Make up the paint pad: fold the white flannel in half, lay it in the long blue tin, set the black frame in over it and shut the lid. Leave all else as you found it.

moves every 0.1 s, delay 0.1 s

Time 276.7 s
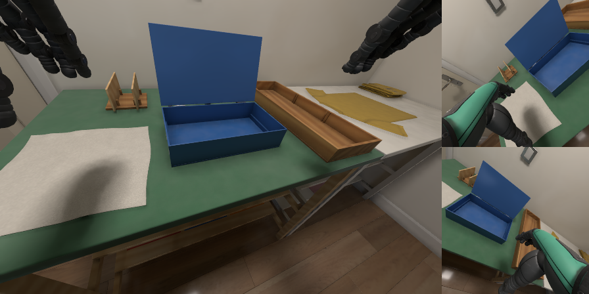C540 R553506298500600499478501598096t515488623i521606624m504606625r487607622l472604602e620499233 L458517288499600500522500402096t515512623i521394624m504394625r487393622l472396602e390498230

hold
R500497499 L500497499
R500490498501500500500e501490496 L500490498e501501507
R501482497e501479492 L501482497501500500500e502497509
R501475496e501470489 L501476497e503490506
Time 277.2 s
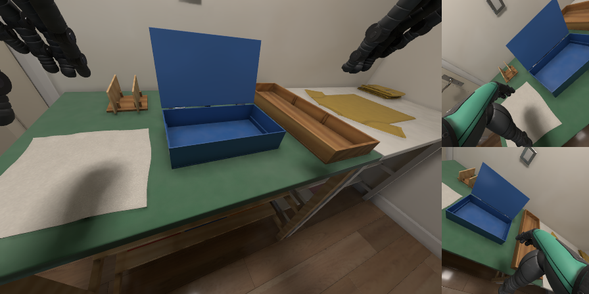C539 R553506299500600500478500598096t515488623i521606624m504606625r487607622l472604602e620500233 L458516289499600500522500402096t515512623i521394624m504394625r487393622l472396602e390501232

R501473497501500500500e500467490 L500473497501500501500e505487505
R500473499e500466490 L500473499e505485503
R500476500e500467491 L500476501e505483500
R500479500e500469492 L499479501e503483498
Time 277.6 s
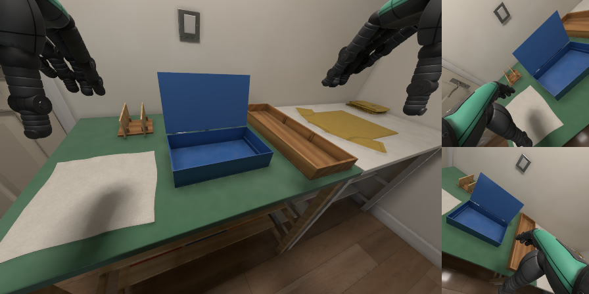C535 R551510306500600501477499597096t515488623i521606624m504606625r487607622l472604602e618501237 L456520295499600501522502403096t515512623i521394624m504394625r487393622l472396602e391511241

R500480500e500470492 L500480500e503484497
R500480500e500471493 L500481500e503484497
R500481501e500471494 L500481500e503484497
R500481501e500470494 L500481501e504485497
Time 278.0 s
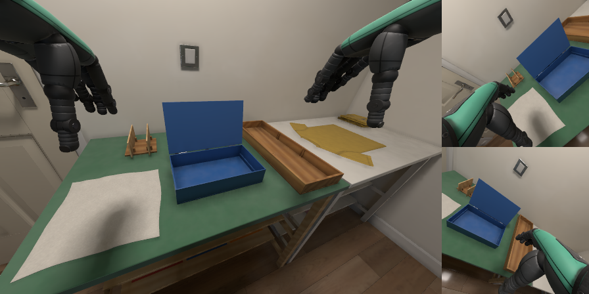C531 R549515313500600501477499597096t515488623i521606624m504606625r487607622l472604602e616502241 L454525302499600501523502403096t515512623i521394624m504394625r487393622l472396602e390517246

R499479501e499469494 L499480501e504485498
R499480501500500500500e499470495 L499481501499500500500e505486498
R499482502499500500500e499472496 L499483501e505488500
R500486502e500474497 L500486502e505491500
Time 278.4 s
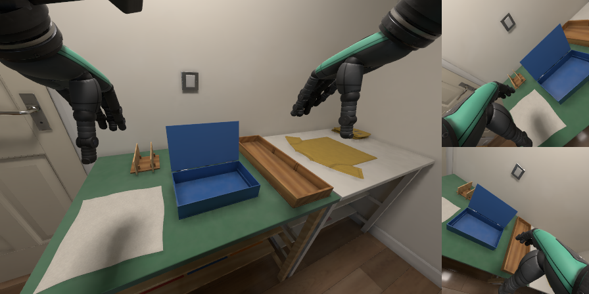C528 R547519320501600501476500597096t515488623i521606624m504606625r487607622l472604602e614502245 L452530308499600500523501403096t515512623i521394624m504394625r487393622l472396602e391524251

R499492502e501481498 L500493502e504497501
R499498502 L500498502500500500500e503505503
hold
hold
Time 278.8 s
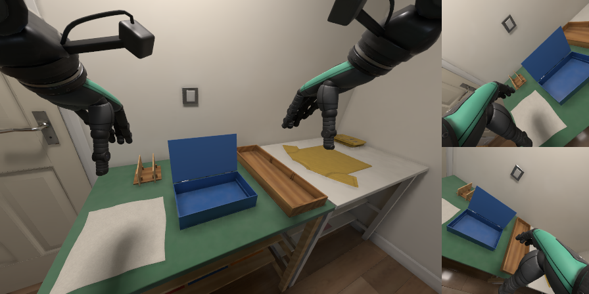C526 R546525325501600500476500597096t515488623i521606624m504606625r487607622l472604602e613501249 L451535313499600500523500403096t515512623i521394624m504394625r487393622l472396602e392531256

hold
R501497498500500500500
R501499498t500503501i500497501m500497500r500497500l500498501 L500499498t500497501i500503501m500503500r500503500l500502501
R501507499t500508501i500492501m500491500r500491500l500494503 L498502499t500492501i500508501m500509500r500509500l500506503
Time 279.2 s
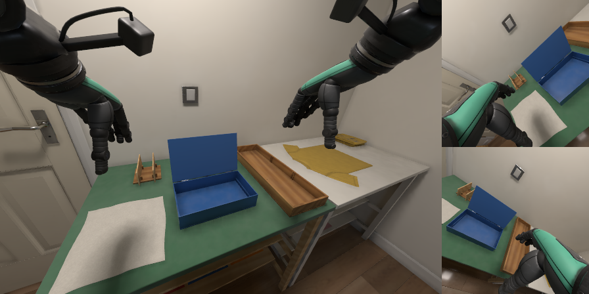C526 R546524324501600500476500597096t515488623i521606624m504606625r487607622l472604602e613501248 L451534313499600500523500403096t515512623i521394624m504394625r487393622l472396602e392531255

R502517500500499500500t500512501i500489501m500488500r500488500l500492504 L495506500t500488501i500511501m500512500r500512500l500508504e494500493
R505530500500498500500t500512500i500488500m500488500r500488500 L491511500t500488500i500512500m500512500r500512500e488497485
R507540500500497500500t500511500i500489500m500488500r500488500l501495502 L488514499500501500500t500489500i500511500m500512500r500512500l500505502e485496480
R508547500500497500500t500512500i500489500m500488500r500488500l501493503 L487517499500502500500t500488500i500511500m500512500r500512500l501507503e485501480
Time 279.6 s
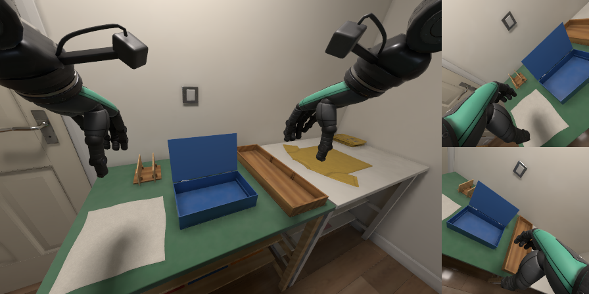C526 R547534324501600500474501597075t515502624i521592626m504592625r488592622l472596606e616506249 L448538312499600500523500403076t515498624i521408625m504408625r488407622l472404606e389531252

R507547500500497500500t500513500i500489500m500488500r500488500l500488503 L487517500t500487500i500511500m500512500r500512500l501511503e487507483
R505539500500497500500t500506500i500498500m500499500r500495500e511559516 L489514500t500494500i500502500m500501500r500505500l500510502e491507488
R502530500500498500500t501521497i500491499m500496499r500496500l500491500e501572527 L491510500500501499500t501479497i500509499m500504499r500504500l500509500
R501526500500498500500t500502500i500496500m500496500r500497500l500498500e493576527 L492510500t500498500i500504500m500504500r500503500l500502500
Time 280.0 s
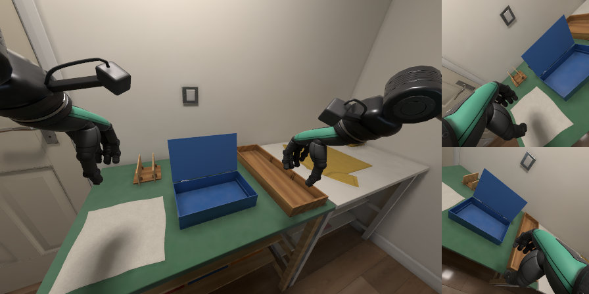C526 R549552325500600500470500595053t515514624i521582626m504583625r488581622l472584610e623529254 L443545312499600500521500402053t515486624i521418626m504418625r488419622l473416610e384532245

R501527500500498499500t500508499i500493499l500497500e490563515 L492510500500501500500t500492499i500507499l500503500
R501538499499498499500t499493501i500501500e491554500 L489514499t499507501i500499500
R498545498500497499500i500501500e492547490 L486516499500501500500i500499500
R492549496500497499500e494537486 L485520499
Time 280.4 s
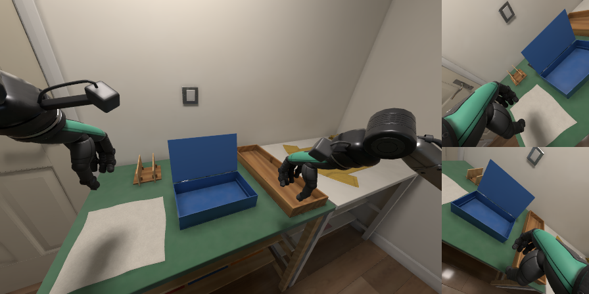C526 R549567325500600499467501594042t515520624i521576625m504578625r488578622l472580610e619558261 L439551313500600500520500402042t515480624i521424625m504423625r488422622l473420609e381535241

R485545496500497500500t500498500e496522489 L485519500500501500500
R475539495500497500500e498507498 L485519500500502500500
R466531493500496500500e496500510 L485519500e494512485
R459519492500497500500e487505524 L485519500500501500500
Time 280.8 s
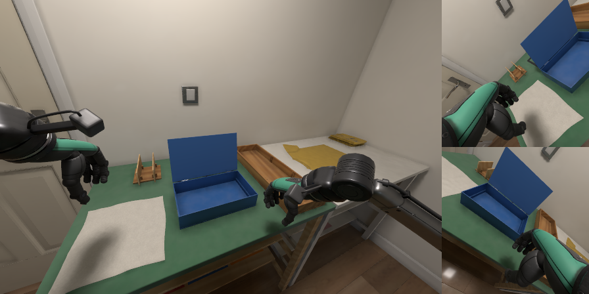C526 R540585323500600499462501593046t514516624i521577625m504577625r488578622l472580610e617568257 L433559312500600500517500402046t515483624i521423625m504423625r488422622l473420609e378539234

R454511492500497500500e474520533 L485520499500501500500
R451504493500497501500 L485519499500502500500
R449500493500497501500 L486519500
R449497494500497500500 L485519500500501500500
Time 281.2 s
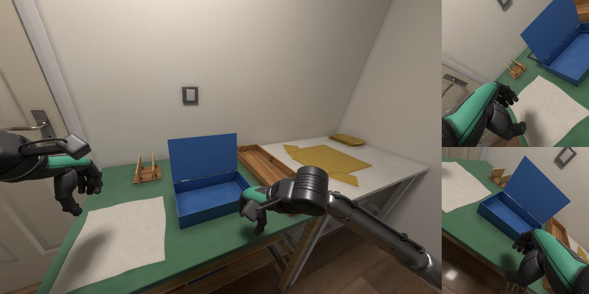C526 R520590320500600499458500591046t515516624i521577625m504577625r488578622l472580610e607575270 L426568312500600499515499401046t515483624i521423625m504423625r488422622l472420609e375543227

R449496495500496500500 L485519500501501500500
R449497496500496501500 L485519499501501500500
R449498497500497501500 L486519499500501500500
R449499499500497500500 L486519500500502500500
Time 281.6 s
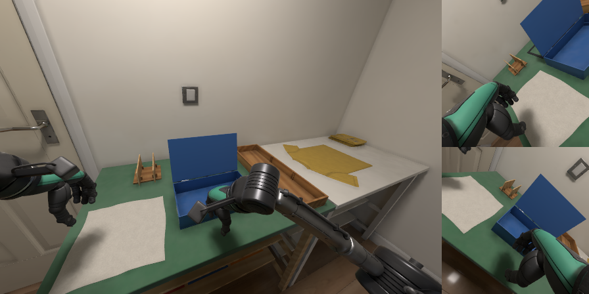C526 R498588318500600500453500588046t515516624i521577625m504577625r488578622l472580610e586583284 L420576312500600500514500401046t515483624i521423625m504423625r488422622l472420609e374545220

R448500501500496500500 L485519500
R449502504500496501500 L485519499500501500500
R450504507500497501500 L485519499500501500500
R451507510500497501500 L486519500500501500500
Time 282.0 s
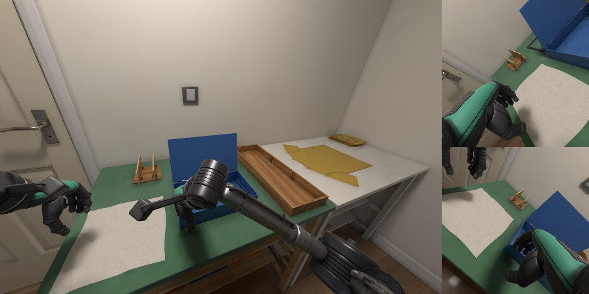C526 R476589318501600499448501586046t515516624i521577625m504577625r488578622l472580610e565584292 L414585312500600500512499401046t515483624i521423625m504423625r488422622l472420609e373546215

R453509514500497501500 L486519500500501500500
R457512518500497501500 L486518500500502500500
R462513518501497501500e475493503 L487516499
R473510515 L491511499
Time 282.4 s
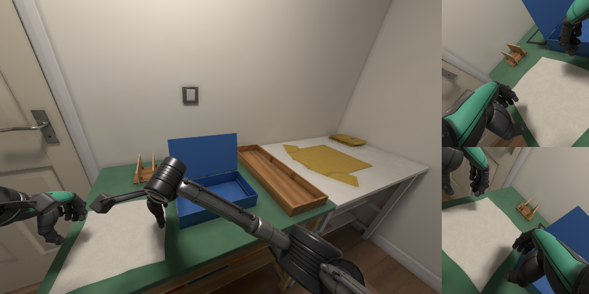C526 R456593324501600499444501583046t515516624i521577625m504577625r488578622l472580610e548582294 L408593312501600499509499400046t515483624i521423625m504423625r488422622l472420609e373546211

R484506511500499502500 L494507499
R493504506 L497503500
R499501502
hold
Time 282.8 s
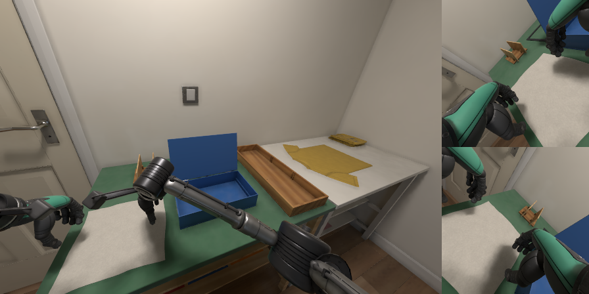C526 R449596328500600499443501582046t515516624i521577625m504577625r488578622l472580610e542580295 L405596312501600499509499400046t515483624i521423625m504423625r488422622l472420609e373547209

hold
hold
R500501500 L501500500
R500506502 L501506502
R500514504 L501514505
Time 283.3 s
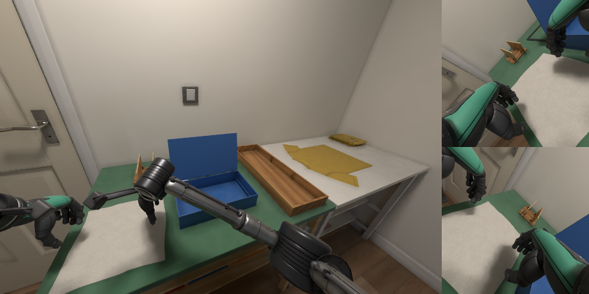C526 R449596328500600499443500582046t515516624i521577625m504577625r488578622l472580610e542580295 L406596313501600500509500400046t515483624i521423625m504423625r488422622l472420609e373547210

R500523507 L501524508
R499529508 L502531510
R500527506 L501528508
R500520504 L501520505
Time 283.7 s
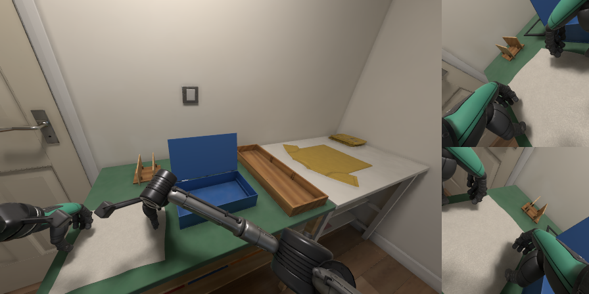C526 R449606331500600499443501582046t515516624i521577625m504577625r488578622l472580610e544583293 L406607316501600499509499400046t515483624i521423625m504423625r488422622l472420609e374550213

R500513502 L501513502
R500509500 L501509500e500499502
R500506499 L500506500
R500504500 L499503500
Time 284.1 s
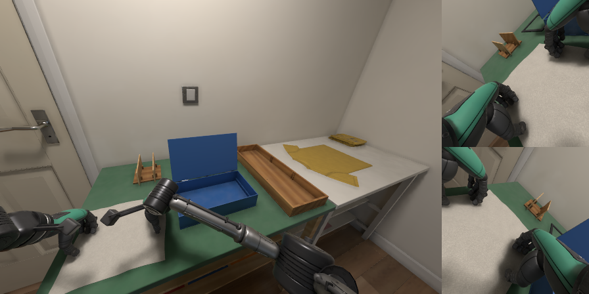C526 R449612332500600499443500582046t515516624i521577625m504577625r488578622l472580610e544585291 L407613317501600499509499400046t515483624i521423625m504423625r488422622l472420609e374552215

L500502500
hold
hold
R500500500t500505500i500496500m500496500r500495500l500496500 L500500500t500495500i500504500m500505500r500505500l500504500
R500499499
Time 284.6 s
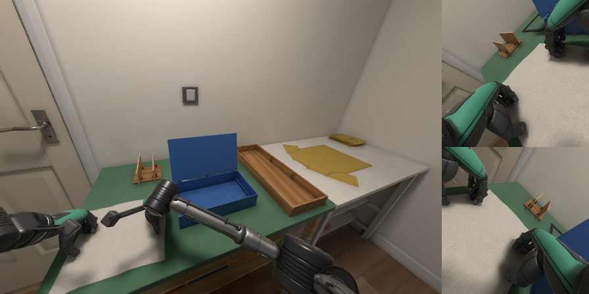C526 R449612332499600500443500582045t515516624i521577625m504577625r488578622l472580610e544585291 L406613317501600500509500400046t515484624i521423625m504423625r488422622l472420609e374552215

Ri500495500m500495500r500495500 L501500500i500504500r500505500l500504500
R499499499t500504500i500496500m500495500r500495500l500496500 Lt500496500i500504500m500505500r500505500l500504500
Rt500504500i500496500m500495500r500495500 Lt500496500i500504500m500505500r500505500l500504500
R499500500i500496500m500495500r500495500l500496500 L501500500t500496500i500504500m500505500r500505500l500504500
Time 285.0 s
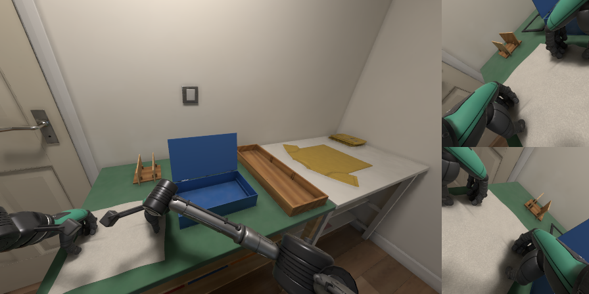C526 R449612331500600499443500582034t515522624i521571625m504571625r488570622l472574610e544585291 L407613317501600500509500400035t515478624i521428625m504429625r488429622l472426609e374552215

R499500500t500504500i500496500m500495500r500495500l500495500 Lt500496500i500504500m500505500r500505500l500505500
Rt500504500i500496500m500495500r500495500l500495500 L501500500t500495500i500504500m500505500r500505500l500505500
Rt500504500i500496500m500495500r500495500l500495500 L501500500t500495500i500505500m500505500r500505500l500505500
R499499500t500504500i500496500m500495500r500495500l500494500 L501500500t500495500i500505500m500505500r500505500l500506500
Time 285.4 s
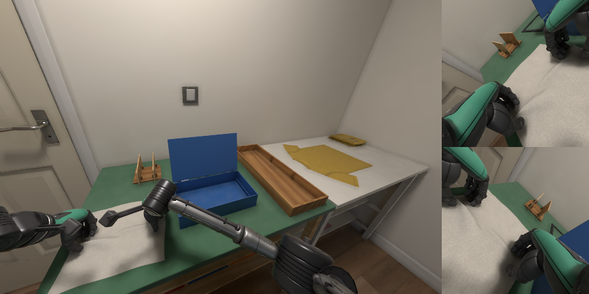C526 R448612331500600499443500582024t515526624i521566625m504565625r488564622l472568610e544585291 L407613317501600500509500400025t515473625i521432625m504435625r488436622l472432609e374552215

Rt500505500i500496500m500495500r500495500l501494500 L501500500t500495500i500505500m500505500r500505500l500506500
R499500499t500505500i500496500m500495500r500494500l501494500 L501500500t500495500i500505500m500505500r500505500l500506500
Rt500504500i500496500m500495500r500494500l500494500 L501500500t500495500i500506500m500505500r500505500l500506500
Rt500505500i500495500m500495500r500494500l500494500 L501500500t500495500i500506500m500505500r500505500l500506500
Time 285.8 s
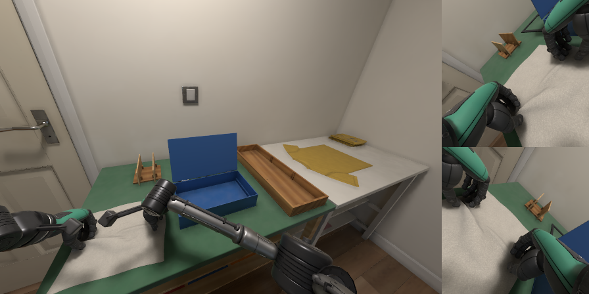C526 R448612331500600499443500582013t515532624i521561625m504559625r488557622l473561610e543585291 L407613317501600500509500400014t515467625i521437626m504441625r488442622l472439609e374552216

R499500500t500505500i500495500m500495500r500494500l500494500 L501500500t500495500i500506500m500505500r500505500l500506500
Rt500505500i500495500m500495500r500494500l500494500 Lt500494500i500507500m500505500r500506500l500506500
Rt500505500i500495500m500495500r500494500l500494499 Lt500494500i500507500m500505500r500506500l501506500
Rt500506500i500495500m500495500l500494499 Lt500494500i500508499m500505500r500506500l501505500
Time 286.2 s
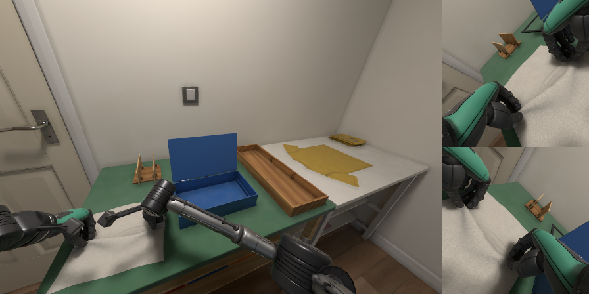C526 R448612331500600499443500582003t515536625i521555626m504553625r487550622l472553610e543585291 L408613317501600500509500400002t515462625i521443627m504447626r488449622l472447610e374552216

Rt500506500i500494500m500495500 Lt500493500i500509498m500506500
Rt500507500i500494499m500495500 Lt500492499m500505499
Rt500508499i500494498m500495499 Lt501492497m500503498
Rt500508497i500496498m500496498 Lt501484495i499510496m500506497
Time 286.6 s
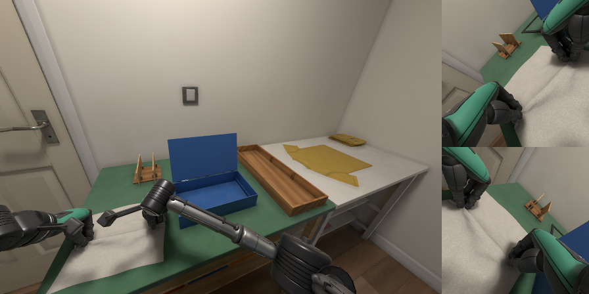C526 R447612331499600499443500582000t515538626i521552626m504550627r488547622l472548609e543585291 L408612318501600500509500400000t515461626i521448626m504450627r488453622l473451610e374552216

Rt501514495i499491497m501494497 Lt502479493i499513495m501508496
Rt501520493i498489496m501493496 Lt502478493
Rt501521493i498488495 Li498512495
hold
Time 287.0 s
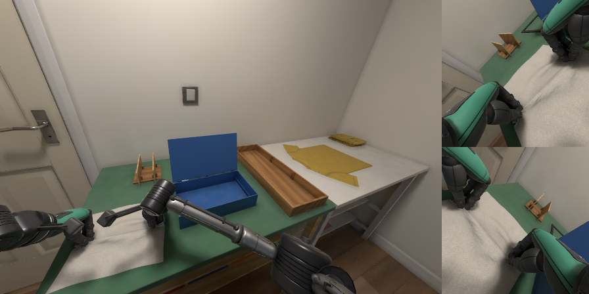C526 R447612331499600499443500582000t515543625i521550625m504549626r488547622l472548609e543585291 L408613317501600499509499400000t515459626i523450626m504450627r488454622l473451610e374552216

hold
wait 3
R500500500 L500500501
R500498500 L500498501
R501494500 L500495500
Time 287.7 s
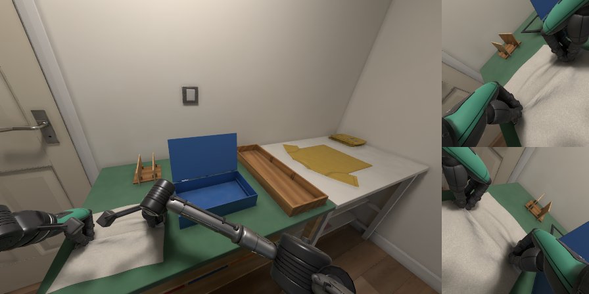C526 R447612331500600499443500582000t515544625i521551626m504550627r488547622l472548609e543585291 L408612317501600499509499400000t515458626i523449626m504450627r488454622l473451610e374552216

R501490500 L500490499
R501486499 L500485499
R500483498 L501483498
R500481497 L502482497
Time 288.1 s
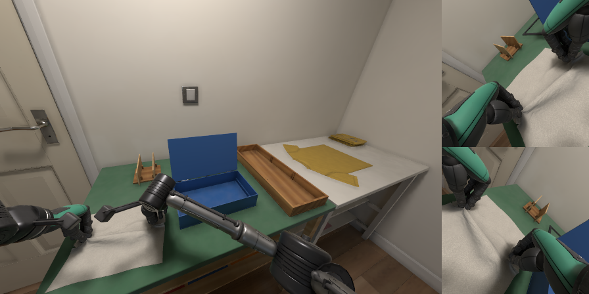C526 R448607331500600499443500582000t514545625i521552626m504547625r488547622l472548609e543584292 L408608317501600500509499400000t515458626i523449626m504450627r488454622l473451610e374551215

R500481497e499491506 L501481498
R501485498t501499500i500498500m500503500r500504500l500503500 L501485498
R501491499l500504500 L501491499
L500496499
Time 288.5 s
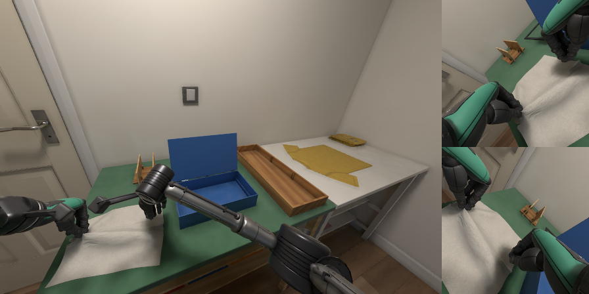C526 R448600330500600499443500582000t515544625i521553626m504549625r488549622l472550609e542581294 L408601316501600500509499400000t515458626i523449626m504450627r488454622l473451610e374549214

L500498500
R500499500t501503499
hold
hold
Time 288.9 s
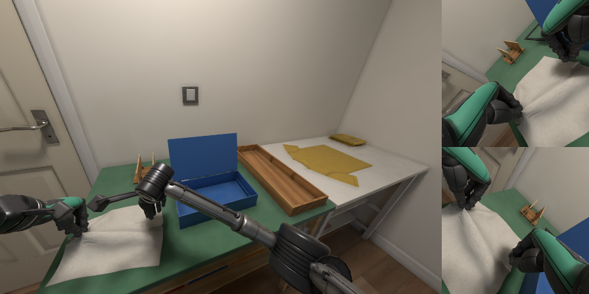C526 R448599330500600499443500582000t514541625i521551626m504550625r488551622l472552609e542580294 L408600316501600499509499400000t515458626i523449626m504450627r488454622l473451610e374549214

hold
hold
Rt501503499
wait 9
Ri501500500
hold
hold
Rt500502499
hold
hold
Rt501503499
hold
hold
hold
hold
hold
hold
Ri499499500
hold
hold
R500502499t500498500i500503500m500504500r500505500l499505501 L500502500
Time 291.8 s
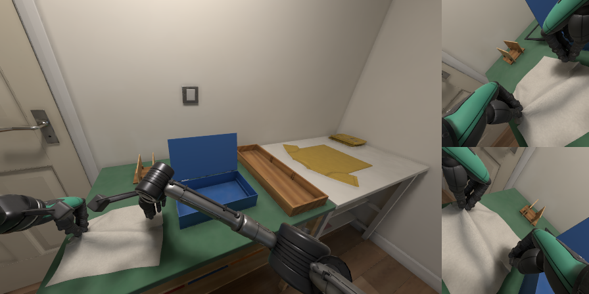C526 R448599330500600499443500582000t514542624i521551626m504550625r488551622l472552609e542580294 L408600316501600499509499400000t515458626i523449626m504450627r488454622l473451610e374549214

R500504499t500486501i501515502m500513501r499515501l498513502 L500504501
R500506498t501476500i501523500m500523500r500524500l499521501 L499507502
R501508497501500499500t501478499i500522499m500517499l501521500 L499510502501501501500
R501509497t501487499i499513498m500514499r501512499 L499512502
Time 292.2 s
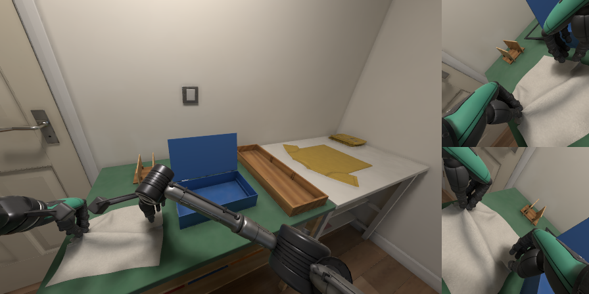C526 R448601330500600499443500582019t514530625i522564627m504563626r487565623l470565611e542581294 L408602317501600499509499400000t515458626i523449626m504450627r488454622l473451610e374549215

R500509497r500505499l502507499 L500512502
R500508498t500498500 L500510502
R500506498 L499507501
R500503499r500501500 L499503501
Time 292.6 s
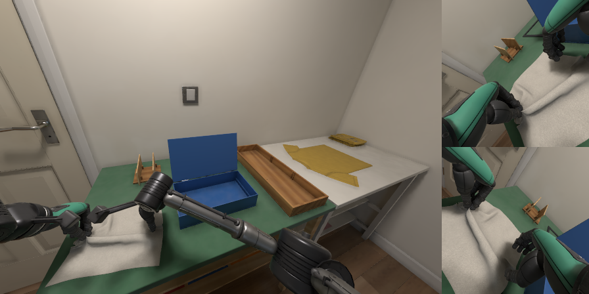C526 R448605328501600500443500582045t515517624i521577625m504577625r487577621l472579610e543583293 L408607318500600500508500400000t515458626i523449626m504450627r488454622l473451610e374551215

L500501500
hold
hold
R501500500
L499499499t501487495i498507497m500503497r499495500l499496500
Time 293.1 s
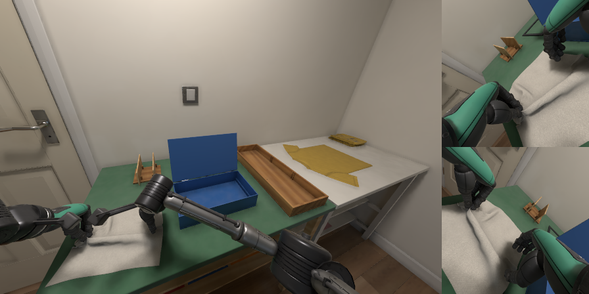C526 R448606328500600500443500582046t515516624i521577625m504577625r487578621l473580609e543583292 L408608318500600500508500400000t515458626i523449626m504450627r488454622l473451610e374551216

R501501500 Lt501503499i499492501m499490500r500489501l498487501
R501502500 L499499499t500517499i499483500m499478501r500480501l499478501
R501502500 L499500498t501520499i499481499m500483499r500481500l500484500
R501502500 L499500498t500517499m500488498r500487499l501493499
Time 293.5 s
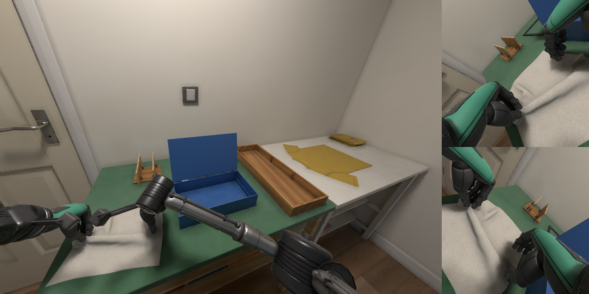C526 R448606328500600500443500582046t515516624i521577625m504577625r487578621l473580609e543583292 L407608318500600500508500400006t515462625i522442626m504440627r487442623l471438611e374551215

R501502500 L499500498r500493499l501494499
R501503500 L499501499t500502500m500498500l501495499
R501505500 L499504499
R501508500 L499507499
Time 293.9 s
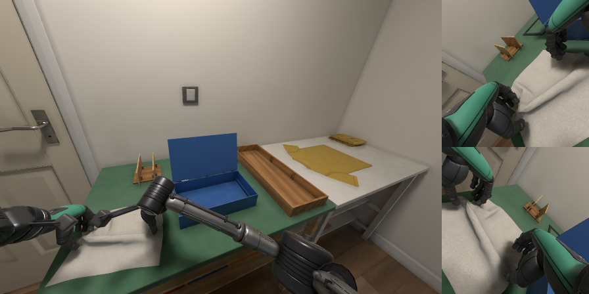C526 R449608328500600500443500582046t515516624i521577625m504577625r487578621l473580609e544584292 L407608317500600500508500400035t515478624i521428625m504429625r487429622l472427610e374551214

R501510500 L500509500
R500510500 L500509500
R500508500 L500508500
R500505500 L500506500
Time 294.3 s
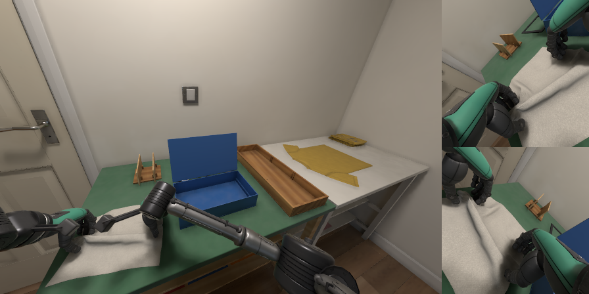C526 R449612329500600500443500582046t515516624i521577625m504577625r487578621l473580609e545585291 L407612317500600500508500400034t515478624i521428625m504429625r487428622l473426609e374552214

hold
R500503500500499500500
hold
Li499500501
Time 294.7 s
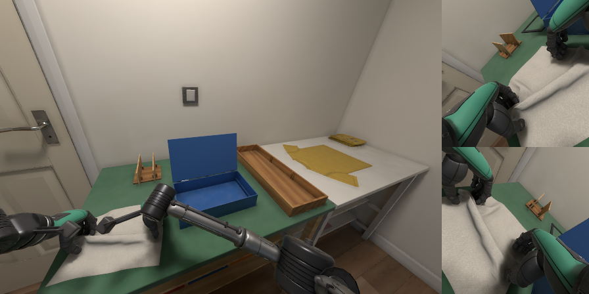C526 R449612329500600501442500582046t515516624i521577625m504577625r487578621l473580609e545586291 L406613317500600501508501400034t515478624i521429625m504429625r487428622l473426609e374552215

Rt500503500i500497500m500498500r500497500l500498500 Lt500497500i500501501m500503500r500503500l500503500
Rt500505500i500495500m500496500r500495500l500496500 Lt500495500i500504500m500505500r500505500l500505500
R500502500l500496500 L500502500t500495500i500506500m500505500r500505500l500505500
R499502500i500495500m500496500r500495500l500496500 Lt500495500m500505500r500505500l500505500
Rt500505500i500495500m500496500r500495500l500496500 Lt500496500i500506500m500505500r500505500l500505500
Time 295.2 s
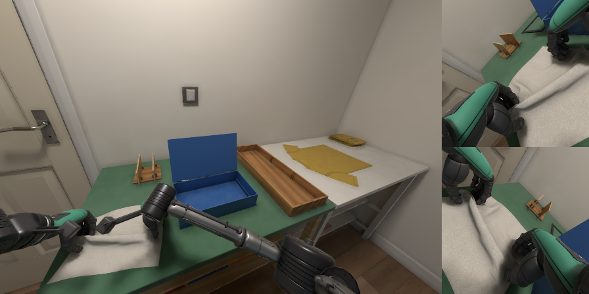C526 R449612329500600500442500582042t515517624i521574625m504574625r487574621l473576609e545586291 L407613317500600501508501400027t515474624i521430626m504433625r487433622l473430609e374552215

Ri500495500m500496500r500495500l500496500 L501502499t500496500i500507499m500505500r500505500l500505500
R499502499t500505500i500495500m500496500r500495500l500495500 Lt500496500i500508499m500505500r500505500l500505500
Rt500506500i500495500m500496500r500495500l500495500 Lt500496500i500507499m500505500r500505500l500505500
Ri500495500m500496501r500495500l500495500 L501502500t500496500i500506500m500505500r500506500l500505500
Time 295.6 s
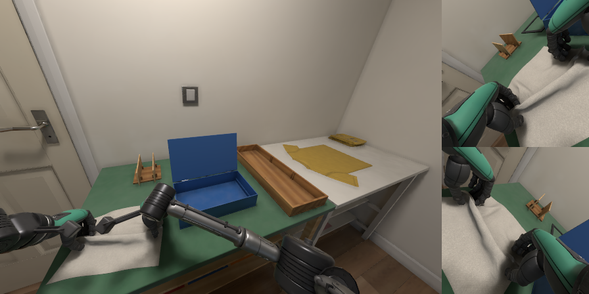C526 R449612329500600500442500582035t514519624i521570626m504569625r487568621l472571609e544586291 L407613317500600501508501400016t515469624i521436626m504439625r487439622l472437609e374552215

R499503500t501506500i500494500m500496501r500495500l500495500 Lt500496500i500505500m500505500r500506500l500505500
Rt501507500i500494500m500495500r500495500l500495500 Lt500495500i500506500m500505500r500506500l500505500
R499503500t501507500i500494500m500494500r500495500l500494500 Lt500495500i500507500m500506500r500506500l500505500
R499503499t501503500i500493500m500494500r500495500l500494500 L501503500t500495500i500507500m500506500r500506500l500505500
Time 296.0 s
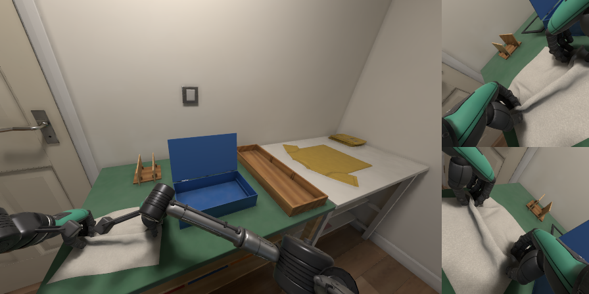C526 R448612329500600500442500582027t514522625i521564626m504564626r487561621l472565609e544586291 L407613317500600501508501400006t515464625i521441626m504445626r487446622l472443609e374552215

Ri500493500m500494500r500495500l500494500 L501503500t500495500i500509499m500506500r500505500l500505500
R498503500i500493499m500494499r500495500l500494500 Lt500493500i500504499l500505500
Ri500492499m500494499r500495500l500494500 Lt500493499i500505498m500502499
Ri500492499m500495500r500495500l500494500 L501503499t501489497i499507498m501504498
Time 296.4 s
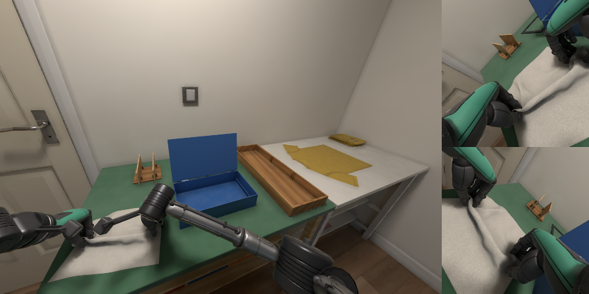C526 R448612328500600501442500582018t514523625i521557626m504556625r487555622l472557610e544586291 L407613318500600501508501400000t515462626i521447626m503450626r487452622l472449609e374553215

R499503500m500496500r500495500l501494500 Lt501483494i499510496m501506497
Ri500494498m500495500r500495500 L501503500t502480493i499512496m501507497
R499503500i500496499m500495500
Rt503512498m500499499
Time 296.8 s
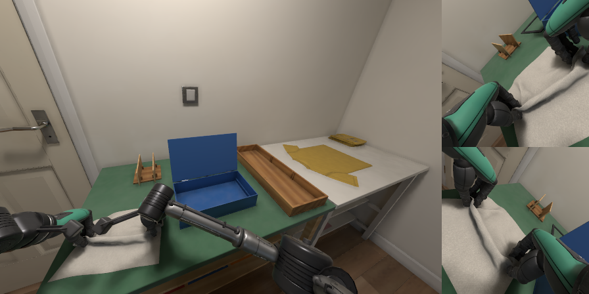C526 R448612328500600500442500582011t513523625i521549625m504550625r487549622l472550610e544586291 L408613318500600501508501400000t515461626i521447626m504450626r487453622l472451609e374553216

Rt503518497i500496499m500499499 Lt501481493
Rt504522495i499493497m501498498
hold
Rt502515496i499493497m500496499
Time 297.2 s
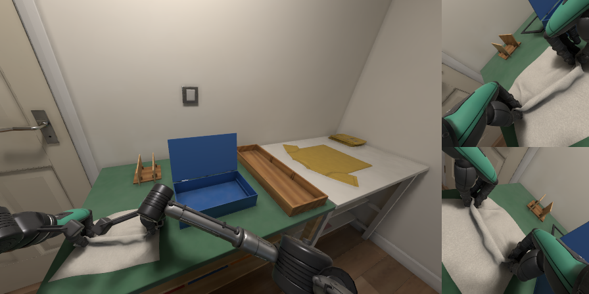C526 R448612328500600500442500582000t514532624i521546624m504548625r487547622l473549610e544586291 L408613318500600501508501400000t515461626i522448626m504451626r487453622l472451609e374553216

hold
R500501501 L500502499
R500500501t502515496 L500500499
R500495501m501496498 L501495499
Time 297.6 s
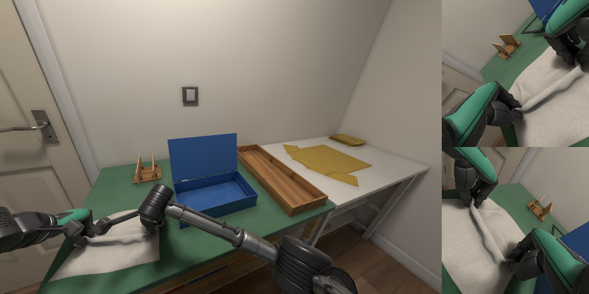C526 R448612328500600500442500582000t514533624i521547624m503547625r487547622l473549610e544586291 L408613318500600501508501400000t515461626i522448626m504451626r487453622l472451609e374553216

R500488501t502516495 L501488499
R500479501 L501480498
R500473501 L501474497
R501470501 L501470496
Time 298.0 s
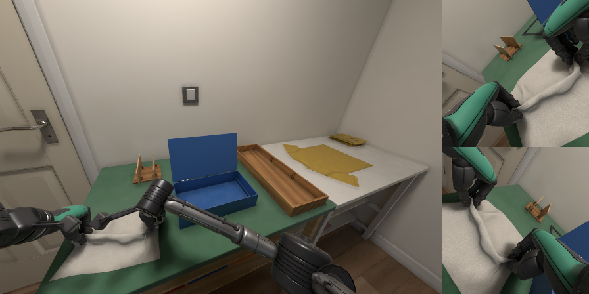C526 R448607328500600500442500582000t514533624i521547625m504547625r487547622l473549610e543584292 L408608317500600500508501400000t515461626i522448626m504451626r487453622l472451609e374551215

R501468501 L502468495
R501466498e495485508 L503466493
R502464495e495484508 L503464493
R502466494e496482509 L503466494
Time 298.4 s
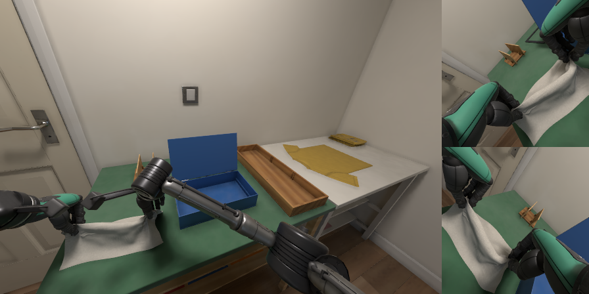C526 R448594329500600500442500582000t514534624i521547625m504547625r487547622l473549610e541579295 L409595315500600501508501400000t515461626i522448626m504451626r487453622l472451609e373548213

R501470496e498479511 L502470496
R499480505e499481510 L499479504
R495493515 L495493514
R492506523 L492506523e502503517
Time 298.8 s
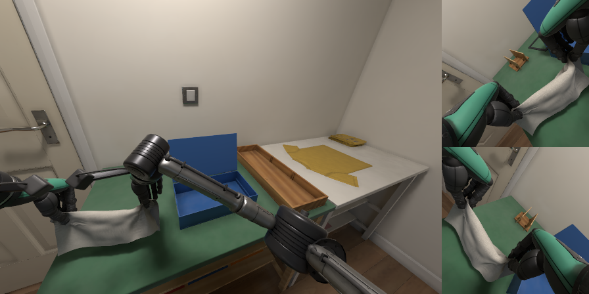C526 R448582328500600501442500582000t514534624i521547625m504547625r487547622l473549610e540571299 L409582314499600501508501400000t515461626i522448626m504451626r487453622l472451609e373545213

R491515527 L490515527
R491521527 L490521527
R491525525501500501500 L490526525501500500500
R491528524502501502500 L490528524
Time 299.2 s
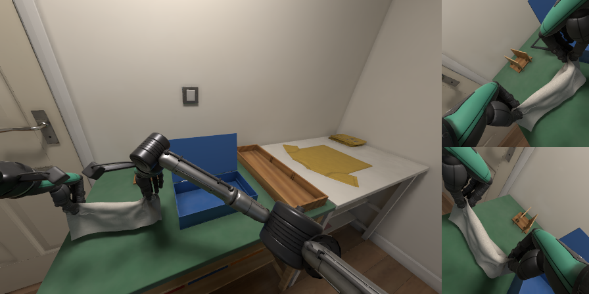C526 R445587338501600500442501582000t514534624i521547625m504547625r487547622l473549610e537569299 L405588324500600500508500400000t515461626i522448626m504451626r487453622l472451609e374548221

R492530523 L492530522502500500500
R493530521502500501500 L492530521503500501500
R494528520502500501500 L493528519
R494525517502500502500 L493524517502500500500
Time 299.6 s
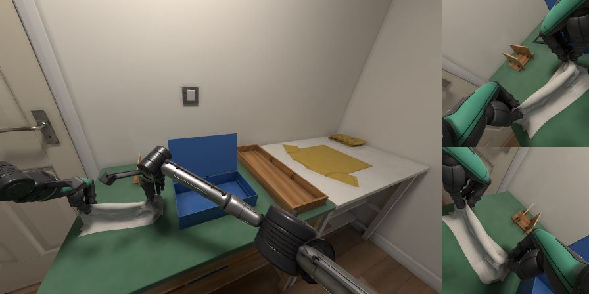C526 R441599348500600502442498582000t514534624i521547625m504547625r487547622l473549610e534571297 L402600335500600502508502400000t515461626i522448626m504451626r487453622l472451609e377553228

R495522514502500502500 L494520514502499500500
R496516511502500501500 L496515510502499501500
R497510507 L498510506502500501500
R499504503 L499505503
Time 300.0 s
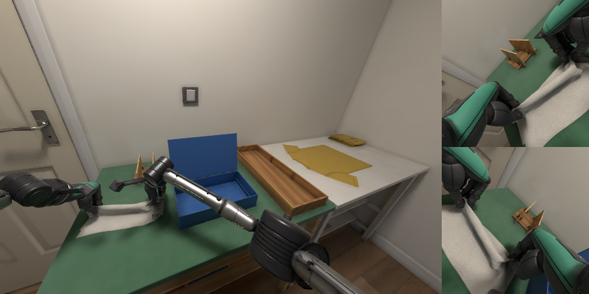C526 R439608355498600504442496582000t514534624i521547625m504547625r487547622l473549610e530572296 L399609341499600504509504400000t515461626i522448626m504451626r487453622l472451609e379557232

R500502501
R500500500 L500500500
hold
hold
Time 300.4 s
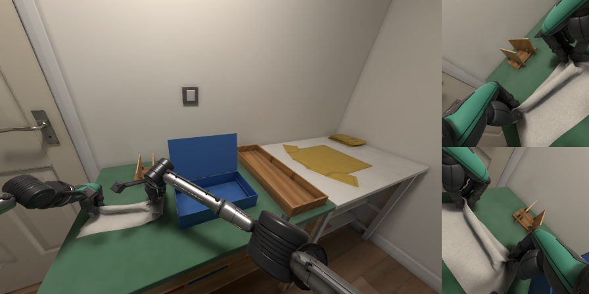C526 R438610356498600504442495582000t514534624i521547625m504547625r487547622l473549610e530572295 L399610342499600506508506401000t515461626i522448626m504451626r487453622l472451609e379558233

R501497500 L500497499e499496501
R501493499 L500493498499500500500e498494500
R502486498499500499500 L500485497498500499500
R504478496498500498500e502489506 L500478495497500499500
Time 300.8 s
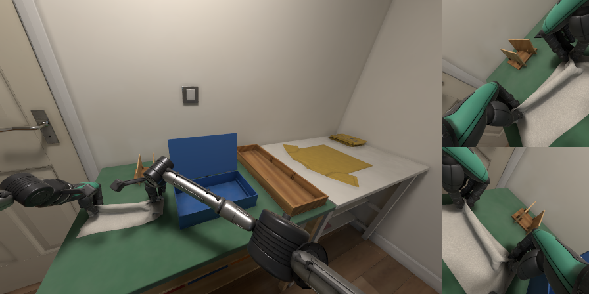C526 R438607355498600504442495582000t514534624i521547625m504547625r487547622l473549610e530572296 L399608341499600504508504400000t515461626i522448626m504451626r487453622l472451609e379556232

R505469494497500498500 L500469492497500500500
R506461491 L502461489498500500500
R508456488498500499500 L505456487498500500500
R511453487 L508453486
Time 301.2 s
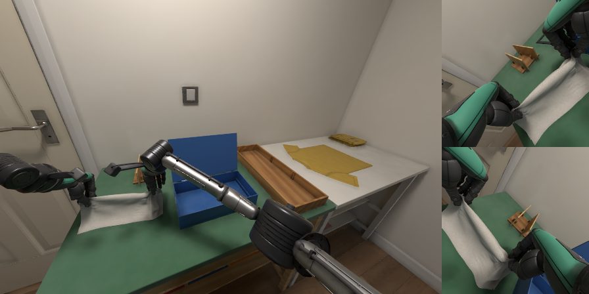C526 R441594352500600501442499582000t514534624i521547625m504547625r487547622l473549610e531567298 L399594338499600501509501400000t515461626i522448626m504451626r487453622l472451609e378552231

R515453488 L513453487
R518455489 L517455489
R524461494 L524462494e502487508
R531471501 L531471500
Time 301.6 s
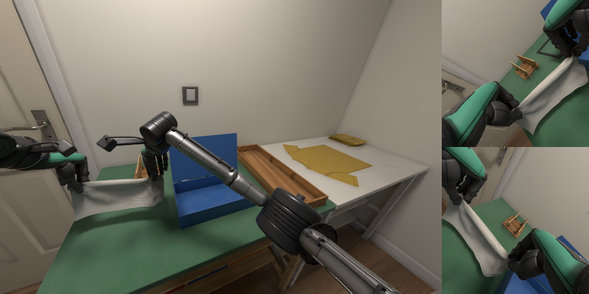C526 R448574347500600500443500582000t514534624i521547625m504547625r487547622l473549610e535562301 L405575333499600501509501400000t515461626i522448626m504451626r487453622l472451609e377547230

R538481509500499500500 L538481508
R544491515 L543491514
R547496518e535502504 L546496518500499499500
R548498520500499500500 L548499519
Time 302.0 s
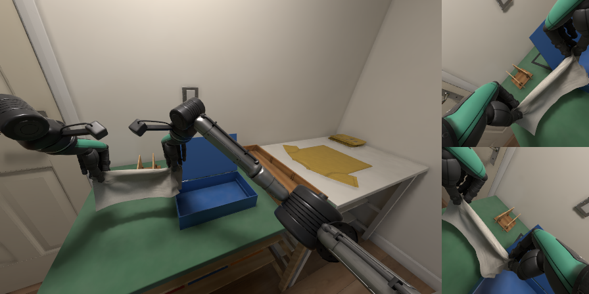C526 R464568352500600501442499581000t514534624i521547625m504547625r487547622l473549610e545562303 L422568336499600500509500400000t515461626i522448626m504451626r487453622l472451609e381544240

R548498520 L549499519500499500500e524496536
R549499520 L549498519e526493534
R549498520 L548498519
R548499520500499499500 L549499520500499500500
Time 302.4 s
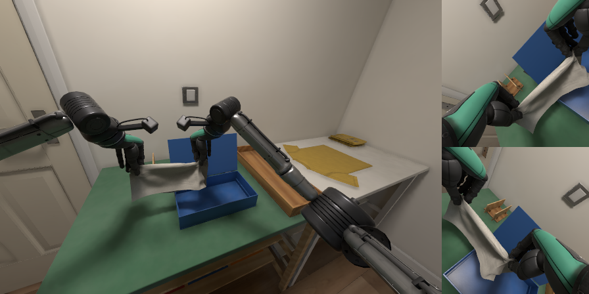C526 R485567361500600500441499581000t514534624i521547625m504547625r487547622l473549610e561563303 L443567344500600500510500401000t515461626i522448626m504451626r487453622l472451609e391543255

R548499521 L548500520
R548499521 L548499519
R545499518500499500500 L545499517e535493523
R540499516 L540499515501499500500
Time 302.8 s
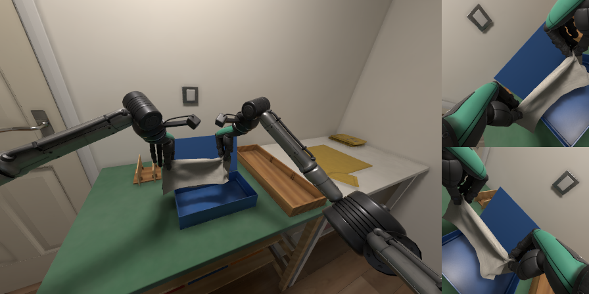C526 R506567369500600500440500580000t514534624i521547625m504547625r487547622l473549610e572563301 L464567353499600499511499401000t515461626i522448626m504451626r487453622l472451609e406542268

R530498512 L530499512
R520499508 L520499508
R511499504 L509500504
L503500501
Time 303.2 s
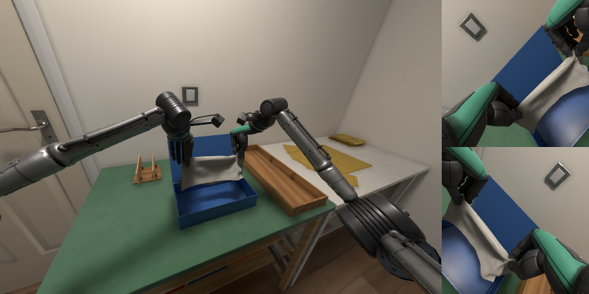C526 R517567374500600500440500580000t514534624i521547625m504547625r487547622l473549610e578562299 L476567357499600500512500401000t515461626i522448626m504451626r487453622l472451609e418539275

hold
hold
hold
hold
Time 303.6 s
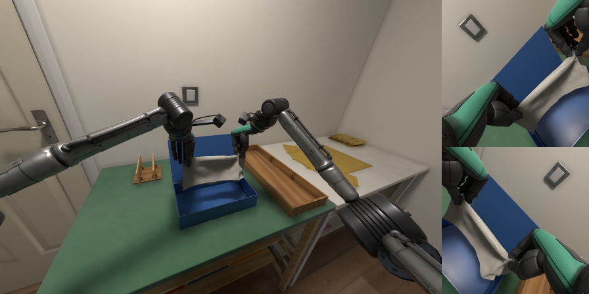C526 R518567374500600500440500580000t514534624i521547625m504547625r487547622l473549610e578562299 L476567358499600500512500401000t515461626i522448626m504451626r487453622l472451609e419539275

hold
hold
hold
hold
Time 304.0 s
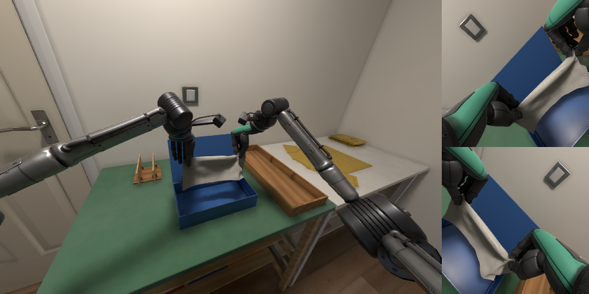C526 R518567374500600500440500580000t514534624i521547625m504547625r487547622l473549610e578562299 L476567358499600500512500401000t515461626i522448626m504451626r487453622l472451609e419539275

R502504497 L501503497
R503509492 L503508493
R506516487 L506517487
R508522483 L508523483
R509526481 L508526482
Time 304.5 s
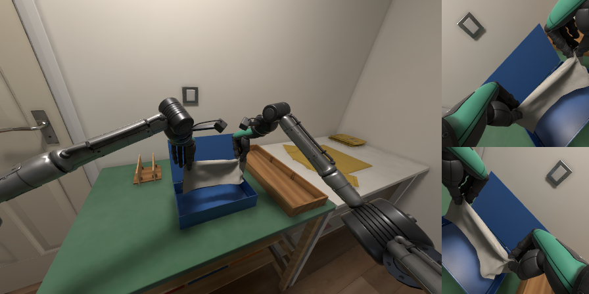C526 R519571371500600500440500580000t514534624i521547625m504547625r487547622l473549610e581565297 L477571355499600500512500401000t515461626i522448626m504451626r487453622l472451609e417542274

R508526480 L508526482e493511496
R508524480 L508524481e493509496
R508521481e521507483 L508521481
R506520484500500500500 L507521483500500500500
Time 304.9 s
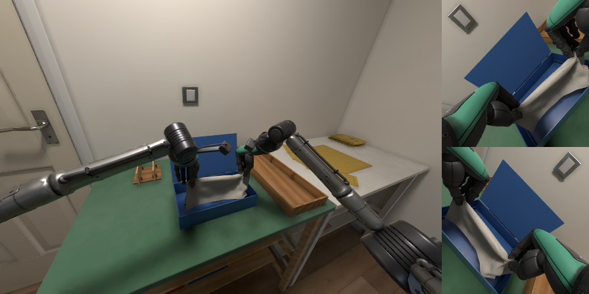C526 R523582363500600500440500580000t514534624i521547625m504547625r487547622l473549610e590571289 L481582347500600501512501401000t515461626i522448626m504451626r487453622l472451609e414547273

R504520489501500500500 L505520489501500500500
R501520499502499501500 L500519499502500500500
R497519509503499502500 L495519509503500501500
R493518518503500503500 L491518518504500501500
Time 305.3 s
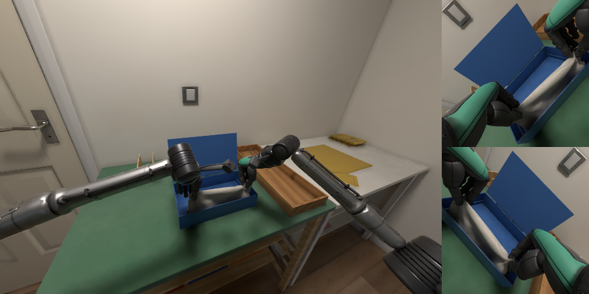C526 R524590359499600502439498580000t514534624i521547625m504547625r487547622l473549610e596574283 L483591342500600502512502401000t515461626i522448626m504451626r487453622l472451609e412551271

R491517523504500503500 L490518522505501501500
R491516524504499503500 L490516524505501500500e501505499
R491515522504499503500 L490515523505501500500e501504499
R492514519504499503500 L492515519505501501500e502505499
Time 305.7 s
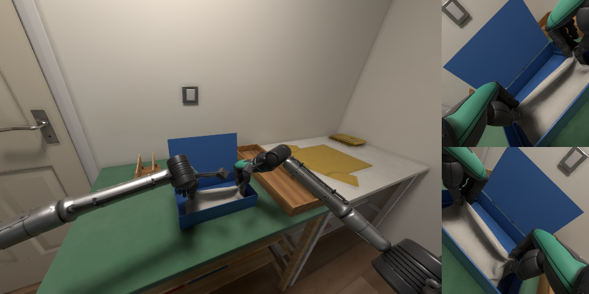C526 R521598368495600507439492579000t514534624i521547625m504547625r487547622l473549610e591577284 L479598351499600508511509401000t515461626i522448626m504451626r487453622l472451609e413555271

R493514516504499502500 L494514516505501501500
R495513513504499502500 L495512514504501500500
R496512511503499502500 L496512511503501500500
R496509508502500502500 L497509508503501500500
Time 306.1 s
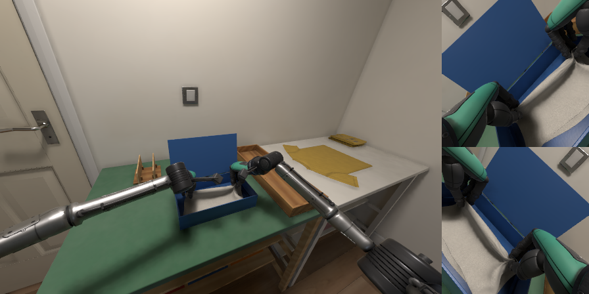C526 R517604375491599512438485577000t514534624i521547625m504547625r487547622l473549610e587580286 L476605359498599515509515402000t515461626i522448626m504451626r487453622l472451609e414557271

R497504505 L498505505
R499502502501500500500 L499502502
hold
hold
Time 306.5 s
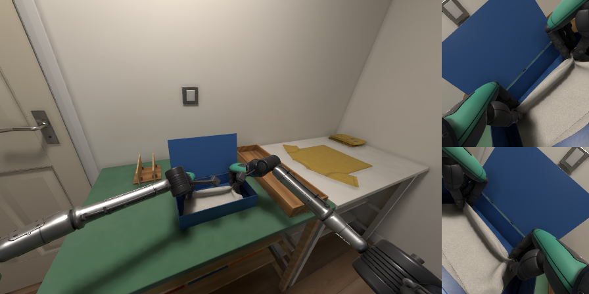C526 R516607378490599513438483576000t514534624i521547625m504547625r487547622l473549610e585581286 L475608362498599517508517402000t515461626i522448626m504451626r487453622l472451609e415559271

hold
Rt502513496i499494497m500498499r500501500l499501500 Lt501483494i498510496m501504497r500499500l500499500
Rt501506498i500503500m500506500r500508501l500504500 Lt500494497i499502499m500497499r500492500l499494500
Rt501499500i500515502m500513501r499515500l498514500 L500499500t500505498i499492499m500487500r499483502l499488501
Rt501495500i500517501m500513500r500512500l500515500 Lt500510499i500489499m500487500r500488500l500486500
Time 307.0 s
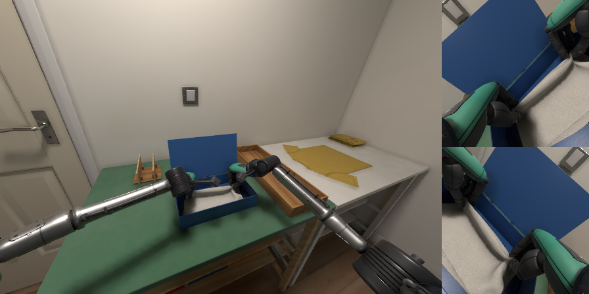C526 R516607378490599514438483576000t514536623i521550625m504550625r487552622l472552610e585581286 L475608362498598517508517402000t515461625i521447626m504449626r487448622l472448609e415559271

Rt500493501i500512500m500511500r501509499 Lt500511500i500488499m500488500r501492499l501491500
Rt500496501r501505500l501506500 Lt500506500i500494500m500495499r501496499l501494499
Lt500502500
Ri500499500
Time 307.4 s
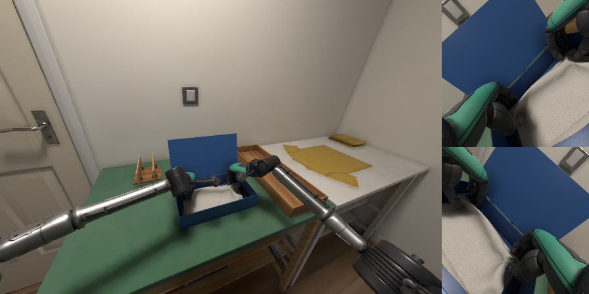C526 R516607378490599514438483576019t515530624i521564625m504563625r488563622l472566610e585581286 L475608362498598517508517402020t515470624i521435625m504436625r488436622l472435609e415559271

R500498500i500499500 L500499500l500499500
L499498500
R499495501 L499495501
R499491502 L499491502
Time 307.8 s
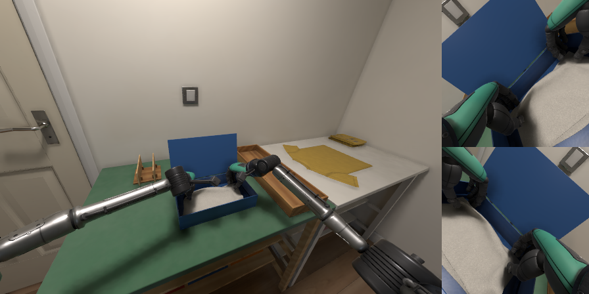C526 R516607378490599514438483576019t515530625i521564625m504564625r488564622l472566610e585581286 L475607362498598517508517402020t515471624i521436625m504436625r488435622l472434609e415559271

R498486503 L499486504
R498482504 L498481505
R499477503 L499477503
R501474499 L500474499e497487502
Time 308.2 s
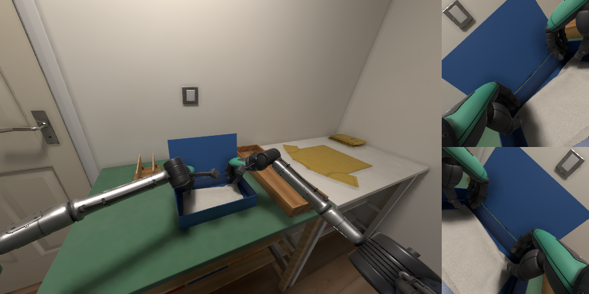C526 R515600380490599514438483576019t515530625i521564625m504564625r488564622l472566610e584579288 L474601364498598517508517402020t515471624i521436625m504436625r488435622l472434609e415557271

R501476497 L501476496e497487502
R501482496 L501482495
R501489497 L502489497
R501496498 L501496499
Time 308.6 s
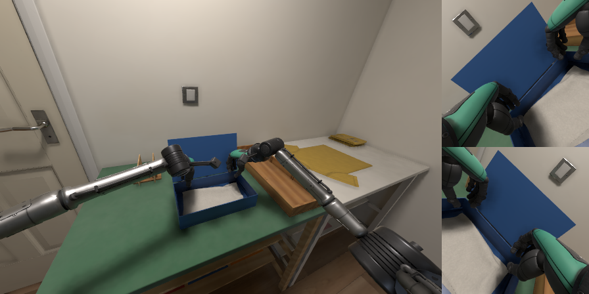C526 R516591379490598514438483576019t515530625i521564625m504564625r488564622l472566610e584576290 L475592362498598517508518402020t515471624i521436625m504436625r488435622l472434609e414552272

hold
hold
hold
R501493497 L501493496t500506500i500494500m500494500r500494500l500493500
R503486493500499500500 L502486492500501500500t500510500i500490500m500490500r500490500l500489500
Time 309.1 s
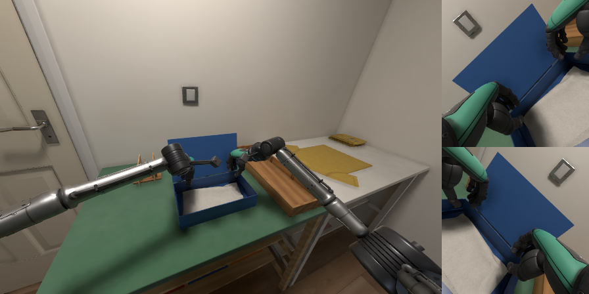C526 R516591378490599514438483576019t515530625i521564625m504564625r488564622l472566610e585576290 L475591362498598517508517402021t515471624i521436625m504435625r488435622l472434609e414551272

R506477490500497500500 L500480487500504500500
R509471488499496500500 L495477482499507501500
R512469489498493499500 L489479477497510501500
R514470490497491498500 L485482475497514501500
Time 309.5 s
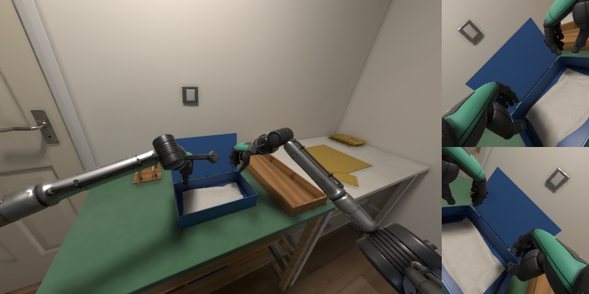C526 R519580374489599513434484574019t515530625i521564625m504564625r488564622l472566610e587573290 L474583356498599517501517401040t515480624i521426625m504426625r488426622l472423609e409549270

R515471492496490498500 L483485475497516501500e471492480
R515472492496489498500 L482486475496516501500e473491479
R516472492497489498500 L482486475496517501500
R516472492497489498500 L482485475496517501500
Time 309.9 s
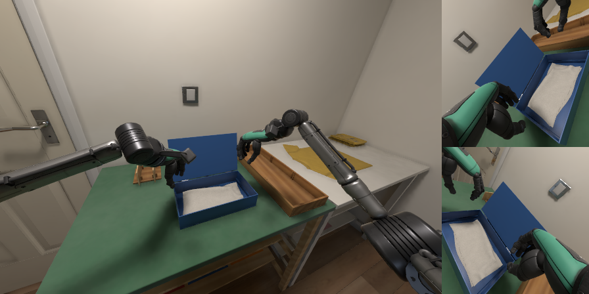C526 R526568370491599506423489563019t515530625i521564625m504564625r488564622l472566610e589566292 L467576345500599512478512403040t515481624i521426625m504426625r488425622l472423609e398546262

R515473491496489498500 L482486475496517501500
R514473492496490498500 L482486475496516501500
R515473492497490497500 L482486475496516501500
R515472492497489497500 L482486474496516501500
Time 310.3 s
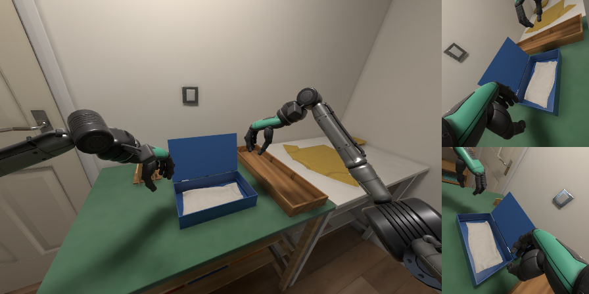C526 R532557366494600500414495551019t515530625i521564625m504564625r488564622l472566610e588559295 L459570334500600507455507411040t515481624i521426625m504426625r488425622l472423609e389544253

R514473492497490498500 L483487475496516501500
R513476492497491498500 L484488477496515500500
R510482494498493499500 L488490483497511500500
R506488496498495499500 L492493490498507500500
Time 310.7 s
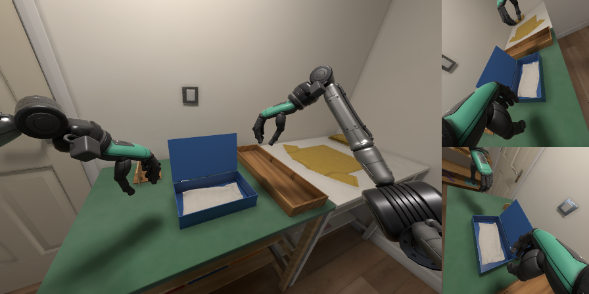C526 R539546363497600495407499538019t515530625i521564625m504564625r488564622l472566610e586551298 L452565324500600502436502423040t515481624i521426625m504426625r488425622l472423609e383543245

R504494499 L496497495498504501500
hold
R500500500
hold
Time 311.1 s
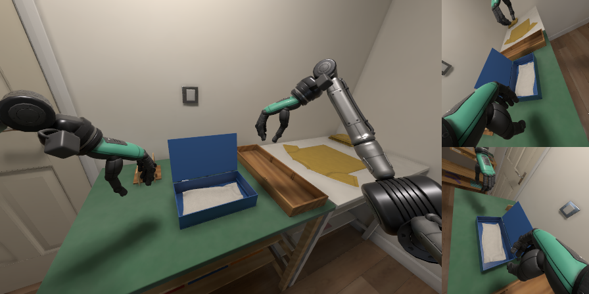C526 R540544362498600493406500535019t515530625i521564625m504564625r488564622l472566610e585548299 L450564322500600500433500426040t515481624i521426625m504426625r488425622l472423609e382543243

Ri500501500
Rt500496501i500506502m500503501r500499499
Rt499483502i501520503m500513503r500489493l501495498
Rt500469500i502529501m501528502r501479476l505480487
Rt500465498i502533497m502535500r502477457l507472469
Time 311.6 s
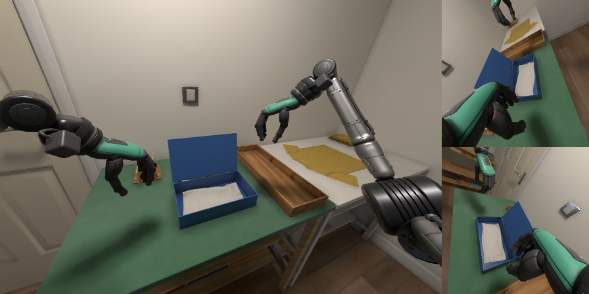C526 R540544362498600494406500535030t515524626i521572628m504568626r488561620l473565609e585549299 L450564322500600500433500426040t515481624i521426625m504426625r488425622l472423609e382543243

Rt501474497i502523496m502529498r501487457l505481459
Ri501512497r501497474l501493466
Rr500502489l500501482
Rm500501499r500501496
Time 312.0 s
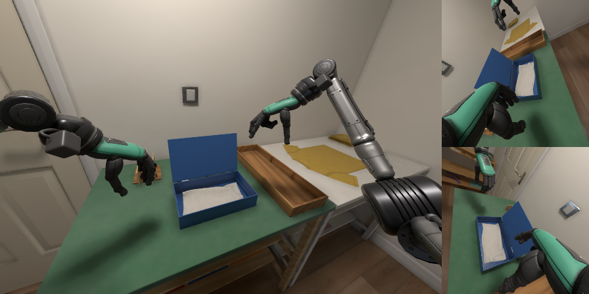C526 R540544362498600494406500535096t515490624i524605625m506605626r490538571l479538567e585549299 L450564322500600500433500426040t515481624i521426625m504426625r488425622l472423609e382543243

Rr500501497
Rl500500499 B501495505
B503487515
B506477526
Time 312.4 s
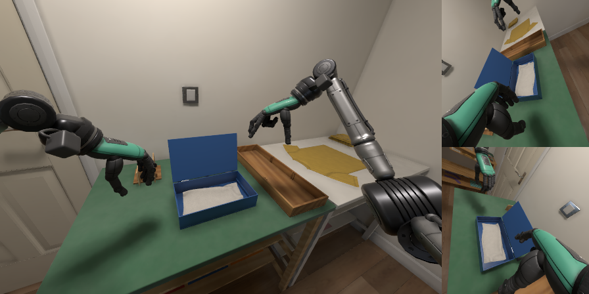C526 R540544362498600494406500535096t516488623i524606624m506606625r490540567l479539561e585549300 L450564322500600500433500426040t515481624i521426625m504426625r488425622l472423609e383543243

L503500502500500500500 B508467536
B510459545
B513452553
B515446560
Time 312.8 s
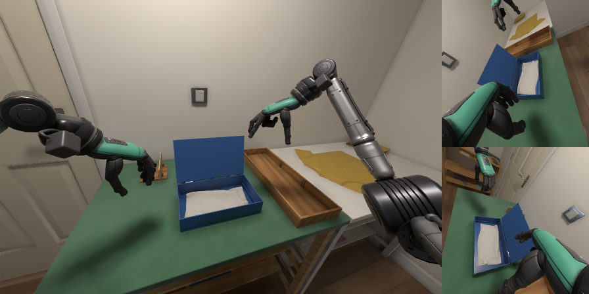C526 R540544362498600494406500535096t516488623i524606624m506606625r490540566l478539560e585549299 L450564322500600500433500426040t515481624i521426625m504426625r488425622l472423609e383543243

B516441567
B518437571
B519434574
B519433575
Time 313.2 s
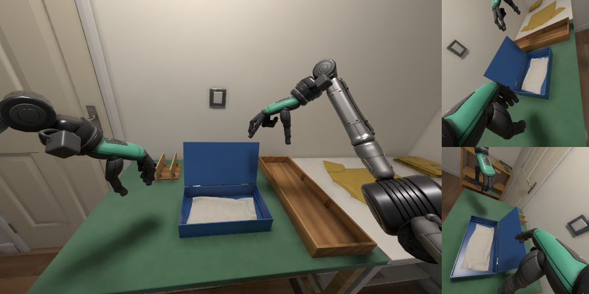C526 R540544362498600494406500535096t516488623i524606624m506606625r490540566l478539560e585549300 L450564322500600501433500426040t515481624i521426625m504426625r488425622l472423609e382543244

B519434574
B518436572
B517439569
B516443564
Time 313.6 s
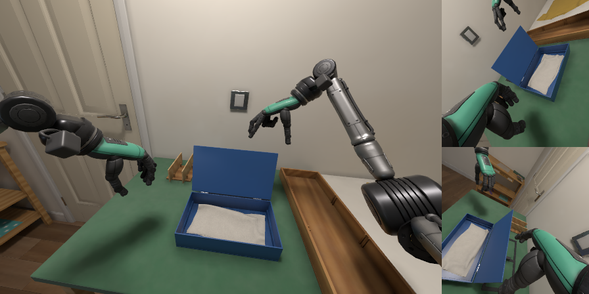C526 R540544362498600494406500535096t516488623i524606624m506606625r490540566l478539560e585549299 L450564322500600500433500426040t515481624i521426625m504426625r488425622l472423609e382543243

B514449557
B512456550
B509464541
B507472531
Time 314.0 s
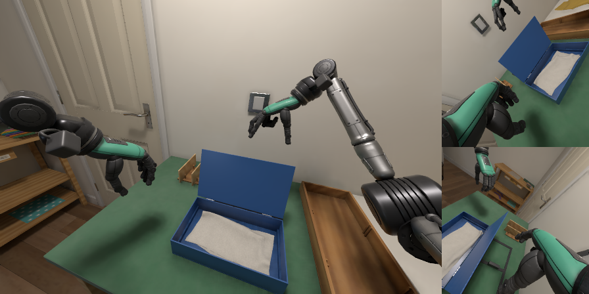C526 R540544362498600493406500535096t516488623i524606624m506606625r490540566l478539560e584549299 L450564322500600500433500426040t515481624i521426625m504426625r488425622l472423609e382543243

B504481521
B502491510
hold
hold
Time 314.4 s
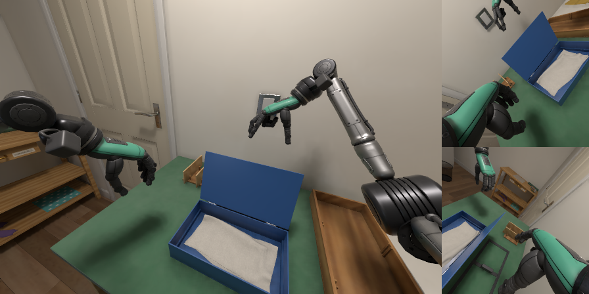C526 R540544362498600493406500535096t516488623i524606624m506606625r490540566l478539560e584548299 L450564322500600500433500426040t515481624i521426625m504426625r488425622l472423609e382543243

hold
hold
hold
hold
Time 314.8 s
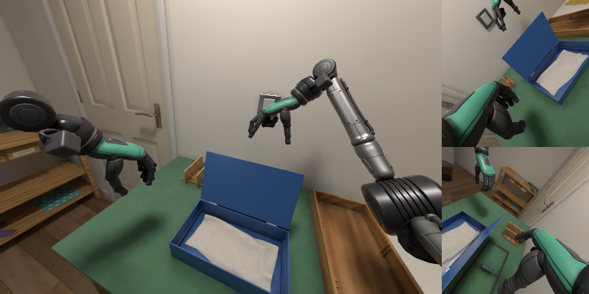C526 R540544362498600494406500535096t516488623i524606624m506606625r490540566l478539560e585549299 L450564322500600500433500426040t515481624i521426625m504426625r488425622l472423609e382543243

hold
R499506500499500500500t499504501i500499500m500499500
R500516502498500501500t499511501i500493501m500493500
R500529505496500502500t500516501i500488501m500488500
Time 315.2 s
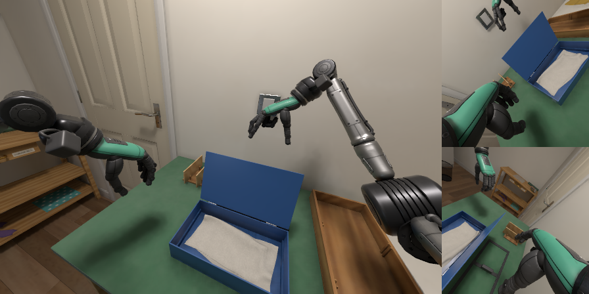C526 R540545362498600493406501535096t515489623i524605624m506606625r490540566l478539560e585549299 L450564322500600500433500426040t515481624i521426625m504426625r488425622l472423609e382543243

R499539507494501502500t500513500i500486500m500488500
R498545507494501502500t500511500i500488500m500488500
R499547507494500503500t500512500i500488500m500488500
R499545506495500503500t500513500i500487500m500488500
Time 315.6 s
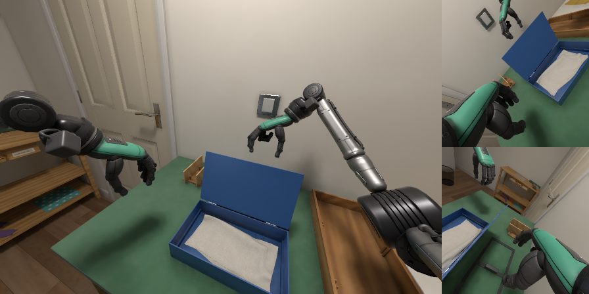C526 R539560365495599486407500536069t515506624i524589625m506592625r490540566l478539560e585556298 L450564322500600500433500426040t515481624i521426625m504426625r488425622l472423609e382543243

R499542504496500502500t500506500i500488500m500488500
R499537501t500503500i500495500m500495500
R499534500499500500500t500502500i500497500m500495500
R500532499t500503500m500497500
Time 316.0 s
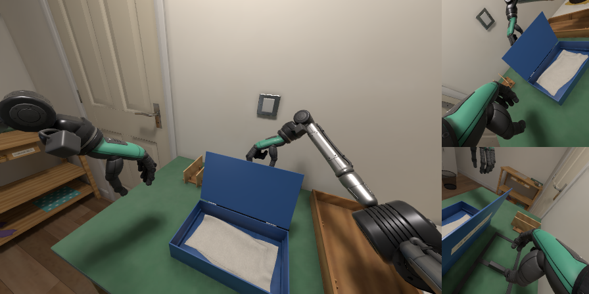C526 R538579366492597479406500535045t515516624i524575625m506578625r490540566l478539560e585563296 L450564322500600500433500426040t515481624i521426625m504426625r488425622l472423609e382543243

R500532499t500503500i500497500r500500499l501500499
R500531499t501514498i499492499m500493498r500500497l501500497
R500528499t500503500i500498500m500498500r500501500l500500499
R500521499t500497500i500503500m500501500r500500501l500500501
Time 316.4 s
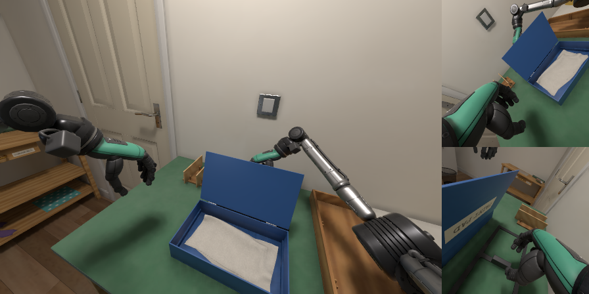C526 R538593366492597479406500535036t515522624i524572625m506573625r490540565l479539559e586569293 L450564322500600500433500426040t515481624i521426625m504426625r488425622l472423609e382543243

R500514500t499493501
R500506500
hold
hold
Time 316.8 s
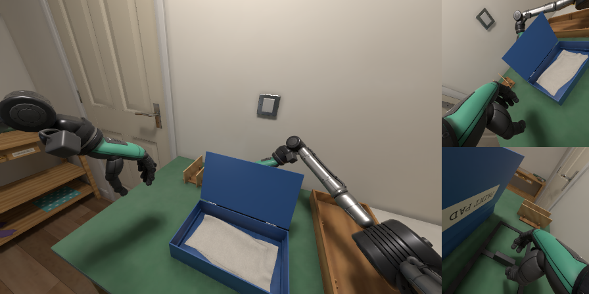C526 R538600366492597479406500535040t515520624i524575625m506574625r490540566l479539560e585572292 L450564322500600500433500426040t515481624i521426625m504426625r488425622l472423609e382543243

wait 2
R499502498t500507500i500495500m500495500
R497506497t500513500i500489500m500490500
R496511496t500514500i500489500m500489500
R496515495t500508500i500488500m500489500e504505495
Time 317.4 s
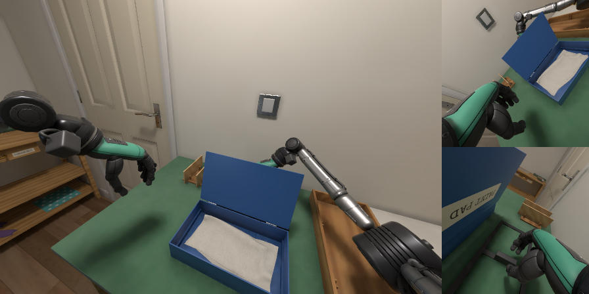C526 R537601365492597479406500535024t515528625i524567625m506567625r490540566l479539560e586573291 L450564322500600500433500426040t515481624i521426625m504426625r488425622l472423609e382543243

R497517495t500504500i500495500m500496500
R498515496t500503500i500495500m500496500
R499511497t501507498i499498499m500498499r500500499l500500499
R499505499t501509497i499497499m500497499r500501498l500500498
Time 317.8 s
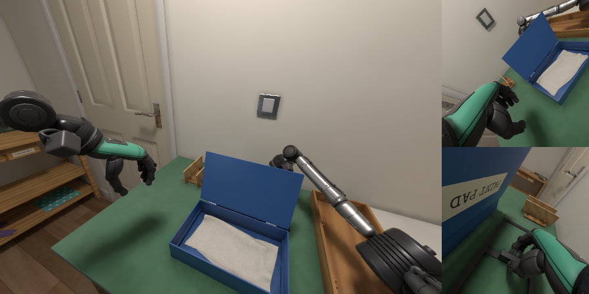C526 R536608363492597479406500535012t515533625i524560626m506560625r490540566l479539560e587575289 L450564322500600500433500426040t515481624i521426625m504426625r488425622l472423609e382543243

Rt501512496i499494498m500495498r500500497l501500497
Rm500494498r500500497
Rt501512497i499493498r500500497l501501497
R501500500t501513496i499492498m500494498
R501496500t501515495m500493497r500501498l500501498
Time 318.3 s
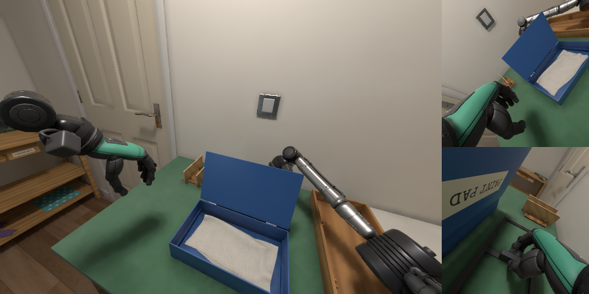C526 R536608363492597479406500535009t515535624i524559625m506559625r490540562l479539556e587576289 L450564322500600500433500426040t515481624i521426625m504426625r488425622l472423609e382543243

R501490501t501516495i499492497r500501498l500501498
R502480505t501517494i498491497m499492497r500501497l500500498
R503473508t501514495i498493497m499493497l500501498
R502475507t502513496i499494498m499494498r500501497l500501498
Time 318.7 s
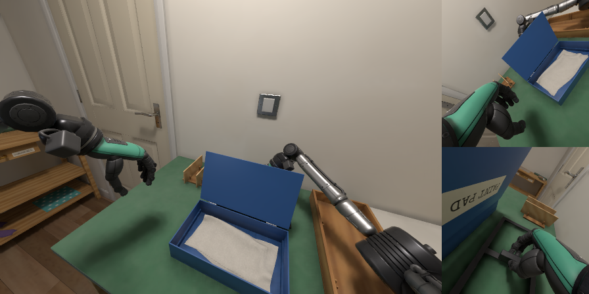C526 R537604364492597479406500535009t515535624i524559625m507560625r490541560l479541554e587574290 L450564322500600500433500426040t515481624i521426625m504426625r488425622l472423609e382543243

R502481506t502511497i499495498m500495498
R501489503l500500499
R501496501t501511497r499501499l500500499
Rt501510497
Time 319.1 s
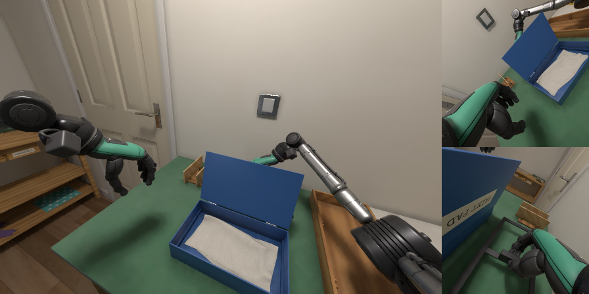C526 R538596367492597479406500535009t515535625i523559625m506560625r490542557l478542552e585570293 L450564322500600500433500426040t515481624i521426625m504426625r488425622l472423609e382543243

hold
R500498500
R500493501501500500500t501509497
R501486502
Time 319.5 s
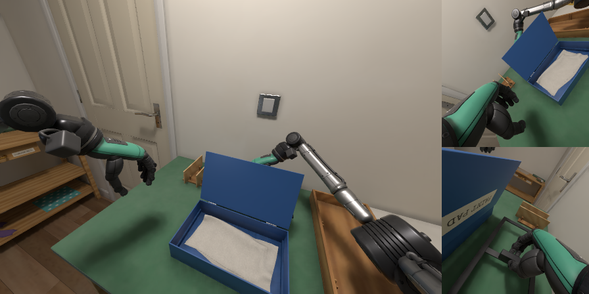C526 R538596367492597479406500535010t515535625i523559625m507560625r489543556l478542551e585570293 L450564322500600500433500426040t515481624i521426625m504426625r488425622l472423609e382543243

R502475504502500499500m499496498
R502466507503500499500t501512497m499495498
R502456508504500499500t501514496i499494498m500494498
R502450507504500499500t501515495i499493498m500494497
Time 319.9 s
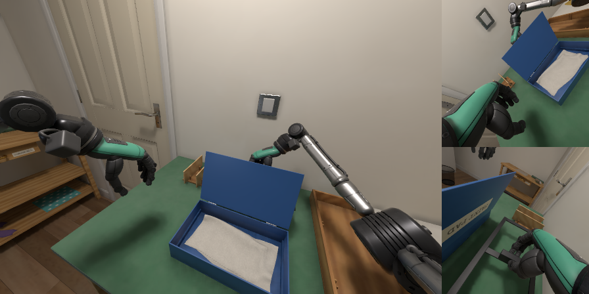C526 R538587369493598482406500535010t515535624i523559625m506559625r489543556l478542551e584566295 L450564322500600500433500426040t515481624i521426625m504426625r488425622l472423609e382543243

R502447505505500498500t501513495
R501447503506500498500t501512496i499494498m499494497
R499447499507500498500t501511497
R497448496507500498500t501512496i499493498
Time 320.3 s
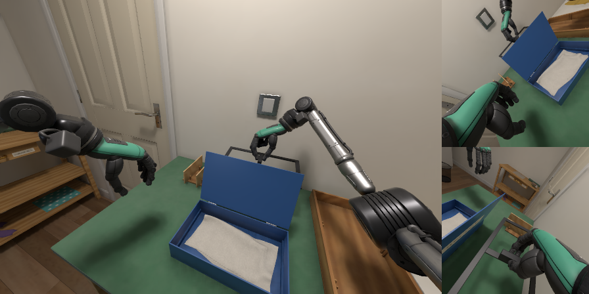C526 R539565372495599489406499535009t515535624i523559625m506559625r489543556l478542551e582555299 L450564322500600500433500426040t515481624i521426625m504426625r488425622l472423609e382543243

R495450490505500498500t502514496
R493454484503500499500e501481502
R490463475502500499500t501513496e506488499
R486472467e512494495
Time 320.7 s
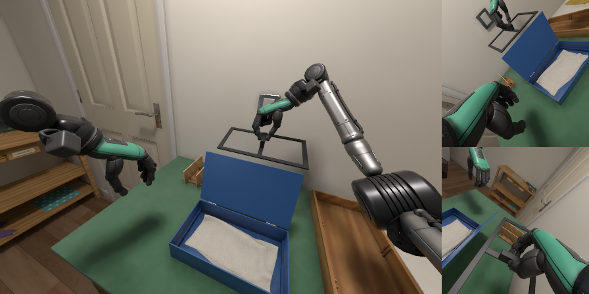C526 R537543368498600497407499536009t515535625i523559626m506559625r489543556l478542551e581546301 L450564322500600500433500426040t515481624i521426625m504426625r488425622l472423609e382543243

R483483459t501511496i499494498m500495498e517501492
R481493455498500501500t501510497e521504489
R480501452t501509497i499495498m500496498e521507488
R479505451498499501500t501510497m500495498e517510489
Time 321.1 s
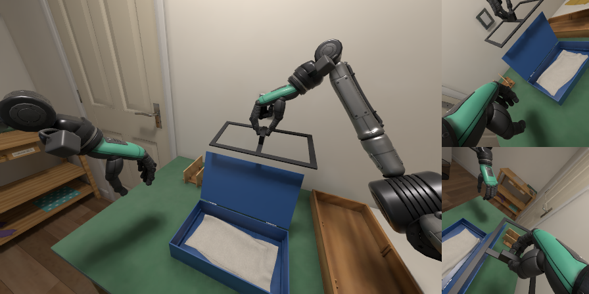C526 R531536352499600498407499536009t515535624i523559626m506559625r489543556l478542551e588546298 L450564322500600500433500426040t515481624i521426625m504426625r488425622l472423609e382543243

R479509451t501511496
R479511453t501513496i499494498m500494498
R480517456t501514496i499493498
R482523459t502516495i499492497m500492497
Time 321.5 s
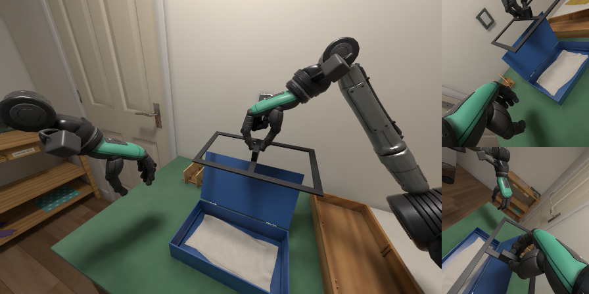C526 R522539332498600498406499535009t515535624i523559625m506560625r489543556l478542551e595551293 L450564322500600500433500426040t515481624i521426625m504426625r488425622l472423609e382543243

R484531464499500500500
R486537469t501514496m499493497
R489540475t501513496i499494498m499494497
R491541480t501512496e512518482
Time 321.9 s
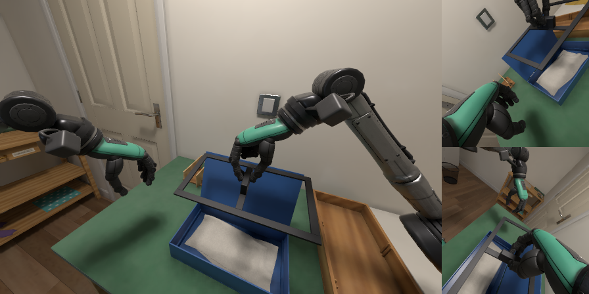C526 R515552316498600497407499536009t515535624i524559625m506559625r489543556l478542551e600557288 L450564322500600500433500426040t515481624i521426625m504426625r488425622l472423609e382543243

R493542485t501511497i499495499m500495498
R495542488
R497538491t501510497
R497532493t501509497i500495498m500496498
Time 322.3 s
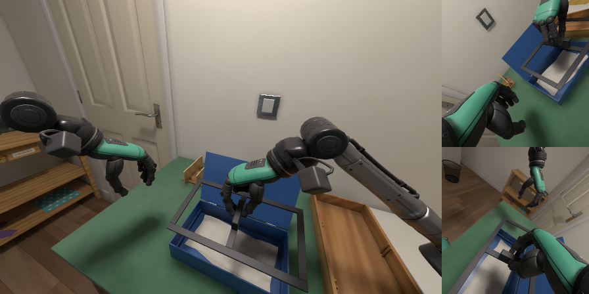C526 R512570309498600497407499536009t515535625i524559626m506559625r489543556l478542551e606564280 L450564322500600500433500426040t515481624i521426625m504426625r488425622l472423609e382543243

R498523496t501507498i500496499
R499514497t501506498i500497499m500497499l501500501
R499506498t501507498r500500501
hold
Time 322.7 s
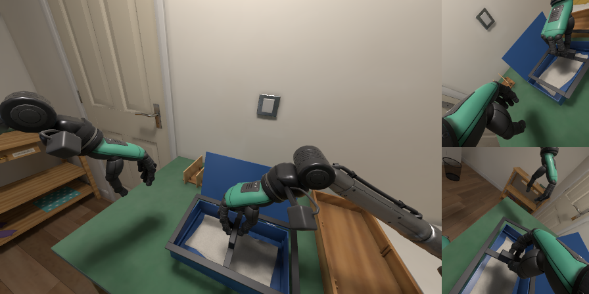C526 R511581307497600497407499536010t515534625i524559626m506560625r489543556l478542551e608566275 L450564322500600500433500426040t515481624i521426625m504426625r488425622l472423609e382543243

R500499500t501508498i499496499m499496498
Rt501509498
hold
Rr500500499
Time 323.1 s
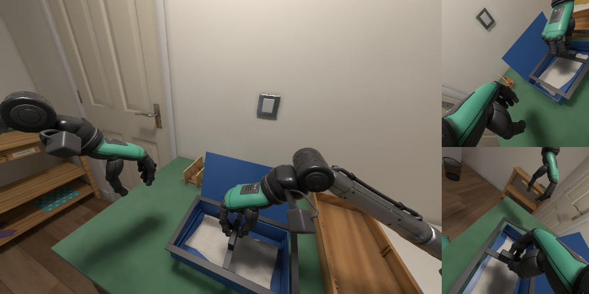C526 R511581307497600497407499536010t515534625i524559626m506559625r490543557l478542552e609566275 L450564322500600500433500426040t515481624i521426625m504426625r488425622l472423609e382543243

R500500502500500499500t500507498
R501500505501501498500t500506498i499497499m500497499r501500500
R502500509503501497500t500505498m500498499r500500501l500499501
R503500513504502496500r500499502l500499502
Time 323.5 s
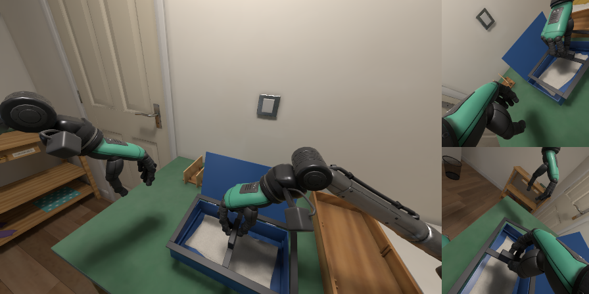C526 R511581308499600497407500536010t515534625i524559626m506560625r490542557l478542552e608566276 L450564322500600500433500426040t515481624i521426625m504426625r488425622l472423609e382543243

R503501515504503496500t501506498m500497499
R503502515504503496500t501510497i500495498m500495498
R502505511503502496500t502514496i499493498m500494498r500501499l501500499
R501509506502501498500t502515495i499493497m500493497r500501498l500501498
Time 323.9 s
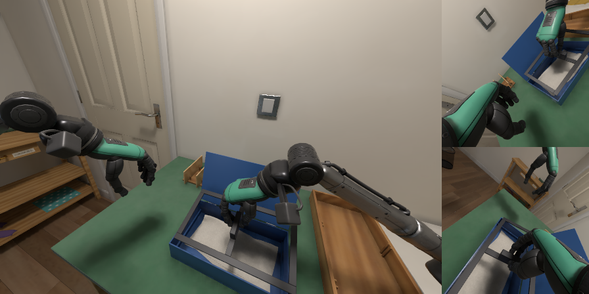C526 R512582314505600503408503539010t515534624i524559626m506559625r490542559l478541554e606566278 L450564322500600500433500426040t515481624i521426625m504426625r488425622l472423609e382543243

R500511502
R499511500501500500500t501514496r500501498
R497508500i499493498l500500499
R495504501t501515495
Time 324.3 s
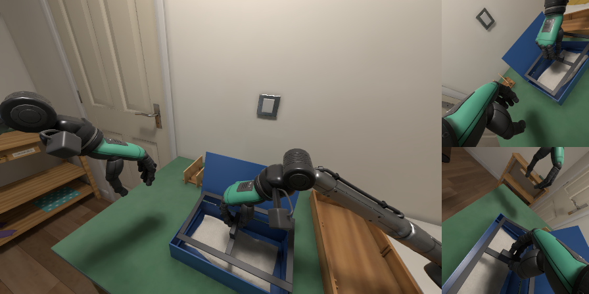C526 R512587316506600505408504540009t515535624i524559625m506559625r490543557l478542552e606567277 L450564322500600500433500426040t515481624i521426625m504426625r488425622l472423609e382543243

R494502501
R495502501500500501500t501513496
R498503501501499502500t501511496i499494498m500494497
R500505500502499504500t502511497i499495499m500495498
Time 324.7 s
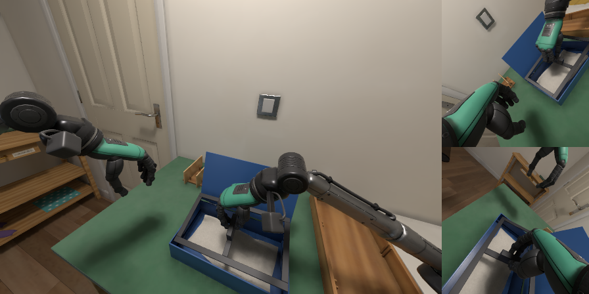C526 R510588316506600505408504540009t515535624i524559625m506559625r490543556l478542551e604569278 L450564322500600500433500426040t515481624i521426625m504426625r488425622l472423609e382543243

R500505498501499504500t502510497i499496499
R499504496
R499504495500499501500t501510497m499496498
R498504494500499501500t501509497
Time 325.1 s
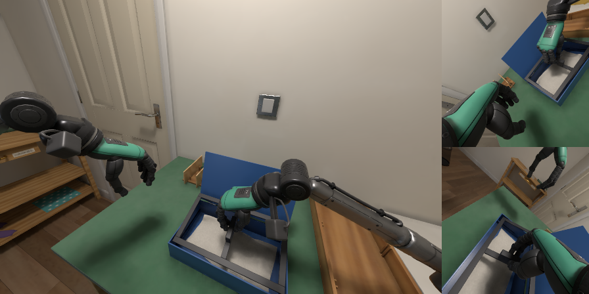C526 R510591316502600506408499539010t515534625i524559626m507559625r490543556l478542551e606569275 L450564322500600500433500426040t515481624i521426625m504426625r488425622l472423609e382543243

R498505495499500501500t501508498
R499509497498500501500l501500500
R501512499497500501500t501511497
R501514501497500501500
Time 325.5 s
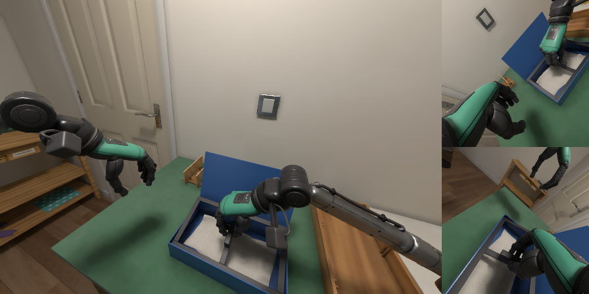C526 R509593314500600505408498538010t515534625i524559626m506559625r490543556l478542551e607569274 L450564322500600500433500426040t515481624i521426625m504426625r488425622l472423609e382543243

R501514503495500502500
R501513503493500503500
R502511505492500504500
R503510505491500504500
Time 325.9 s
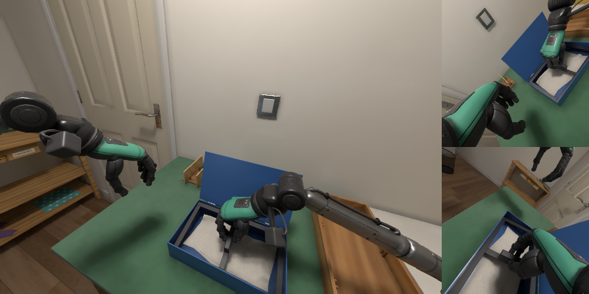C526 R510600315497600497408499538010t515534625i524559626m506559625r490543556l478542551e608571272 L450564322500600500433500426040t515481624i521426625m504426625r488425622l472423609e382543243

R502509504491501504500
R501507503493501503500t501509497
R501504502495500502500
hold
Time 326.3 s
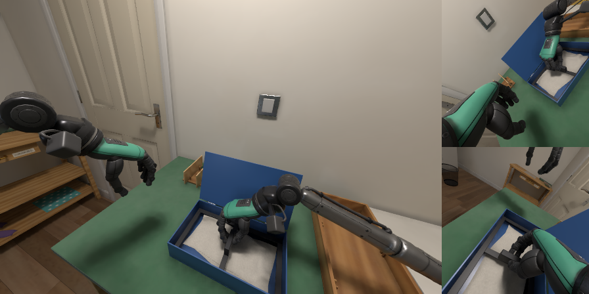C526 R510604316492598485408498539010t515534625i524559626m506559625r490543556l478542551e607572271 L450564322500600500433500426040t515481624i521426625m504426625r488425622l472423609e382543243

Rt502511497i499495498m500495498
Rt502513496i499493497m500494497
Rt502514496
Rt501507498i499496499m500497499
Rt499500500i500500501m500500501
Rt500499500i500501500m500501500
Rt500498500i500502500m500502500
Rt500498500i500502500m500503500
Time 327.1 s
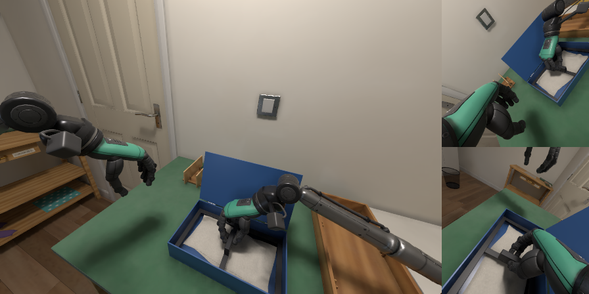C526 R510604316491598483408498539012t515533625i524560626m506560625r490543556l478542551e607573272 L450564322500600500433500426040t515481624i521426625m504426625r488425622l472423609e382543243

Rt500497500i500503500m500503500
Rt500492500i500508500m500508500r500498503l500500502
Rt500492500i500509500r500497504l500499503
Rm500506500r500498507l501498506
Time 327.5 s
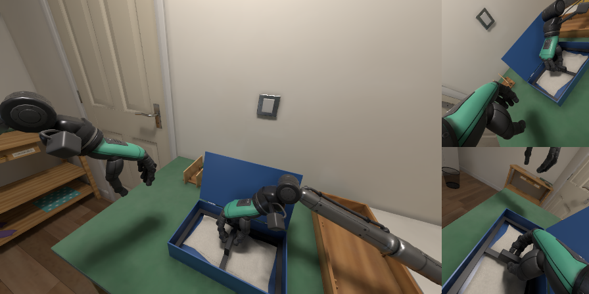C526 R510604316491598483408498539020t515529625i524564626m506565625r490543557l478542551e607573271 L450564322500600500433500426040t515481624i521426625m504426625r488425622l472423609e382543243

hold
Rr500500504l500500503
Rr500500502l500500502
Rr500500502l500500502
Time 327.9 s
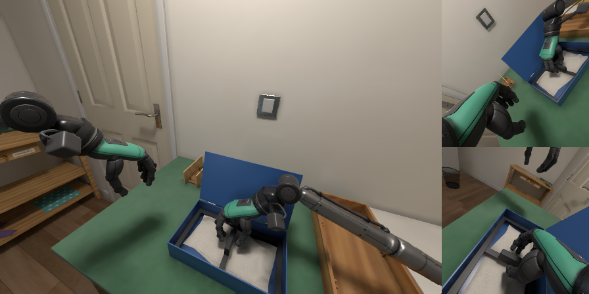C526 R510604316491598483408498539032t515523625i524571626m506570625r490540564l479540557e607573271 L450564322500600500433500426040t515481624i521426625m504426625r488425622l472423609e382543243

hold
R500497500
R500494499501500499500l500499501
R499486497502500499500 L504499501
R499475495503500499500 L510496504501499499500
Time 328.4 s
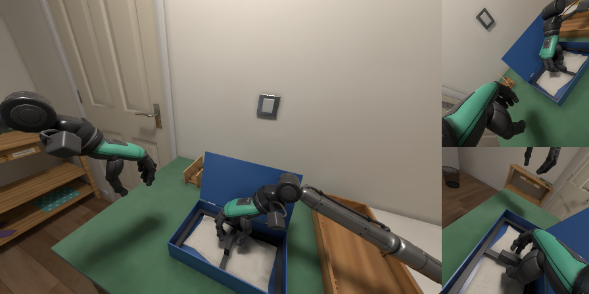C526 R511602316492598483408499539032t515523625i524571626m506571625r490540566l478539560e607572272 L450564322500600500433500426040t515481624i521426625m504426625r488425622l472423609e382543243

R505469492504499498500 L520493508502497499500
R516470489505499498500 L531489513503496498500
R528476489504499499500 L537486515503496498500
R536484490502498499500 L537485514503496498500
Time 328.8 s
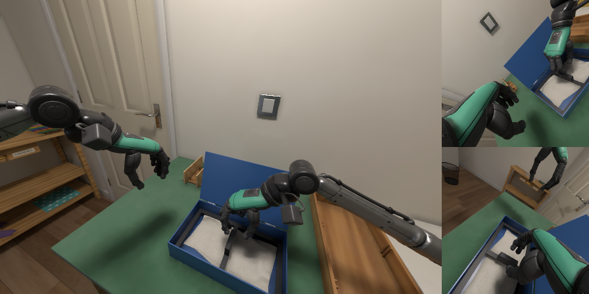C526 R515590313494599490408498538032t515523625i524571626m506571625r490540566l478539560e611567271 L461561326502600503436504423040t515481624i521426625m504426625r488425622l472423609e386542249

R538489490502498499500 L535486513503496498500
R531492491501498499500 L529489511502496498500
R524494492501498498500 L523490508502497499500e514491514
R522494495 L519492508502498499500e512491511
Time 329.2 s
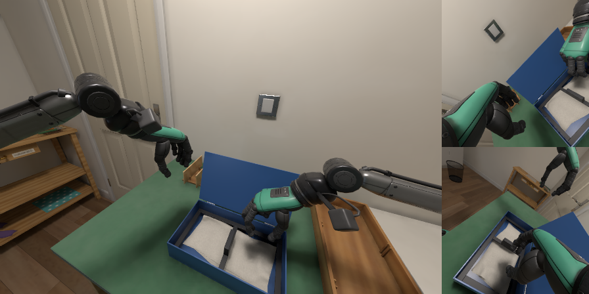C526 R529586309496600492406499535032t515523625i524571626m506571625r490540566l478539560e622538258 L474555332504600506440508420040t515481624i521426625m504426625r488425622l472423609e394539259

R524494496501500499500 L518492508502498499500
R531493494502499499500 L524491510502497498500
R542491491502498499500 L535488513503496498500
R550488488502498499500 L544487516504495498500
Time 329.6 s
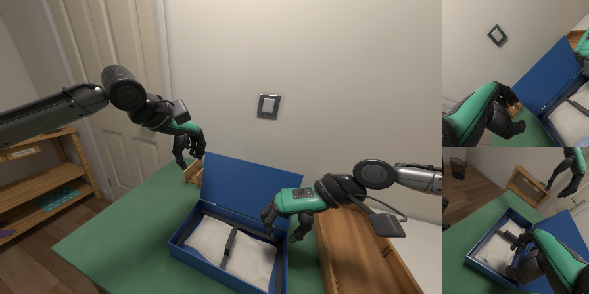C526 R542583306497600495406499534032t515523625i524571626m506571625r490540566l478539560e622517245 L484552336506599509444511418040t515481624i521426625m504426625r488425622l472423609e401536264

R553487487502498499500 L547489517504495498500
R552488487502497498500 L546493517504495497500
R549489488502497498500 L544497517504495497500e536491515
R542491489501498498500e496506470 L538499515504495498500
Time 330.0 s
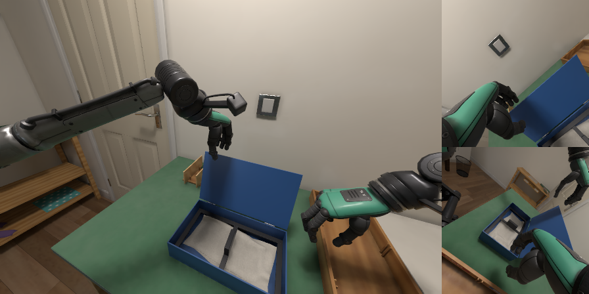C526 R563578301498600499405499530032t515523625i524571626m506571625r490540566l478539560e620512224 L504548343509599515450517415040t515481624i521426625m504426625r488425622l472423609e416532273

R530493492500498498500e500510480 L528500510
R518496495 L516501506502498499500
R508498498500499499500 L506500503
hold
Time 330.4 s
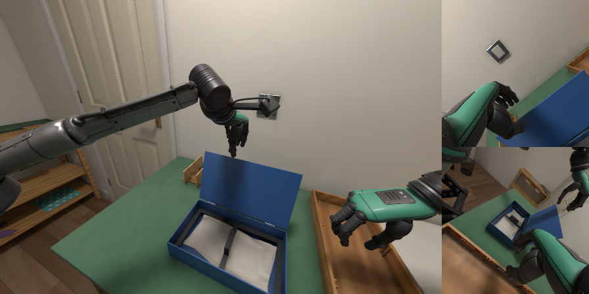C526 R575575298499600500404499528032t515523625i524571626m506571625r490540566l478539560e619514214 L515548347509598518454521413040t515481624i521426625m504426625r488425622l472423609e427529277

hold
hold
L500506500
L500513500
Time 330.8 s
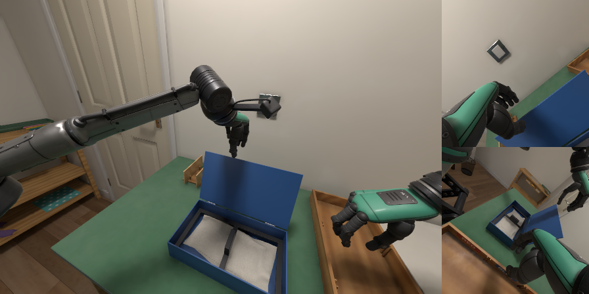C526 R575575298500600500404500528032t515523625i524571626m506571625r490540566l478539560e619515214 L515548347509598519455521413040t515481624i521426625m504426625r488425622l472423609e427530277

L499522500
L499528499
L497527493501500499500
L494520484503500498500
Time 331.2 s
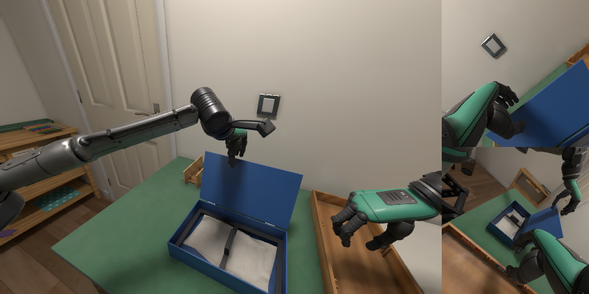C526 R575575298500600500404500528032t515523625i524571626m506571625r490540566l478539560e619514214 L515558347510598519454521413040t515481624i521426625m504426625r488425622l472423609e425534277

L488510473506500497500e470508489
L484504464509500496500e463507484
L483503459511500495500
L483507459511500494500
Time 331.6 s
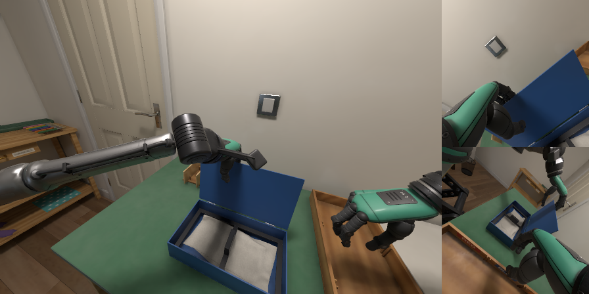C526 R575575298500600500404500528032t515523625i524571626m506571625r490540566l478539560e619515214 L509562335515594529456533416040t515481624i521426625m504426625r488425622l472423609e413539273

L483513461511500494500
L484519462510500495500
L485525465510500496500
L486528468509500496500e477527473
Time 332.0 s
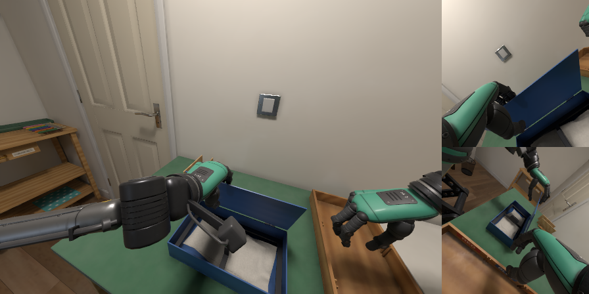C526 R575575298500600500404500528032t515523625i524571626m506571625r490540566l478539560e619515214 L503568319523587544460550423040t515481624i521426625m504426625r488425622l472423609e399548263

L488530471508500496500e481527472
L490530475507500496500e485527472
L492527481506500497500e489523476
L494523487505500498500
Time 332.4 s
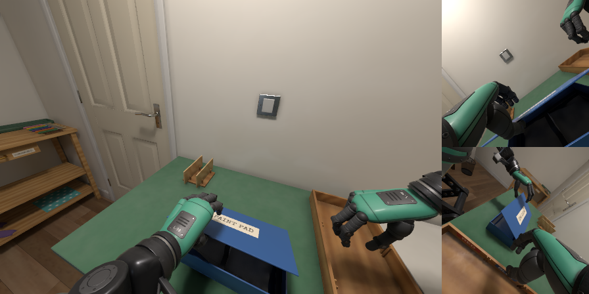C526 R575575298500600500404500528032t515523625i524571626m506571625r490540566l478539560e619515214 L498580307529579554464561430041t515481624i521426625m504426625r488425622l472423609e390560251

L496520490503501499500
L496518490502500499500
L496518491502500499500
L496518492502500499500
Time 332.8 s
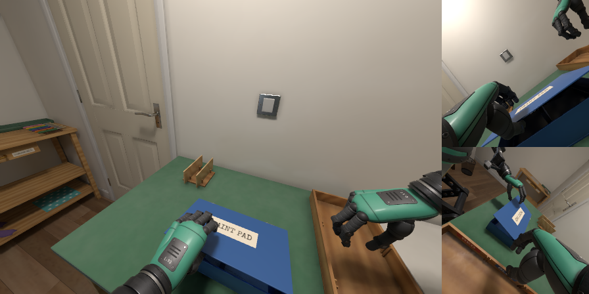C526 R575575298500600500404500528032t515523625i524571626m506571625r490540566l478539560e619514214 L496588303531575558465566433041t515481624i521426625m504426625r488425622l472423609e388567243

L497518492
L497517493t500499500
L497516494e499504493
L498515496e499503495
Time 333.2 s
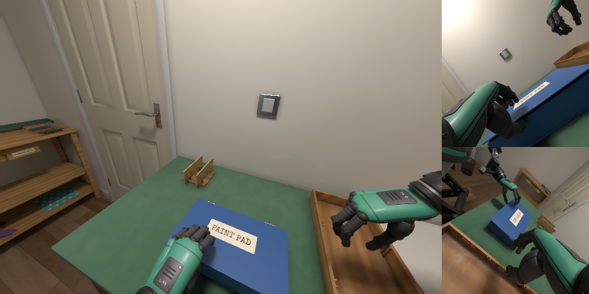C526 R575575298500600500404500528032t515523625i524571626m506571625r490540566l478539560e619514214 L495596300531574559466567434040t515481624i521426625m504426625r488425622l472423609e387572237

L499513498e501504496
L500512499e501505497
L500510500e501504498
L500511500500500500500e501504498
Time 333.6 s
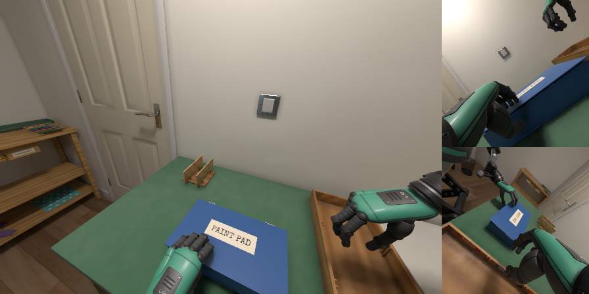C526 R575575298500600500404500528032t515523625i524571626m506571625r490540566l478539560e619515214 L494601299531574559466567434041t515480624i521425625m504425625r488425622l472423609e387573236

L500511501
L500509501
Li500502500m500504501
hold
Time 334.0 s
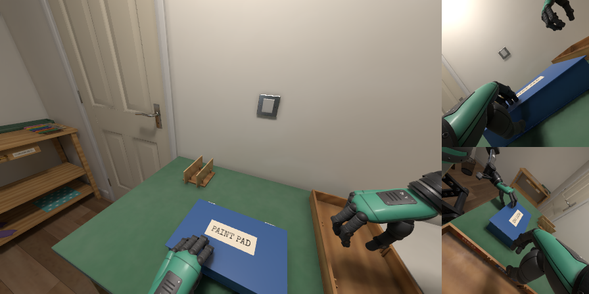C526 R575575298500600500404500528032t515523625i524571626m506571625r490540566l478539560e619515215 L494602299532573561466569436043t515480624i521423625m504422625r488425622l472423609e387575235

Li500504500m500506501
hold
Rt500498500i500502500m500502500 Lt500505500i501500500m501502501r500496500l500496500
Rt500492500i500508500m500508500 L498505503497501501500t500510500i500493500m501496501r500490500l501494500
Rt500487500i500513500m500513500 L496501503497502501500t500515500i500486500m501488501r500486500l501490500
R500500501t500483500i500516500m500516500 L490494505498503501500t500511500i500485499m500488500l501492500
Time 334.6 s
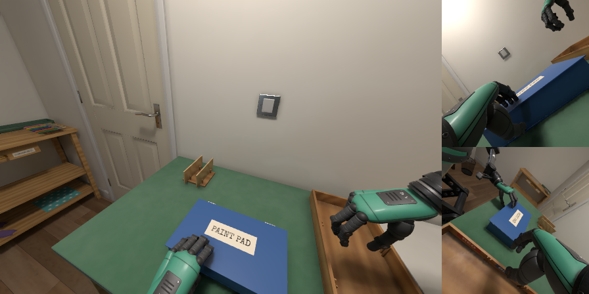C526 R575575298500600500404500528042t515519625i524576626m506576625r490540566l478539560e619515214 L494603299532573560465568435053t515487624i521420626m505419626r488419622l473418609e387574234

L483485506499505500500i500491499m500491499
L473484508500507500500i500499500m500498499
L464485511500509500500
L458486514499509500500l500499500
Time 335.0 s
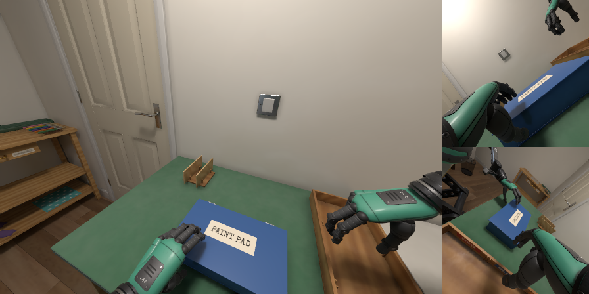C526 R575575298500600500404500528070t515504625i524589626m506589625r490540566l478539560e619515214 L485598302536574556459567438072t515495624i521409625m505409625r488411622l473411609e381566229

L456486516498509501500i500501500
L464486514497507502500l500498500
L473485511497505502500l499498499
L478485509497505502500
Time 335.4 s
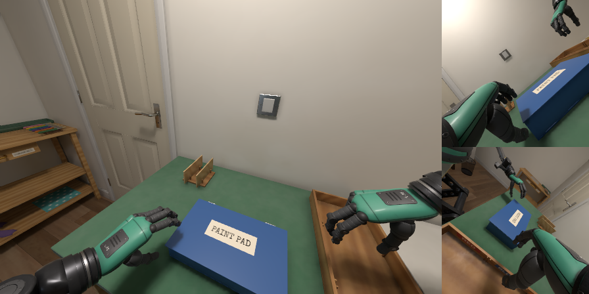C526 R575575298500600500404500528070t515504625i524589626m506589625r490540566l478539560e619515214 L469592308541577549451564441071t515496624i521411625m505410625r488411622l473409609e374553217

L480485508497504502500
L483486508497503502500
L485486507496502503500
L485486507496502503500
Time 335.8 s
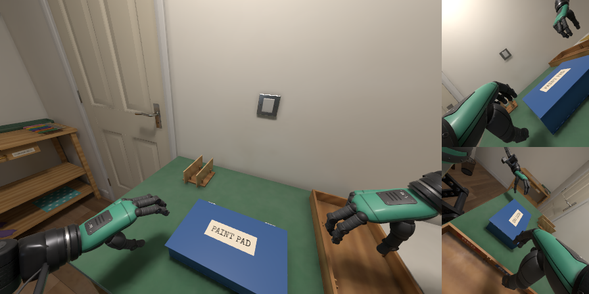C526 R575575298500600500404500528070t515504625i524589626m506589625r490540566l478539560e619515214 L461586311541580543446560441071t515496624i521411625m505410625r488411622l473412609e373541216

L484486507497503503500
L479482510496504503500e506466503
L473476513494504505500e506471501
L474478511494504505500e505477499
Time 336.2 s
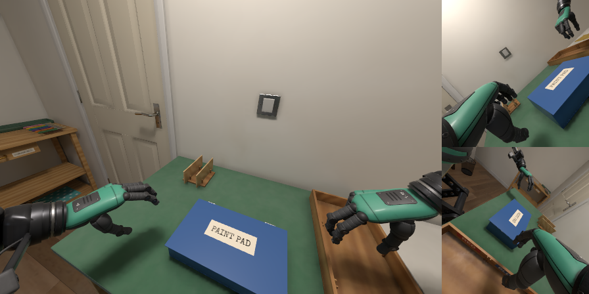C526 R575575298500600500404500528070t515504625i524589626m506589625r490540566l478539560e619514214 L452580314540584537440554441071t515496624i521411625m505410625r488411622l473412609e375527217

L480484508495502504500e503488500
L490491504497501502500e502494501
L497496502
hold
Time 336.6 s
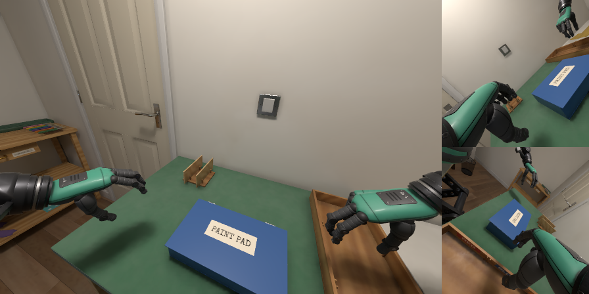C526 R575575298500600500404500528070t515504625i524589626m506589625r490540566l478539560e619514214 L445574317536588530436547439071t515496624i521411625m505410625r488411622l473412609e376520217

hold
L500500499
hold
hold
hold
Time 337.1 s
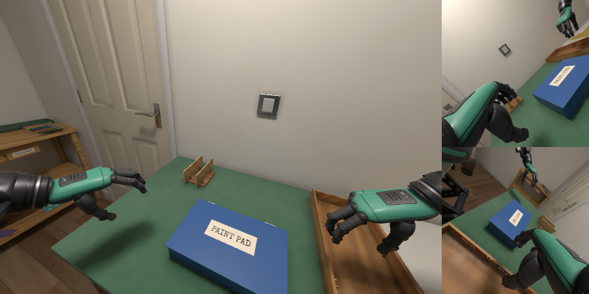C526 R575575298500600500404500528070t515504625i524589626m506589625r490540566l478539560e619514214 L445574317536588530436547439071t515496624i521411625m505410625r488411622l473412609e376520217

hold
hold
hold
hold
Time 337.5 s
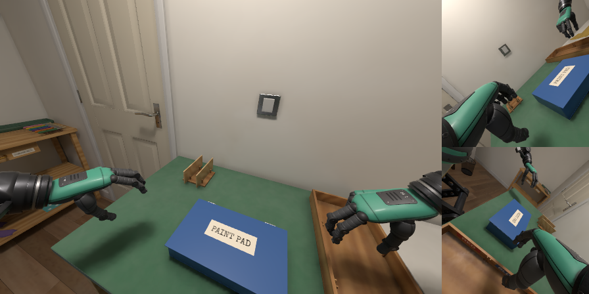C526 R575575298500600500404500528070t515504625i524589626m506589625r490540566l478539560e619514214 L445574317536588530436547439071t515496624i521411625m505410625r488411622l473412609e376520217

hold
hold
hold
hold
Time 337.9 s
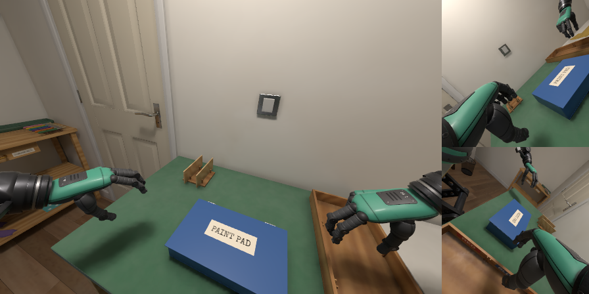C526 R575575298500600500404500528070t515504625i524589626m506589625r490540566l478539560e619514214 L445574317536588530436547439071t515496624i521411625m505410625r488411622l473412609e376520217

done
